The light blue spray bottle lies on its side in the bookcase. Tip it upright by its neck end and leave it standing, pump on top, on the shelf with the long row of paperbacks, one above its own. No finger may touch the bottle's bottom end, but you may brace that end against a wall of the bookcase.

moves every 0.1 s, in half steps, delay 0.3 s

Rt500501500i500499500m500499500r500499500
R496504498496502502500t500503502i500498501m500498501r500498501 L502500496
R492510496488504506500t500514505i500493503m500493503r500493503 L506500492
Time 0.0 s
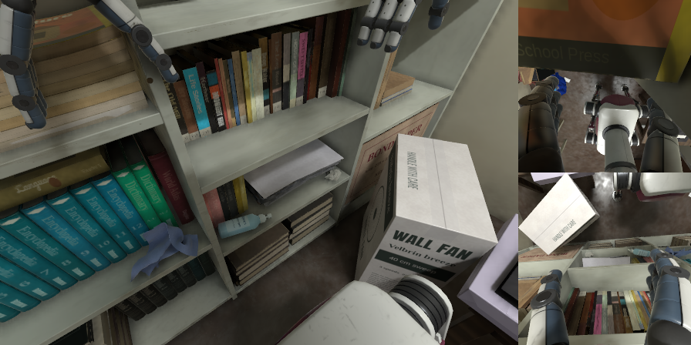C545 R558525349500600500416500445126t500425645i523574647m500574647r477574647e632438346 L455528315500600500584500555126t500576645i523426647m500426647r477426647e471405271

R486518492478506510500t500504500i500496500m500496500r500496500 L510500484
R480526490472512513500 L516500476
R476532490470516515500 L521500468
R476536488468518515500t500499498i500498499m500498499r500498499 L525500462
R474542487468520513500t500502498i500497499m500497499r500497499 L525500460
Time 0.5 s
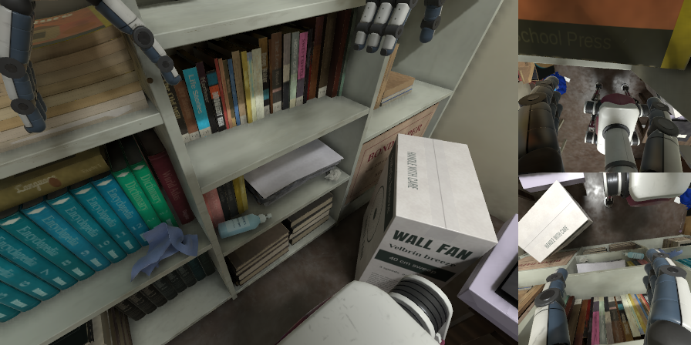C545 R555529348493599486414487451118t500432647i523568648m500568648r477568648e632441347 L457528312500600500584500555126t500576645i523426647m500426647r477426647e472404270

R474546487470522511500t500503499i500496499m500496499r500496499 L525500460
R474548487472524511500t500504500i500496500m500496500r500496500 L525500462
R474550487474526509500t500504500i500495500m500495500r500495500 L523500464
R472554487476528508500i500495500m500495500r500495500 L519500474
R472558487476530508500t500504500i500495500m500495500r500495500 L512500482
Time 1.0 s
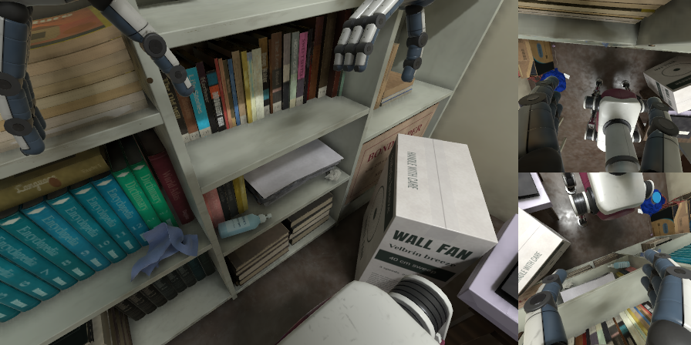C545 R548540344478590462409467474113t500433645i523564647m500564647r477564647e629449351 L463528302500600500584500555126t500576645i523426647m500426647r477426647e476400266

R472560489478532508500t500508500i500495500m500495500r500495500 L506500490
R472562489480534506500t500504500i500495500m500495500r500495500
R470564489482534504500t500509500i500495500m500495500r500495500
R472566489482534502500t500502500i500495500m500495500r500495500
R472568489484536500500t500508500i500495500m500495500r500495500
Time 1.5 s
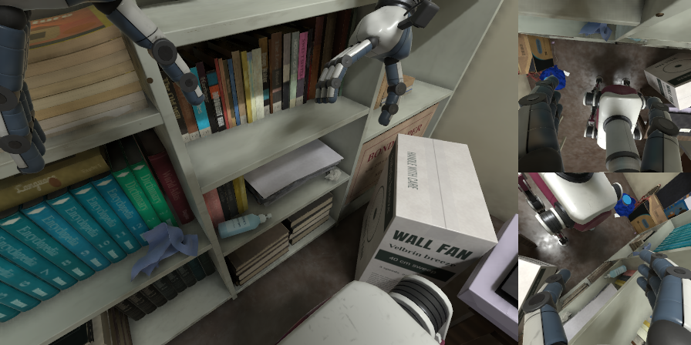C545 R540555340461579452409459508099t500440645i523557647m500557647r477557647e623460356 L466528298500600500584500555126t500576645i523426647m500426647r477426647e478398264

R472568489486536500500t500502500i500495500m500495500r500495500
R470570491488536500500t500509500i500495500m500495500r500495500
R470570493488538498500t500503499i500495500m500495500r500495500
R468572493488538498500t500509499i500495500m500495500r500495500
R468572495492538496500t500507500i500495500m500495500r500495500
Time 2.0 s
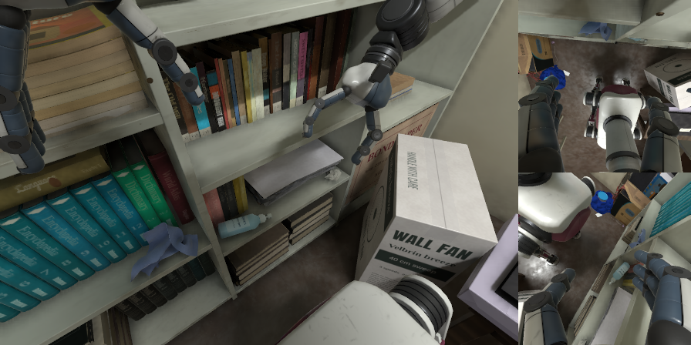C545 R532573338446572456417464542086t500446645i523550647m500550647r477550647e617474359 L466528298500600500584500555126t500576645i523426647m500426647r477426647e478398264

R468572495494540494500t500508500i500495500m500495500r500495500
R468572499494540494500t500502500i500495500m500495500r500495500
R466574499496538494500t500507500i500495500m500495500r500495500
R466574501500538492500t500502500i500495500m500495500r500495500
R464574505502538490500t500504500i500495500m500495500r500495500
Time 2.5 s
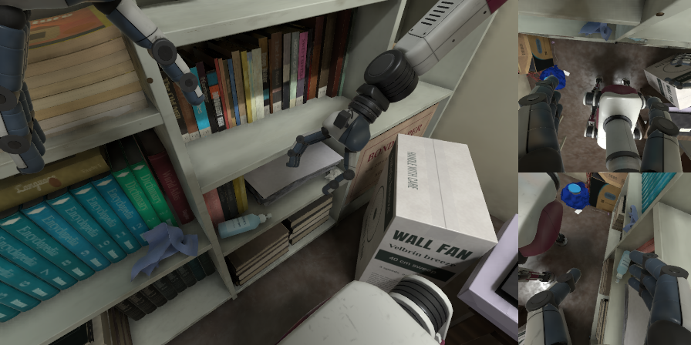C545 R523593337437571470435472571070t500455645i523543646m500543646r477543646e611490358 L466528298500600500584500555126t500576645i523426647m500426647r477426647e478398264

R462574507504538488500t500505500i500495500m500495500r500495500
R460572511506536486500i500496500m500496500r500496500
R460570515510534484500t500505500
R458568519514532480500t500509499i500495500m500495500r500495500
R455564525518528476500t500501500i500499500m500499500r500499500
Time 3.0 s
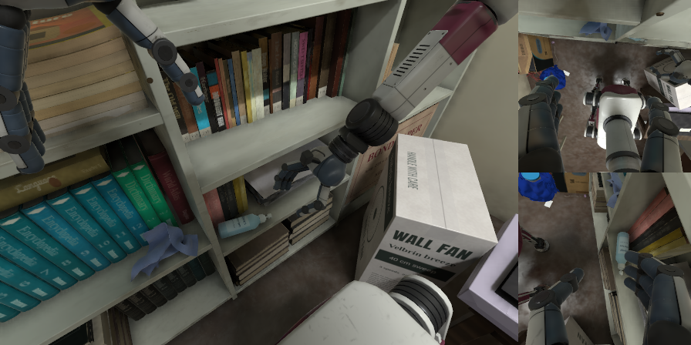C545 R513613340438578493460476589058t500461645i523536647m500536647r477536647e598505355 L466528298500600500584500555126t500576645i523426647m500426647r477426647e478398264

R455554533525522474500t500501500
R459544537527514473500t500498500
R467530533524506476500
R473516525520502482500
R484506516512500488500
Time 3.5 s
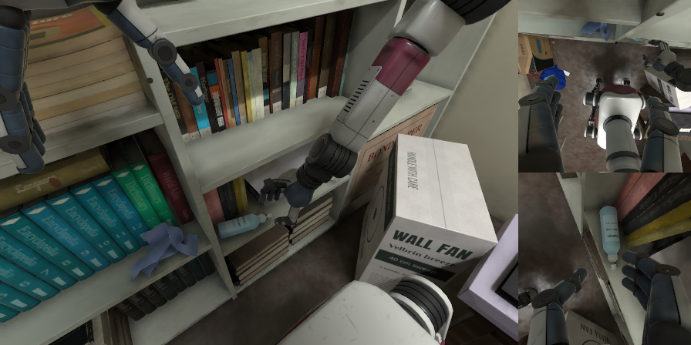C545 R503629347456588519475467591052t500465645i523534647m500534647r477534647e569511350 L466528298500600500584500555126t500576645i523426647m500426647r477426647e478398264

hold
hold
hold
R500502500e488498500 L500502500
R502518496500500498500e466500501 L500516500498500500500e492514508
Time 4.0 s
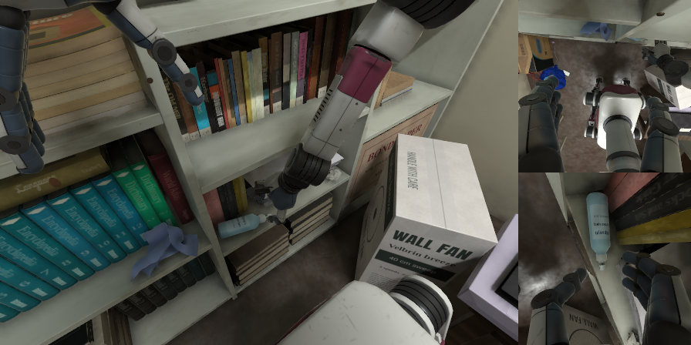C545 R500632351464589528472461588053t500464645i523534647m500534647r477534647e558510347 L466528298500600500584500555126t500576645i523426647m500426647r477426647e478398264

R504534494498500498500e450510505 L500532500498500498500e488526514
R502540496e448516513 L500538502e490530514
R498522504e452506513 L500524502e498520504
R496500508502500500500e460492505 L500504500502500502500e502504494
R496492508e476488498 L500494498
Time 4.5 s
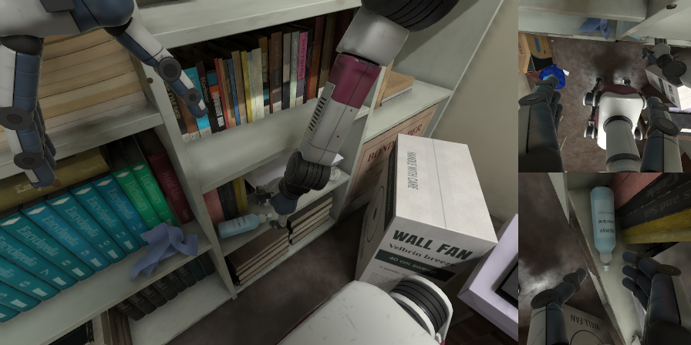C545 R501638350464589527472462588053t500464645i523534647m500534647r477534647e550512347 L466534298501600499584500555126t500576645i523426647m500426647r477426647e476403267

R498498502502502500500e490496494
L500504500500500500500
R500502498500500500500
R498500500t500504500i500496500m500496500r500496500
R496508504i500498500m500498500r500498500
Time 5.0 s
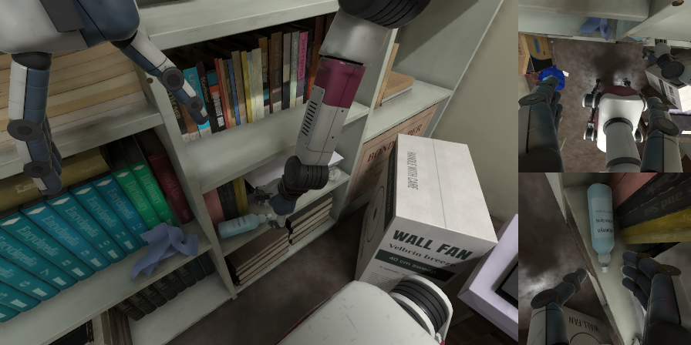C545 R500638351464589528472461588053t500464645i523534647m500534647r477534647e544511348 L466534298500600500584500555126t500576645i523426647m500426647r477426647e476403266

R492518510498500500500t500515497i500492499m500492499r500492499
R486528514496500500500t500502500i500499500m500499500r500499500
R482534518496500498500t500513497i500492499m500492499r500492499
R484540516496502498500t500497501i500500501m500500501r500500501
R484538514t500497501 L500500500
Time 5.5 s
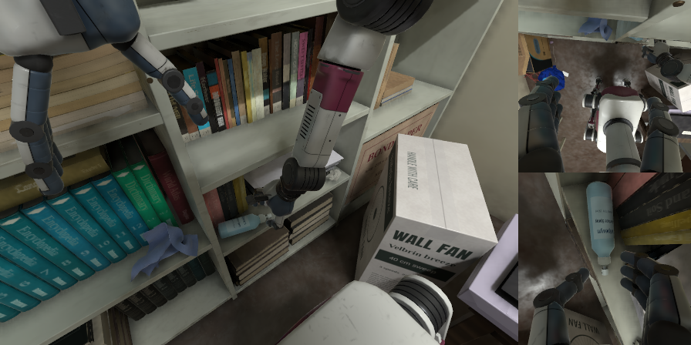C545 R498641353464589527472462588040t500472644i523529646m500529646r477529646e544514346 L466534298500600500584500555126t500576645i523426647m500426647r477426647e476403266

R488532512
R490522508r500502500
R494518508500500500500
R494516508r500505500
R496514506t500504500i500495499m500495499r500497500
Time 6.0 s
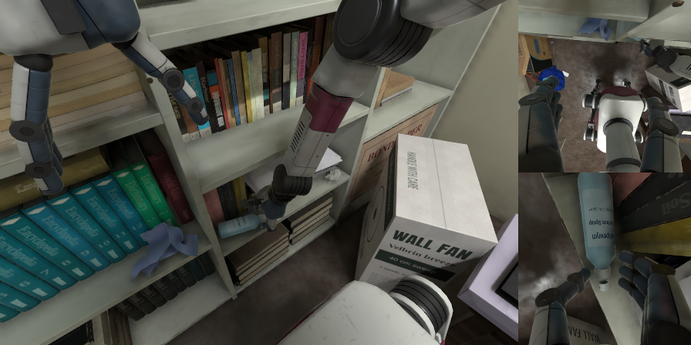C545 R494650356465590526473464589042t500470645i523529647m500529647r477526646e542523338 L466534298500600500584500555126t500576645i523426647m500426647r477426647e476403266

Ri500494500m500494500r500497501
Rt500505500r500497501
R498510502t500505500i500495500m500495500r500497501
Ri500499500m500494500r500496501
Rt500499500r500496500
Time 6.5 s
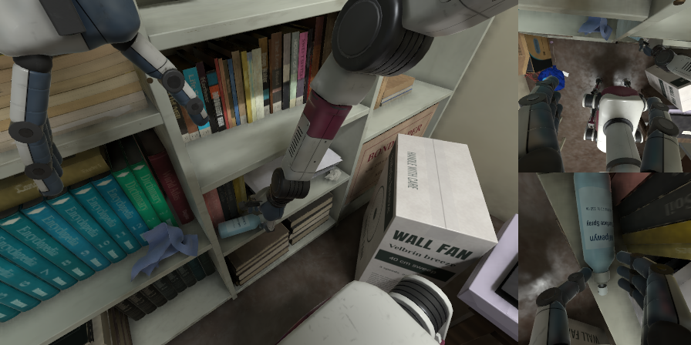C545 R494652357466590527473463589034t500473645i523525647m500524647r477525646e541525336 L466534298500600500584500555126t500576645i523426647m500426647r477426647e476404266

Rt500499500m500494500r500496500
Rm500494500r500495500
Rm500494500r500495500
Rm500494500r500495500
Rm500499500r500495500
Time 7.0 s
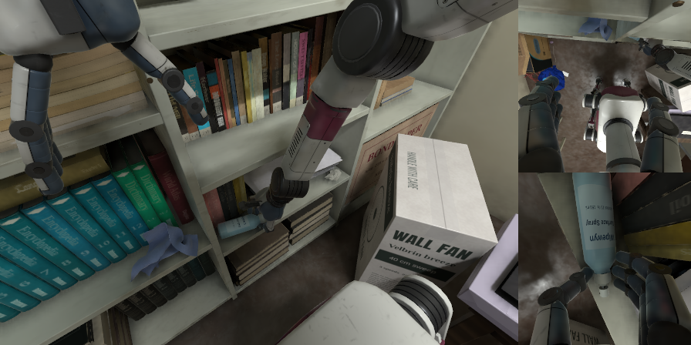C545 R493652357465590526473464589026t500473645i523525647m500517647r477519646e542526336 L466534298500600500584500555126t500576645i523426647m500426647r477426647e476403266

Rr500495500
Rm500500499r500495500
Rr500495500
Rr500495500
Rr500495500
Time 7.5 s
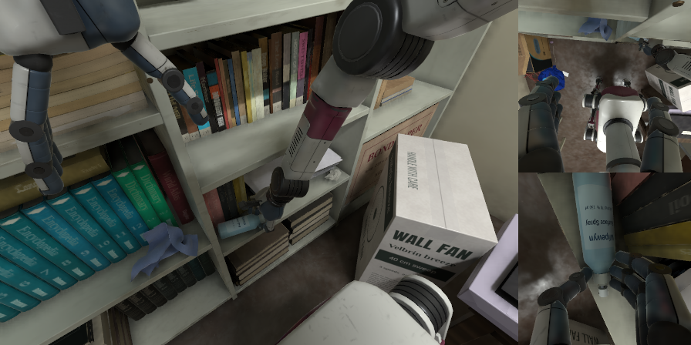C545 R493652357465590525472464589025t500473645i523525647m500515647r477512647e542525336 L466534298500600500584500555126t500576645i523426647m500426647r477426647e476403266

Rt500501500i500498500r500499500
Rt500513496i500492498m500493498r500494497
Rt500525491i500486496m500487495r500488494
Rt500533485i500481494m500482493r500483492
Ri500482494r500484492
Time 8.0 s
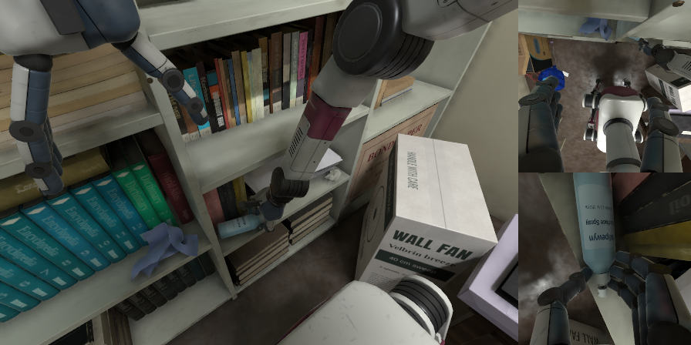C545 R493652357465590525472464589023t500474645i523523647m500514646r477508647e542525336 L466534298500600500584500555126t500576645i523426647m500426647r477426647e476403266

hold
Ri500482494m500483493
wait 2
R502494500508500496500
R504486500516498492500
R506476498524498486500
R506472498530498483500
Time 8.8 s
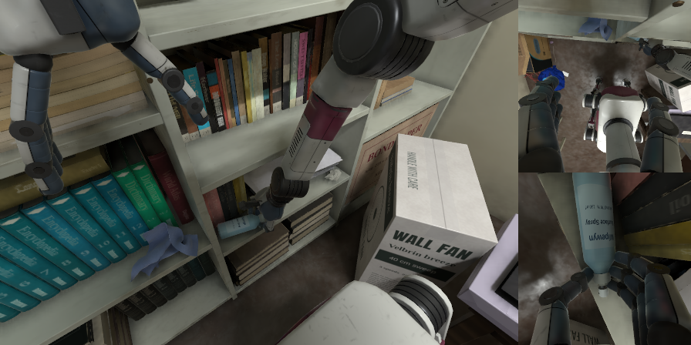C545 R493652357465590526473464589020t500476644i523522647m500514646r477507646e541525335 L466534298500600500584500555126t500576645i523426647m500426647r477426647e476403266

R506470498534496483500
R506470498534494483500e465490473
R504472498534494481500e482500482
R502474496534494481500e496510486
R502476494534492481500e502518486
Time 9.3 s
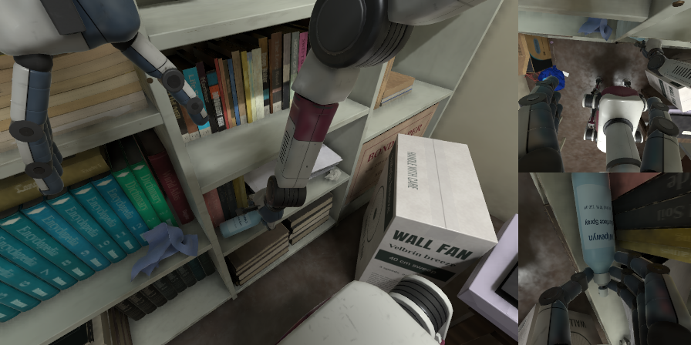C545 R495645357475584547465446577020t500476644i523522647m500514646r477507646e530519330 L466534298500600500584500555126t500576645i523426647m500426647r477426647e476403266

R500476496532490483500e500518482
R498476496532488483500e502520480
R496478496532488483500e508526480
R498480496530486483500e508528478
R496480496530484483500e505524474
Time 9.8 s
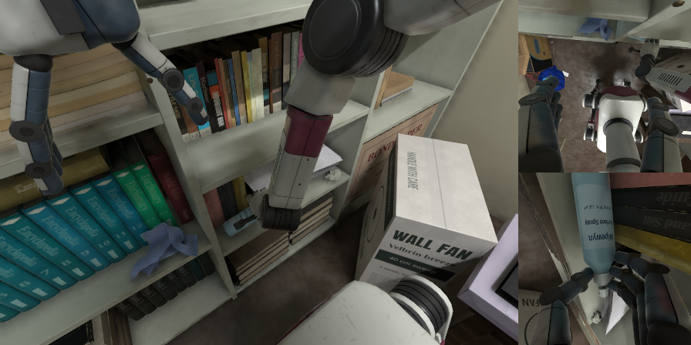C545 R496638357483570569449433555020t500476644i523522647m500514646r477507646e530523326 L466534298500600500584500555126t500576645i523426647m500426647r477426647e476403266

R494480496530484483500e507526474
R494482496528484483500e507526474
R494484496528482481500e507524474
R492484494526480481500e510524476
R492486494526480481500e512524480
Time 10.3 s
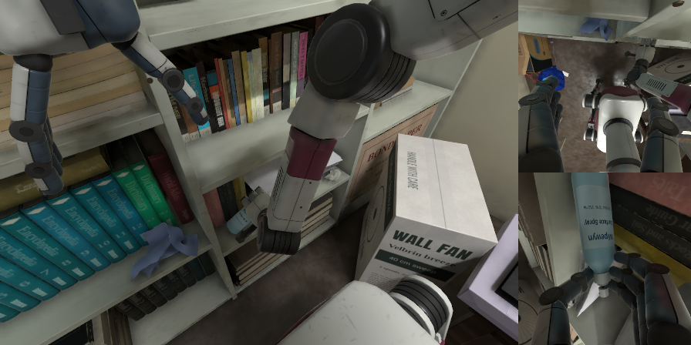C545 R495632356483551584432432528020t500476644i523522647m500514646r477507646e532529320 L466534298500600500584500555126t500576645i523426647m500426647r477426647e476403266

R492488496524480482500e516524482
R490490494522478480500e512520482
R490488496522476480500e508514484
R490492494522476480500e510514490
R490494496520476480500e510514496
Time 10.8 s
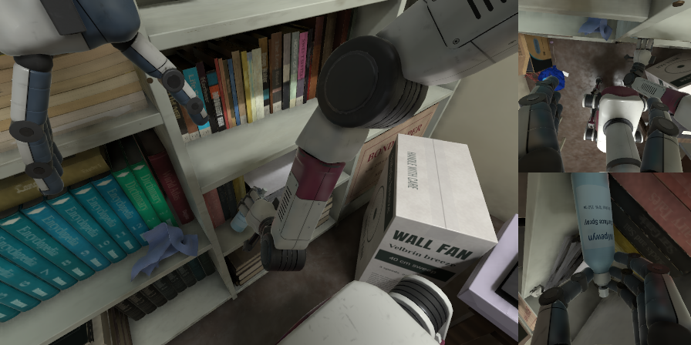C545 R492628355475534590419442499020t500476644i523522647m500514646r477507646e535535315 L466534298500600500584500555126t500576645i523426647m500426647r477426647e476403266

R490494498520476478500
R488492498518474478500
R488496494516474478500
R488498496514474478500
R488500496514474478500
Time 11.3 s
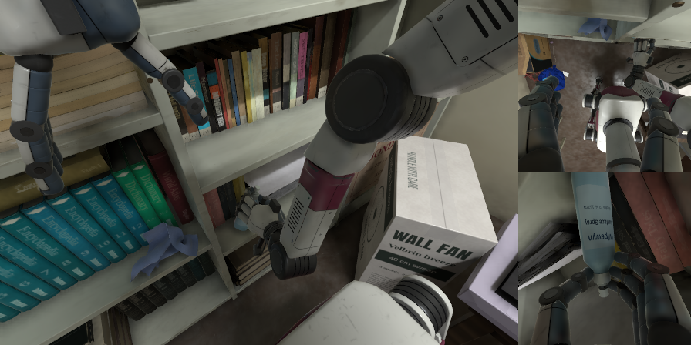C545 R489626354460523589412462470020t500476644i523522647m500514646r477507646e536537314 L466534298500600500584500555126t500576645i523426647m500426647r477426647e476403266

R488498498514474476500
R488500496512472476500
R486500498510474476500e502488524
R490502498506480482500e506490522
R494502500504486488500e500492514
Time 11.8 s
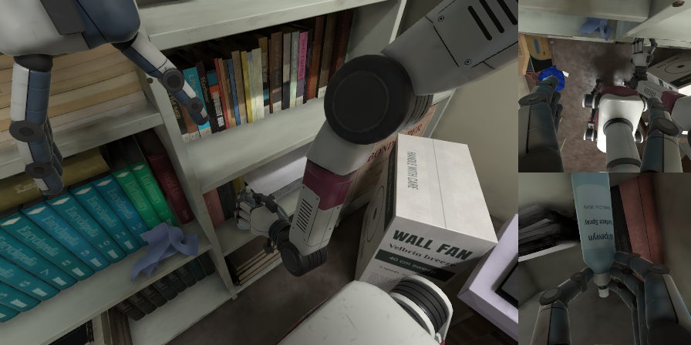C545 R486625352444522580417486446020t500476644i523522647m500514646r477507646e535535315 L466534298500600500584500555126t500576645i523426647m500426647r477426647e476403266

R496500500502492492500
hold
R500500500
hold
R502496498
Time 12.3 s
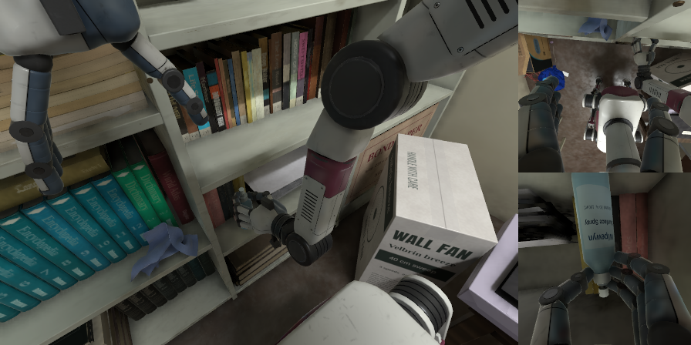C545 R483626352436526573425499434020t500476644i523522647m500514646r477507646e535533319 L466534298500600500584500555126t500576645i523426647m500426647r477426647e476403266

R512480488500494500500
R526464477500488500500e499466544
R547454461500482500500e503462552
R561450449500480502500e499464544
R567440451500478502500e493458540
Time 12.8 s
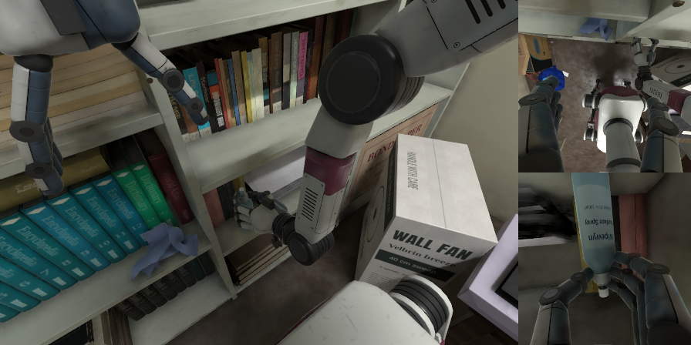C545 R485623350434526571427499432020t500476644i523522647m500514646r477507646e534529323 L466534298500600500584500555126t500576645i523426647m500426647r477426647e476403266

R565426463500476502500
R554410485500476500500
R542402503500476500500e501422560
R530396515500476502500e507414562
R528392519500476502500e501408550
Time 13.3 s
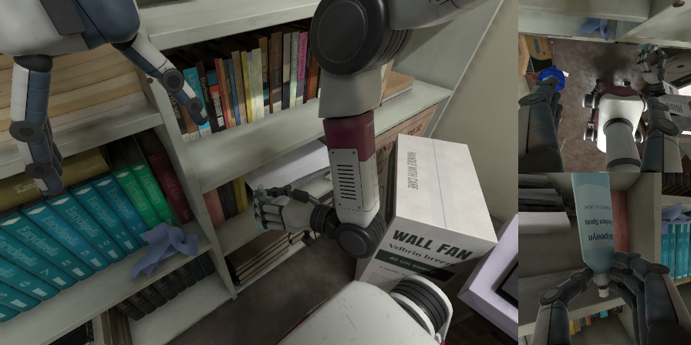C545 R501607339422527556441498419020t500476644i523522647m500514646r477507646e531516335 L466534298500600500584500555126t500576645i523426647m500426647r477426647e476403266

R526390521500476502500e509402550
R524392520500476502500e527398555
R524392520500476502500e547392559
R526392521500476502500e565384557
R522392522502478502500e563380543
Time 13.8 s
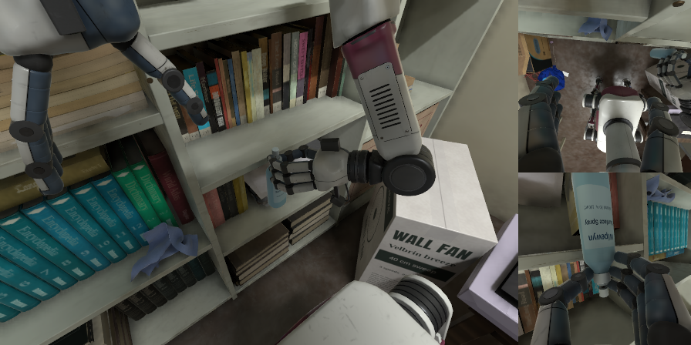C545 R509579342412528538460497409020t500476644i523522647m500514646r477507646e534491350 L466534298500600500584500555126t500576645i523426647m500426647r477426647e476403266

R513396532502482502500e538380517
R491422554e516396498
R470452575
R458484581
R456506575
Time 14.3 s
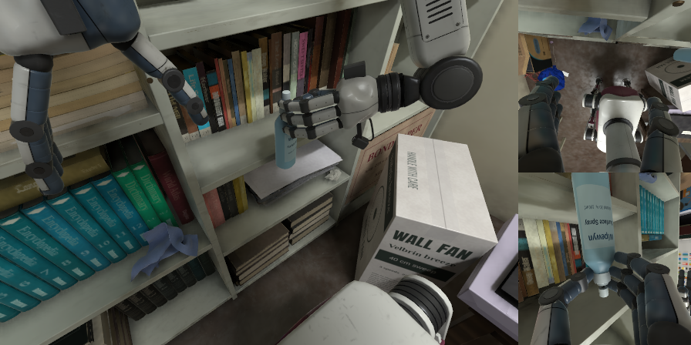C545 R513552349406528522476497403020t500476644i523522647m500514646r477507646e545460358 L466534298500600500584500555126t500576645i523426647m500426647r477426647e476403266

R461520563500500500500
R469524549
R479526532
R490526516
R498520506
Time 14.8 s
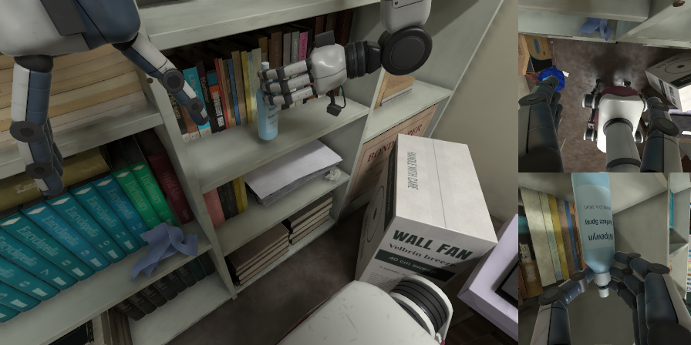C545 R503551368406527521478497403020t500476644i523522647m500514646r477507646e545457357 L466534298500600500584500555126t500576645i523426647m500426647r477426647e476403266

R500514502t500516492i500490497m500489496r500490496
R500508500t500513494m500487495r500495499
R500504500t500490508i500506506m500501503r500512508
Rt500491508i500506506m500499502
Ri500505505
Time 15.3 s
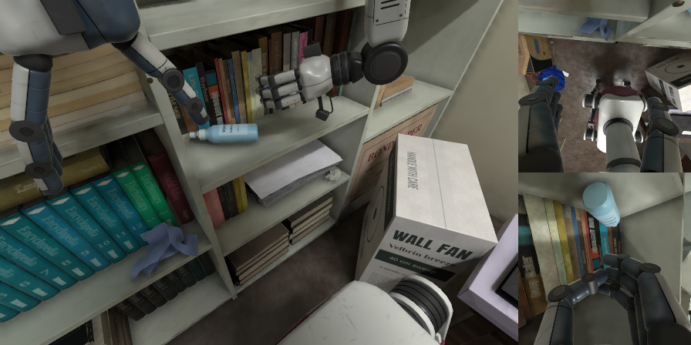C545 R501556371406527521477497403000t500496637i523504641m500507644r477491639e544462357 L466534298500600500584500555126t500576645i523426647m500426647r477426647e476403266

R502500498t500492503i500508501m500508500r500517502
R516498494t500486501i500515500m500517500r500521500
R536494489t500479500i500519500m500525500r500525500
R558490481t500478500i500521500m500521500r500521500
R575490475i500516500m500516500r500517500
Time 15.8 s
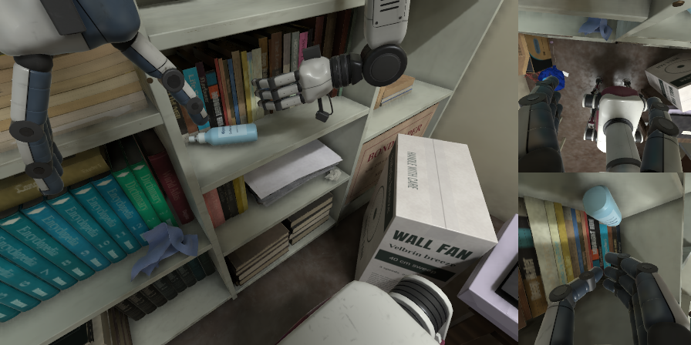C545 R501556371406527521477497403005t500486645i523511646m500509646r477508646e545462357 L466534298500600500584500555126t500576645i523426647m500426647r477426647e476403266

R587490472t500490500
R591490470r500506500
R579490474
R560492479e544506517
R532496489e536500513
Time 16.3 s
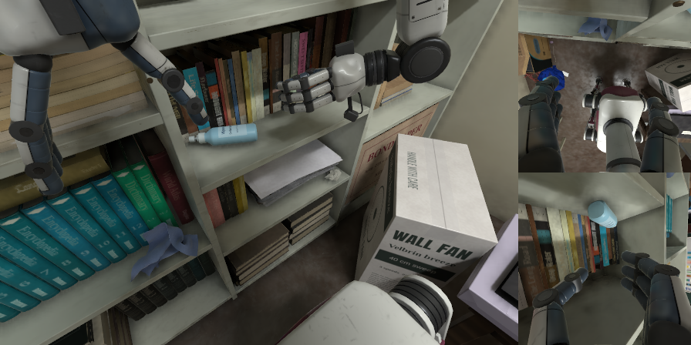C545 R520554365406528521477497403053t500464645i523535646m500535646r477534646e552462361 L466534298500600500584500555126t500576645i523426647m500426647r477426647e476403266

hold
R500500500
hold
R500500500498500500500t500498500i500502500m500503500r500502500
R502500498492504502500
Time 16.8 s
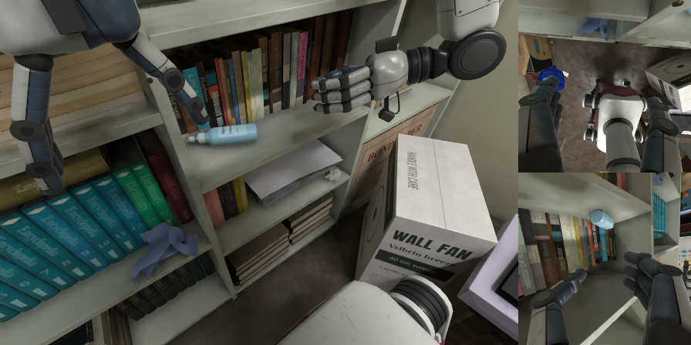C545 R530552361406527521477497403055t500463645i523536646m500536646r477536646e559463364 L466534298500600500584500555126t500576645i523426647m500426647r477426647e476403266

R502500496484508504500t500498500m500502500
R502500496476512504500
R500500496470514505500
R498500496466516505500
R496504496466516505500
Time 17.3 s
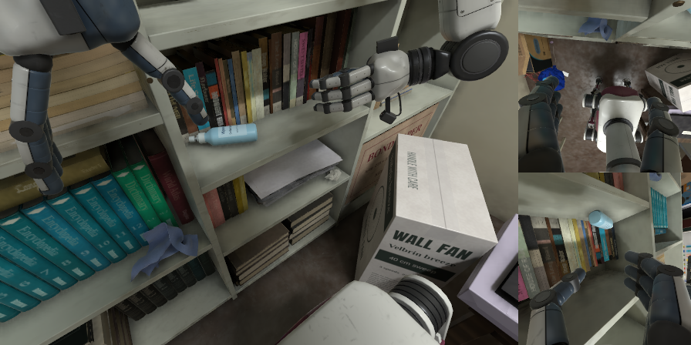C545 R530553361407528523472486405059t500461645i523537646m500538646r477537646e560463364 L466534298500600500584500555126t500576645i523426647m500426647r477426647e476403266

R490506498466516505500
R486506498466516505500
R484506498466516507500
R482508498466516507500
R478510500466516505500
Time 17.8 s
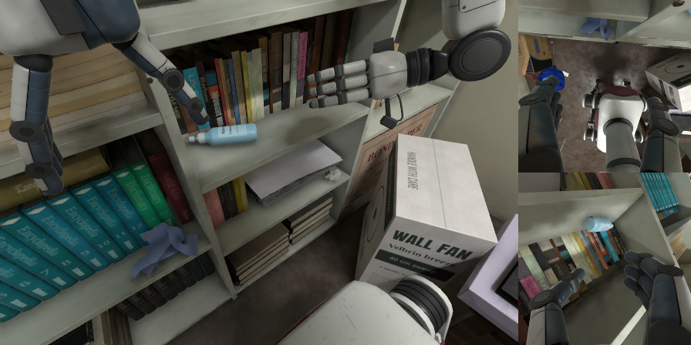C545 R529554360409531528460456419059t500461645i523537646m500538646r477537646e563461365 L466534298500600500584500555126t500576645i523426647m500426647r477426647e476403266

R476510500466516505500
R474510501466516505500
R472510501464516505500
R470512501464516505500
R470514501466516505500
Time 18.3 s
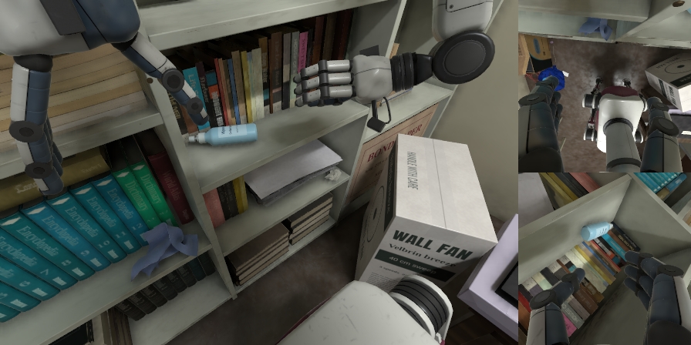C545 R523556360412535531453432444059t500461645i523537646m500538646r477537646e565460365 L466534298500600500584500555126t500576645i523426647m500426647r477426647e476403266

R468514501466516505500
R468514501466516505500
R466514503466516505500
R466514505466516505500
R464514505466516505500
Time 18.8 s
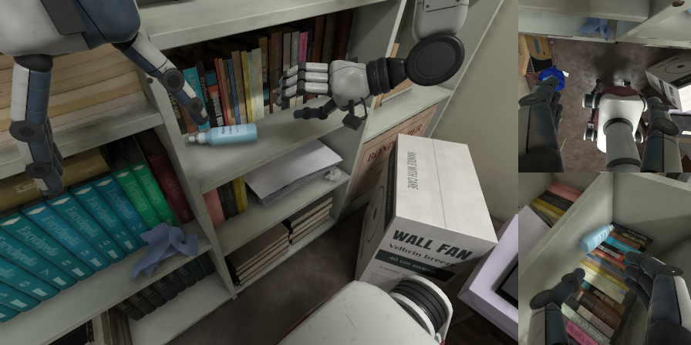C545 R514560360414541532451416476059t500461645i523537646m500538646r477537646e565460365 L466534298500600500584500555126t500576645i523426647m500426647r477426647e476403266

R464514503466516505500
R464514505466516505500
R466514505466516505500
R466514505466516505500
R468514505466516505500
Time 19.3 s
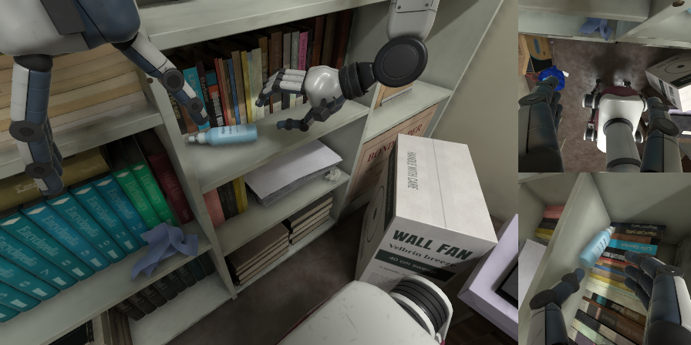C545 R505564362417547530455412511059t500461645i523537646m500538646r477537646e565461365 L466534298500600500584500555126t500576645i523426647m500426647r477426647e476403266

R468514507466516505500
R468514507466516505500
R470512507466516507500
R472512507466516507500
R476512510466516505500
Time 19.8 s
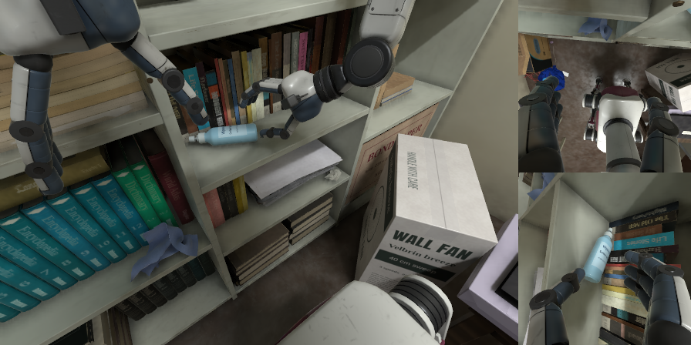C545 R496568363419552527463419545059t500461645i523537646m500538646r477537646e566464366 L466534298500600500584500555126t500576645i523426647m500426647r477426647e476403266

R476510510466516505500
R478510510466516505500
R482510510466516505500
R484508510466516507500
R488508508468514507500
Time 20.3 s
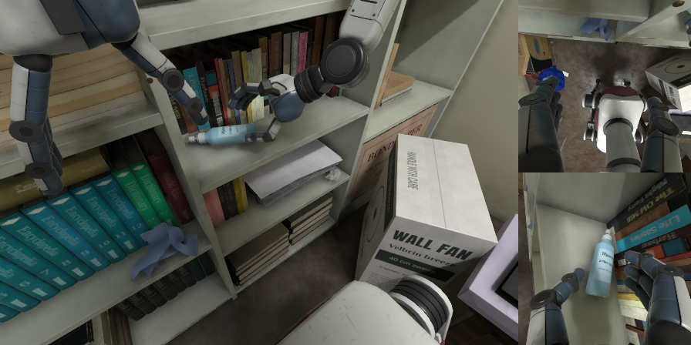C545 R489571365420555523476436573059t500461645i523537646m500538646r477537646e570469367 L466534298500600500584500555126t500576645i523426647m500426647r477426647e476403266

R492506508474512505500
R496504506482508502500
R498500504490504502500
hold
R500500500500500500500
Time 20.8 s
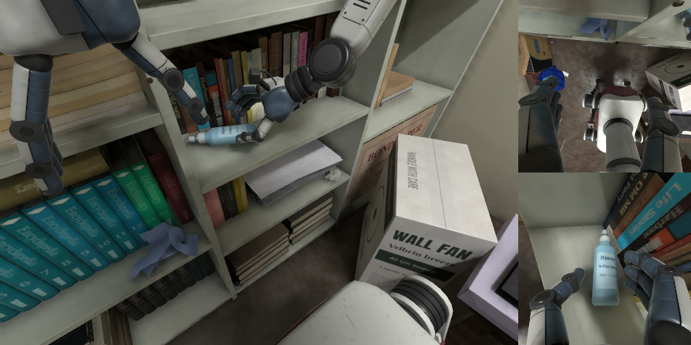C545 R486573367420557518489456589059t500461645i523537646m500538646r477537646e575473368 L466534298500600500584500555126t500576645i523426647m500426647r477426647e476403266

hold
R500500498
R500502500t500502500i500497500m500497500r500498500
R492510502500502500500t500504500i500498500m500498500
R480518502t500502500i500498500m500497500
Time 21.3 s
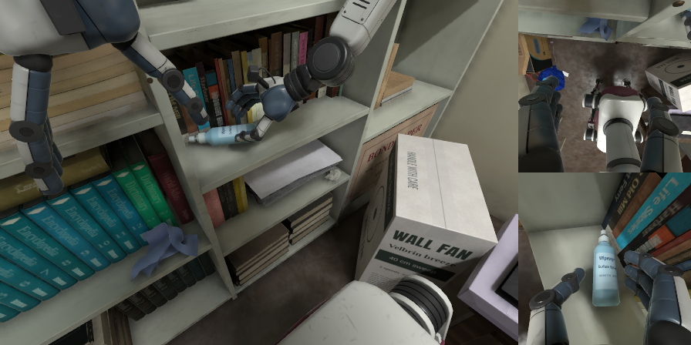C545 R486573367420557517489458590059t500461645i523537646m500538646r477537646e576474368 L466534298500600500584500555126t500576645i523426647m500426647r477426647e476403266

R468526505500504500500t500504500i500498500r500498500
R462530509500504500500t500501500i500499500m500499500r500499500
R468526507
R476518506t500499500
R484512504
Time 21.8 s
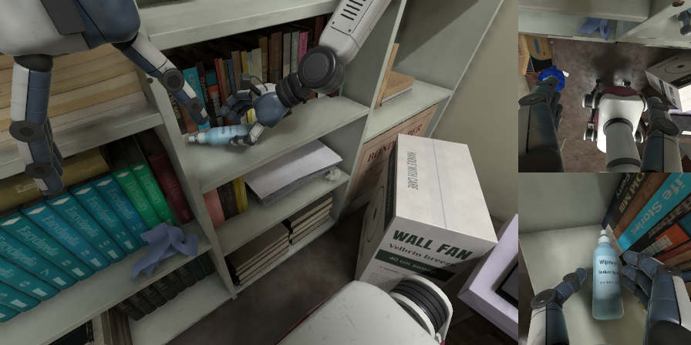C545 R480578369420557519491458590053t500464645i523535646m500535646r477535646e570479367 L466534298500600500584500555126t500576645i523426647m500426647r477426647e476403266

R488510504
R492506504
hold
hold
Rt500504500i500496500m500496500r500496500
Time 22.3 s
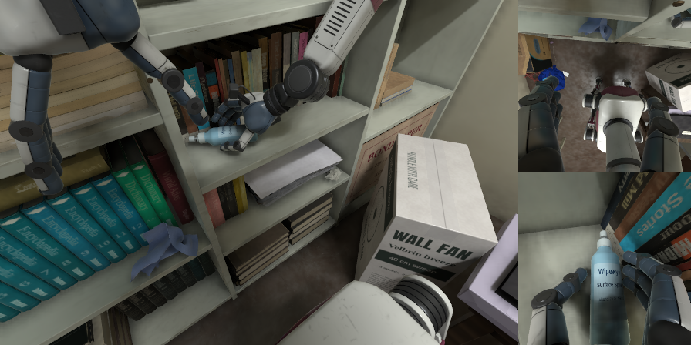C545 R475582370420557519491458590054t500464645i523535646m500535646r477535646e566482366 L466534298500600500584500555126t500576645i523426647m500426647r477426647e476403266

Rt500505500i500495500m500495500r500495500
hold
Rt500505500i500495500m500495500r500495500
Rt500505500i500495500m500495500r500495500
Rt500505500i500495500m500501500r500495500
Rt500501500i500495500m500501500r500495500
Ri500495500r500501500
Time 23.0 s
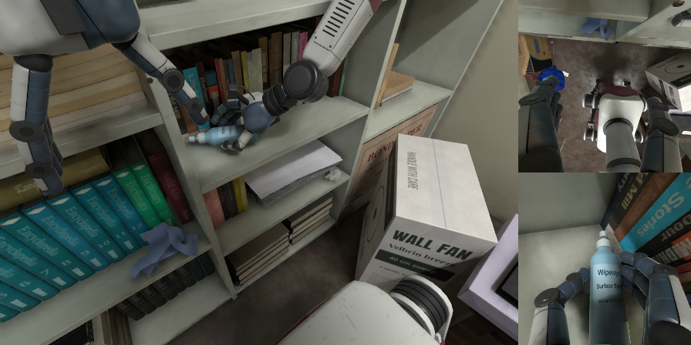C545 R475582370420557519492458590043t500469645i523529646m500530647r477529647e566482366 L466534298500600500584500555126t500576645i523426647m500426647r477426647e476403266

Rt500499500i500495500
Ri500495500
Ri500495500
Ri500495500r500499500
Ri500495500
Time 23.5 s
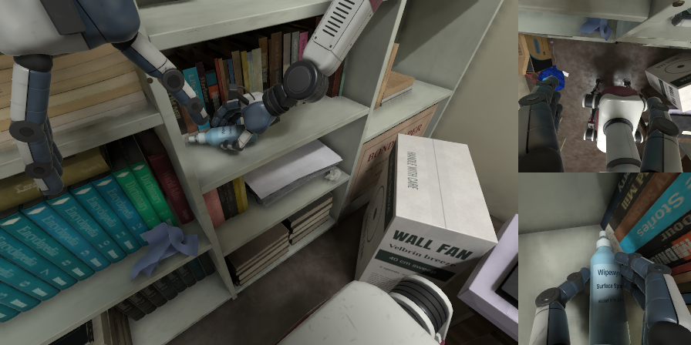C545 R475582370420557519491458590045t500469645i523522646m500531647r477530647e566482366 L466534298500600500584500555126t500576645i523426647m500426647r477426647e476403266

Ri500495500
Ri500495500
Rt500501500i500501500
Rt500505499i500499499m500498499r500498499
Rt500508498i500497498m500496499r500496499
Rt500509498m500496499r500495499
Rt500507498i500496499
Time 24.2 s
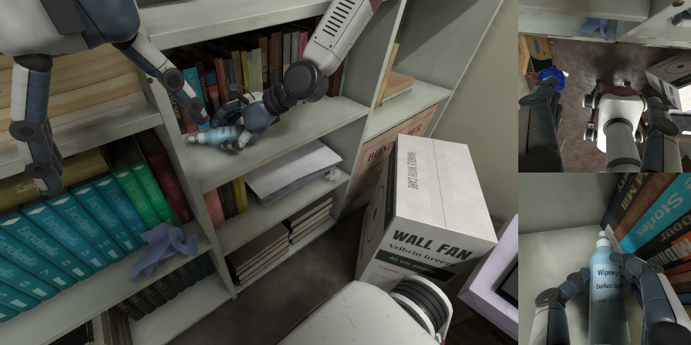C545 R475582370420557519492458590043t500470645i523516646m500530646r477529646e566482366 L466534298500600500584500555126t500576645i523426647m500426647r477426647e476403266

Ri500496499
hold
Rm500496499
R502500498
R514500496500496500500
R528500495500490500500
R544498493500484500500
R552498489500478500500
R556498489500474500500
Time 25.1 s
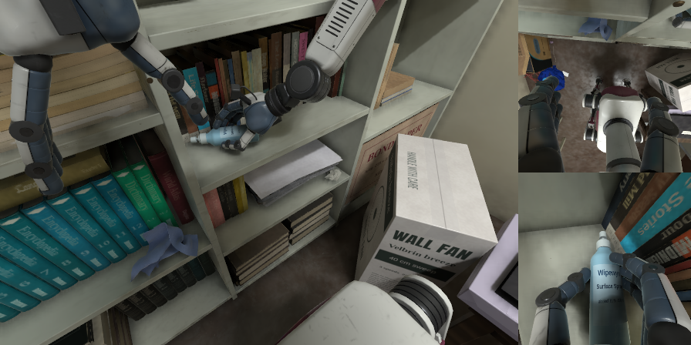C545 R478582369419557517489458590042t500471645i523516646m500530646r477528646e569483366 L466534298500600500584500555126t500576645i523426647m500426647r477426647e476403266

R558500487500474500500t500509498m500496500r500495499
R560500489500474500500t500510498m500495500r500494499
R558500491500472500500
R554500493500470500500t500511498i500497500m500494499r500493499
R548502491498470500500
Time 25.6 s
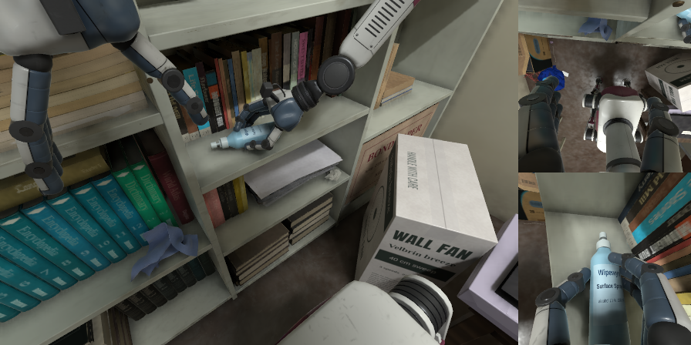C545 R493581366418557499470457585041t500471645i523514646m500530646r477528646e590486367 L466534298500600500584500555126t500576645i523426647m500426647r477426647e476403266

R534502493498476500500
R522502496500482498500t500508498i500498499m500495499r500494499
R510502498500490498500t500503500i500499500m500498500r500498500
Rt500499500i500501500m500501500r500501500
Rt500498500i500502500m500502500r500502500
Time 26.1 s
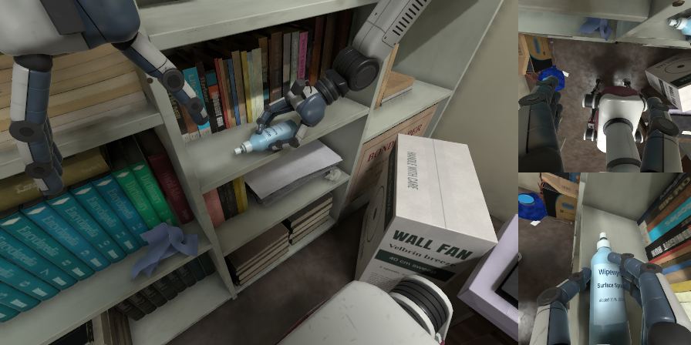C545 R504581364420556481452457576040t500472645i523513646m500530647r477529647e587478368 L466534298500600500584500555126t500576645i523426647m500426647r477426647e476403266

Rt500496500i500504500m500503500r500503500
Rt500495500i500505500m500504500r500504500
Rt500488500i500518501m500512500r500512500
Rt500491500i500527500
Ri500520500m500506499r500506499
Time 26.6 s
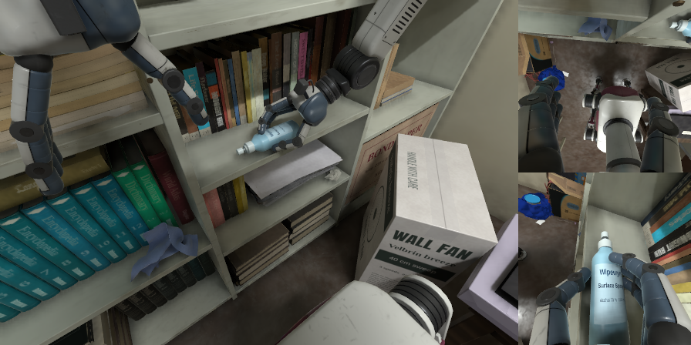C545 R504582364420557479450458576047t500469645i523517646m500533647r477532647e586478368 L466534298500600500584500555126t500576645i523426647m500426647r477426647e476403266

Ri500511500m500499500r500500499
hold
hold
R496496498502506496500
R490490494502510490500m500499500
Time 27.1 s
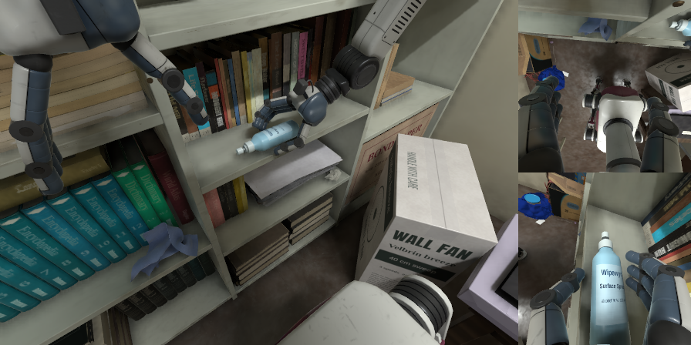C545 R504582364420557479450458576063t500460645i523539647m500541647r477540646e586478368 L466534298500600500584500555126t500576645i523426647m500426647r477426647e476403266

R482488492504516484500
R476492484502518482500t500504500i500496500m500496500r500496500e562534491
R477496474500514482500i500495500m500495500r500495500e588580480
R484496490502514484500t500501500i500499500m500499500r500500501e585594472
R490498506506516486500t500509498i500495499m500495499r500496500e557582471
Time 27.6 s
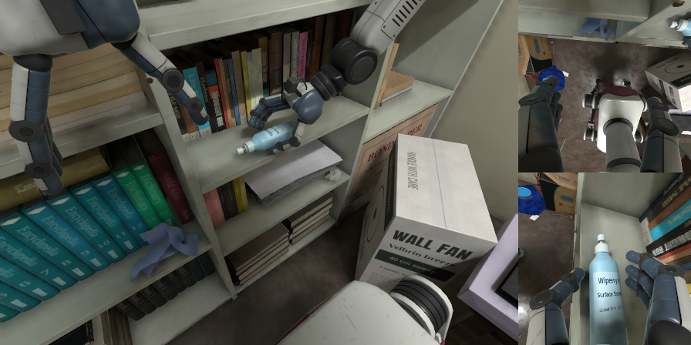C545 R500580362425565489454461580061t500460645i523539647m500539647r477539646e593480367 L466534298500600500584500555126t500576645i523426647m500426647r477426647e476403266

R484500506506516486500t500503499i500498500m500498499r500498500e520562480
R476506500504518486500t500513497i500493499m500493499r500493499
R478510498502512490500t500498500i500500501m500500501r500499500
R484510500502506496500t500497501i500501500m500501501
hold
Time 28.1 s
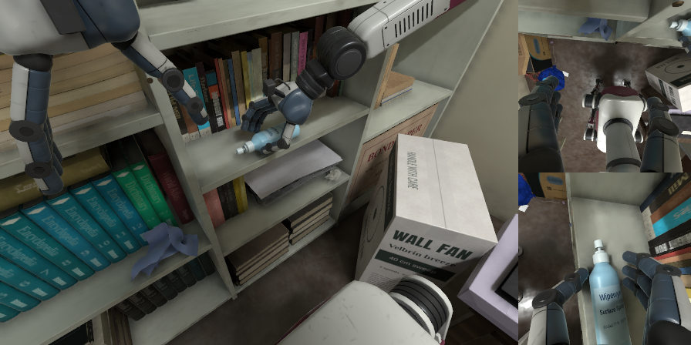C545 R496580361434575501460464584049t500467644i523534646m500533646r477534646e604498362 L466534298500600500584500555126t500576645i523426647m500426647r477426647e476403266

Ri500501500m500501500
hold
Rt500502500i500498500m500497500r500498500
Rt500505500i500495500m500494500r500495500
hold
Rt500505500i500495500m500494500r500495500
Rt500505500i500495500m500494500r500495500
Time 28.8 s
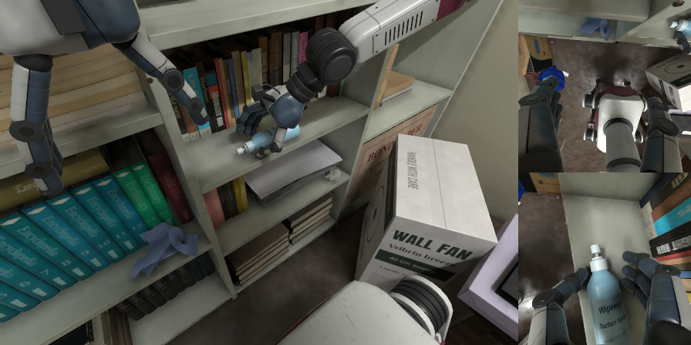C545 R494582361436576503462464585050t500465645i523534647m500533647r477533647e602501362 L466534298500600500584500555126t500576645i523426647m500426647r477426647e476403266

Rt500505500i500495500m500494500r500495500
Rt500505500i500495500m500494500r500495500
Rt500505500i500495500m500494500r500495500
Rt500500499i500495500m500494500r500499500
Rt500499500i500495500m500494500
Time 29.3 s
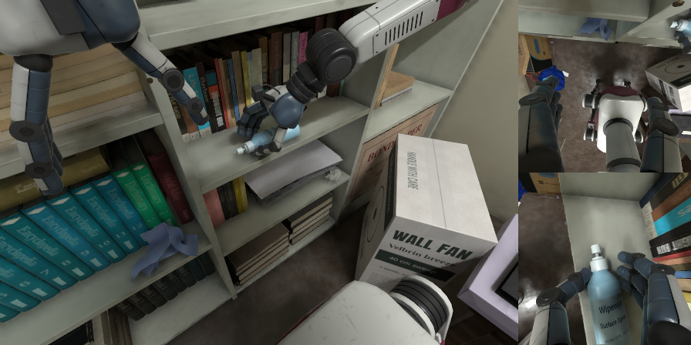C545 R494582361436576503462464585035t500472645i523526647m500524647r477526647e602501362 L466534298500600500584500555126t500576645i523426647m500426647r477426647e476403266

Ri500495500m500494500
Ri500495500m500494500
Ri500495500m500499500
Ri500495500m500500499
Ri500495500
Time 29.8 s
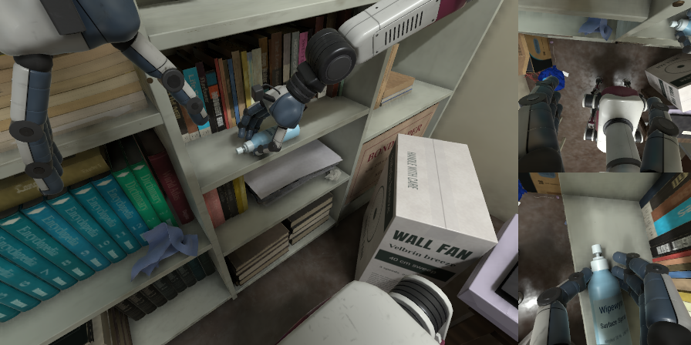C545 R494582361436576503462464585028t500472645i523520647m500517647r477526647e602501362 L466534298500600500584500555126t500576645i523426647m500426647r477426647e476403266

Ri500495500
Ri500495500
Ri500495500
Ri500495500
Ri500495500
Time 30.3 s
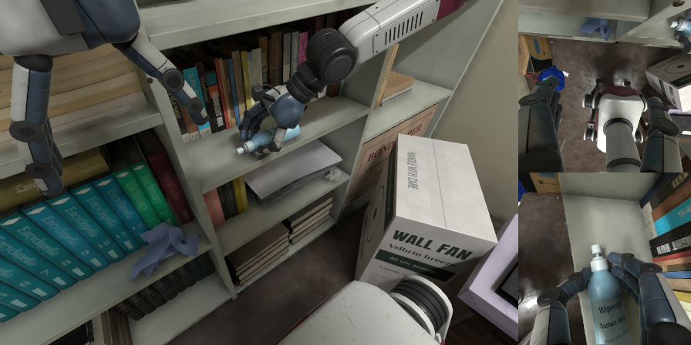C545 R494582361436576503462464585029t500471645i523513647m500518647r477526647e602501362 L466534298500600500584500555126t500576645i523426647m500426647r477426647e476403266

Ri500495500
Rt500509497i500497498m500495498r500495498
Rt500518494i500494496m500491497r500490497
R500502500t500525491i500491495m500487496r500487497
Rt500523492m500488496r500488497
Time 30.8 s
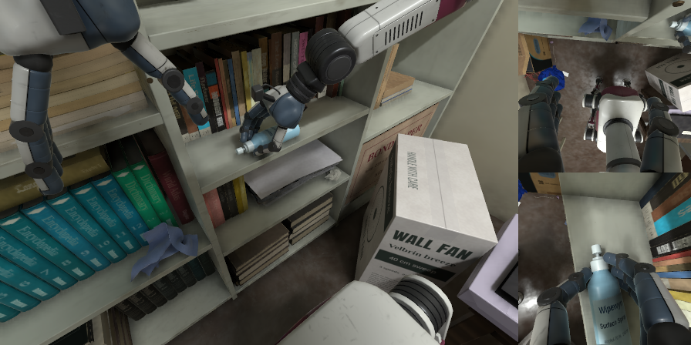C545 R494582361436576503462464585028t500471645i523506647m500517647r477525647e602501362 L466534298500600500584500555126t500576645i523426647m500426647r477426647e476403266

Ri500491496m500488496r500487497
Rm500487495
hold
Rr500487496
hold
R500492502500500506500
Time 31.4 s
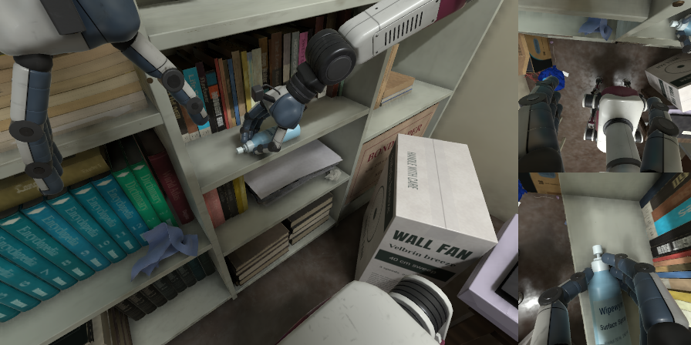C545 R494582361436576503462464585023t500475644i523505645m500516646r477524646e602501362 L466534298500600500584500555126t500576645i523426647m500426647r477426647e476403266

R500484502498500516500
R502474504495500526500
R504468506493500532500i500493497
R506464510493502536500t500524490i500492496m500486494r500485495
R508466510493504538500t500527488i500490496m500484494r500483495
R510468512493504538500t500530486i500489495m500482493r500482494
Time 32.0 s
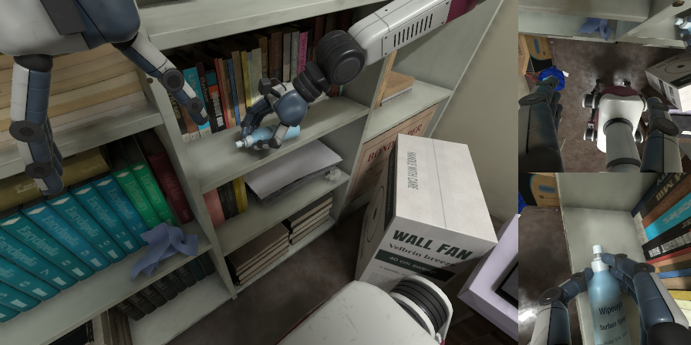C545 R494577361424565501468461586023t500475644i523504645m500516646r477524646e608501360 L466534298500600500584500555126t500576645i523426647m500426647r477426647e476403266

R512470512493506538500m500483493
R514472514493506538500
R516474514493506538500
R516474516491508536500
R518478516491508536500e514528476
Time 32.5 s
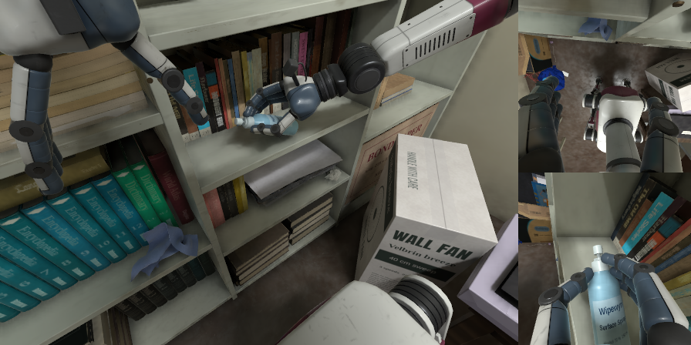C545 R496568364406535501486459590022t500476644i523504645m500515646r477523646e618506354 L466534298500600500584500555126t500576645i523426647m500426647r477426647e476403266

R520478518491510536500e510530478
R522482516491510536500e504528482
R522484518491510536500e500528484
R522486518489510536500e496530484
R524488520489512534500e492532482
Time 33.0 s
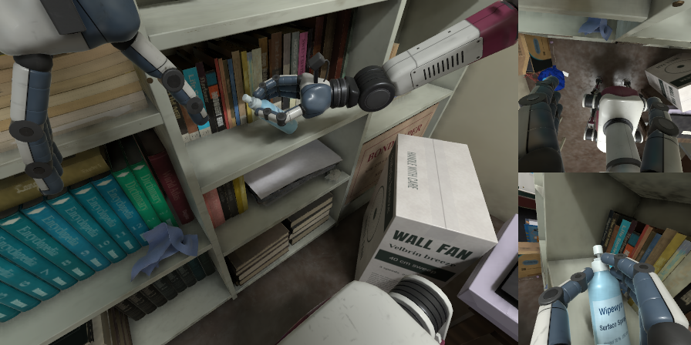C545 R501561369400503507505465594022t500476644i523504645m500515646r477523646e622512349 L466534298500600500584500555126t500576645i523426647m500426647r477426647e476403266

R524490520487512534500
R524492520487514534500
R524496520487514534500i500491496m500482493r500482494
R526498523485514534500
R526498523485514534500
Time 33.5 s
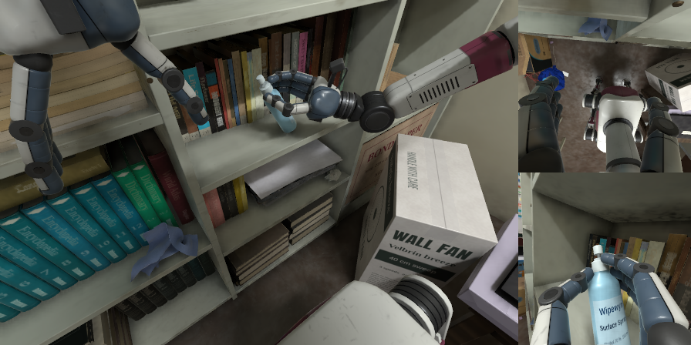C545 R507557375405474518524480595022t500476644i523504645m500515646r477523646e620520345 L466534298500600500584500555126t500576645i523426647m500426647r477426647e476403266

R526502521485514532500
R526506521483514530500e480538476
R522504518485512526500
R514504512490508520500
R506502506494504510500
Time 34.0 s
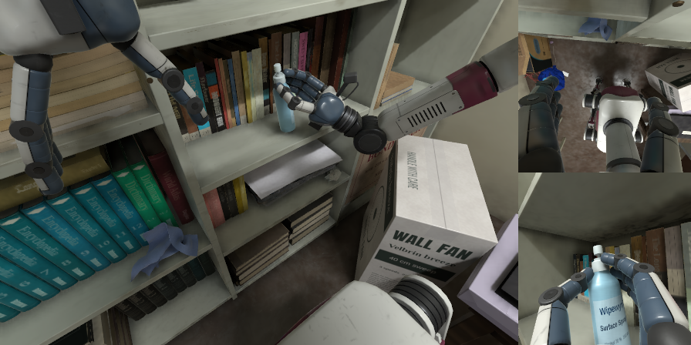C545 R515557381420452535538503592022t500476644i523504645m500515646r477524646e614529340 L466534298500600500584500555126t500576645i523426647m500426647r477426647e476403266

R502500502
hold
hold
R500500500t500525489i500493497m500484493r500484494
Rt500511497i500497499m500493498r500493498
Rt500499500i500501500m500501500r500501500
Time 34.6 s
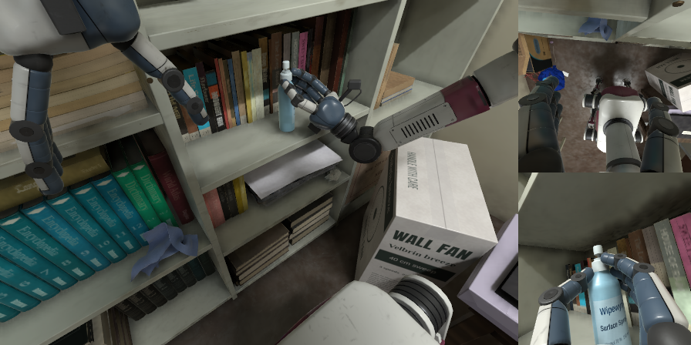C545 R517557383425447540541511591022t500476644i523504645m500516646r477524646e612532338 L466534298500600500584500555126t500576645i523426647m500426647r477426647e476403266

Rt500498500i500502500m500502500r500502500
Rt500497500i500503500m500503500r500503500
Rt500496500i500504500m500504500r500504500
Rt500489500i500518501m500514500r500510500
Rt500489500i500524501m500514500r500508500
Rt500491501i500521501r500504500
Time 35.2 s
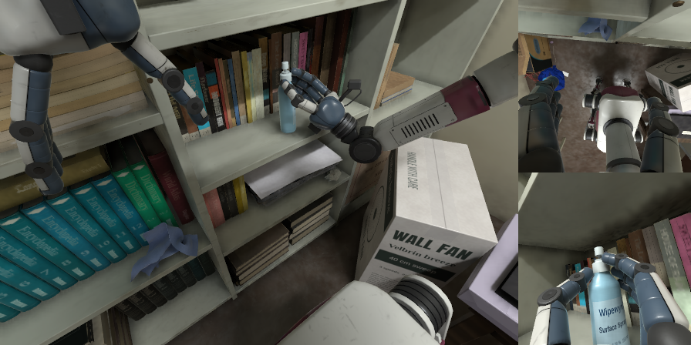C545 R517557383425447540541511591027t500473644i523506645m500518647r477526646e612532338 L466534298500600500584500555126t500576645i523426647m500426647r477426647e476403266

Rt500496501i500515501m500506500
Ri500509501m500504500r500501501
R506502496t500492500i500514500m500511500r500509500
R516502490t500490500i500515500m500513500r500512500
R532504481
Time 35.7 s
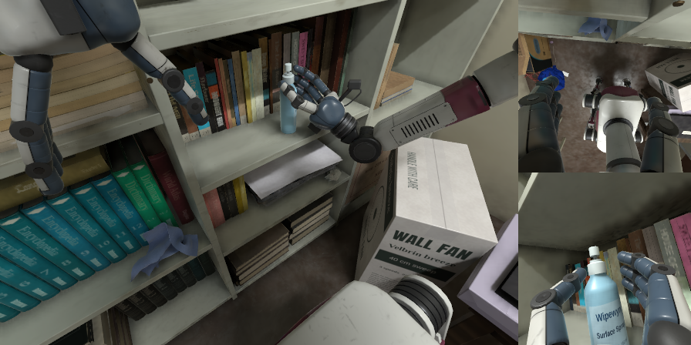C545 R517557383425447540541511591052t500463645i523530646m500532647r477534646e612532338 L466534298500600500584500555126t500576645i523426647m500426647r477426647e476403266

R547506473
R561510463m500503500r500503500
R573510457500500502500e548490479
R575510457t500499500e549490475
R569510461
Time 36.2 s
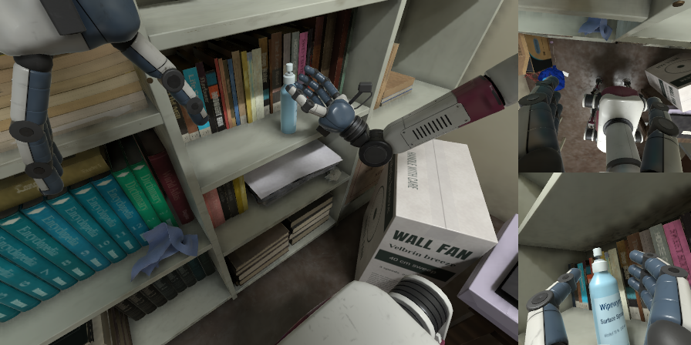C545 R525559378425447540541511591073t500454645i523546647m500545647r477545646e620530336 L466534298500600500584500555126t500576645i523426647m500426647r477426647e476403266

R553508469
R538506477
R520502488
hold
R500500498
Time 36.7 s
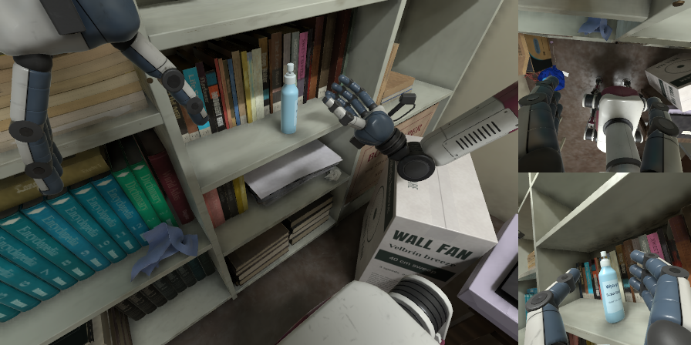C545 R542561369426447540541511590075t500453645i523546647m500546647r477546647e630526332 L466534298500600500584500555126t500576645i523426647m500426647r477426647e476403266

R500500500
hold
hold
hold
hold
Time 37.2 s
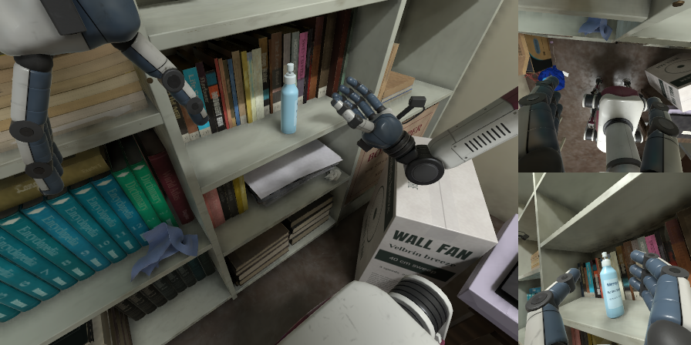C545 R544561368426447540541511591075t500453645i523546647m500546647r477546647e630526332 L466534298500600500584500555126t500576645i523426647m500426647r477426647e476403266

hold
hold
hold
hold
hold
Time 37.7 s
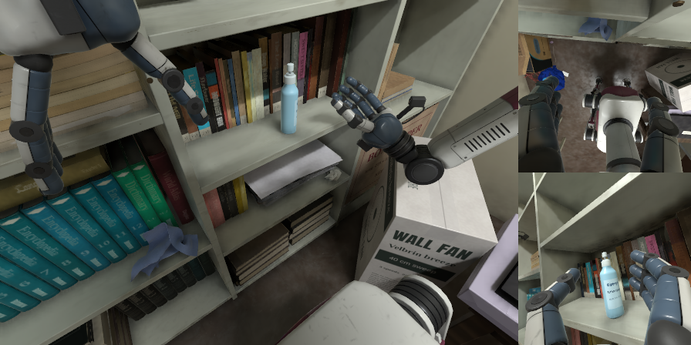C545 R544561368426446540541511591075t500453645i523546647m500546647r477546647e630526332 L466534298500600500584500555126t500576645i523426647m500426647r477426647e476403266

done
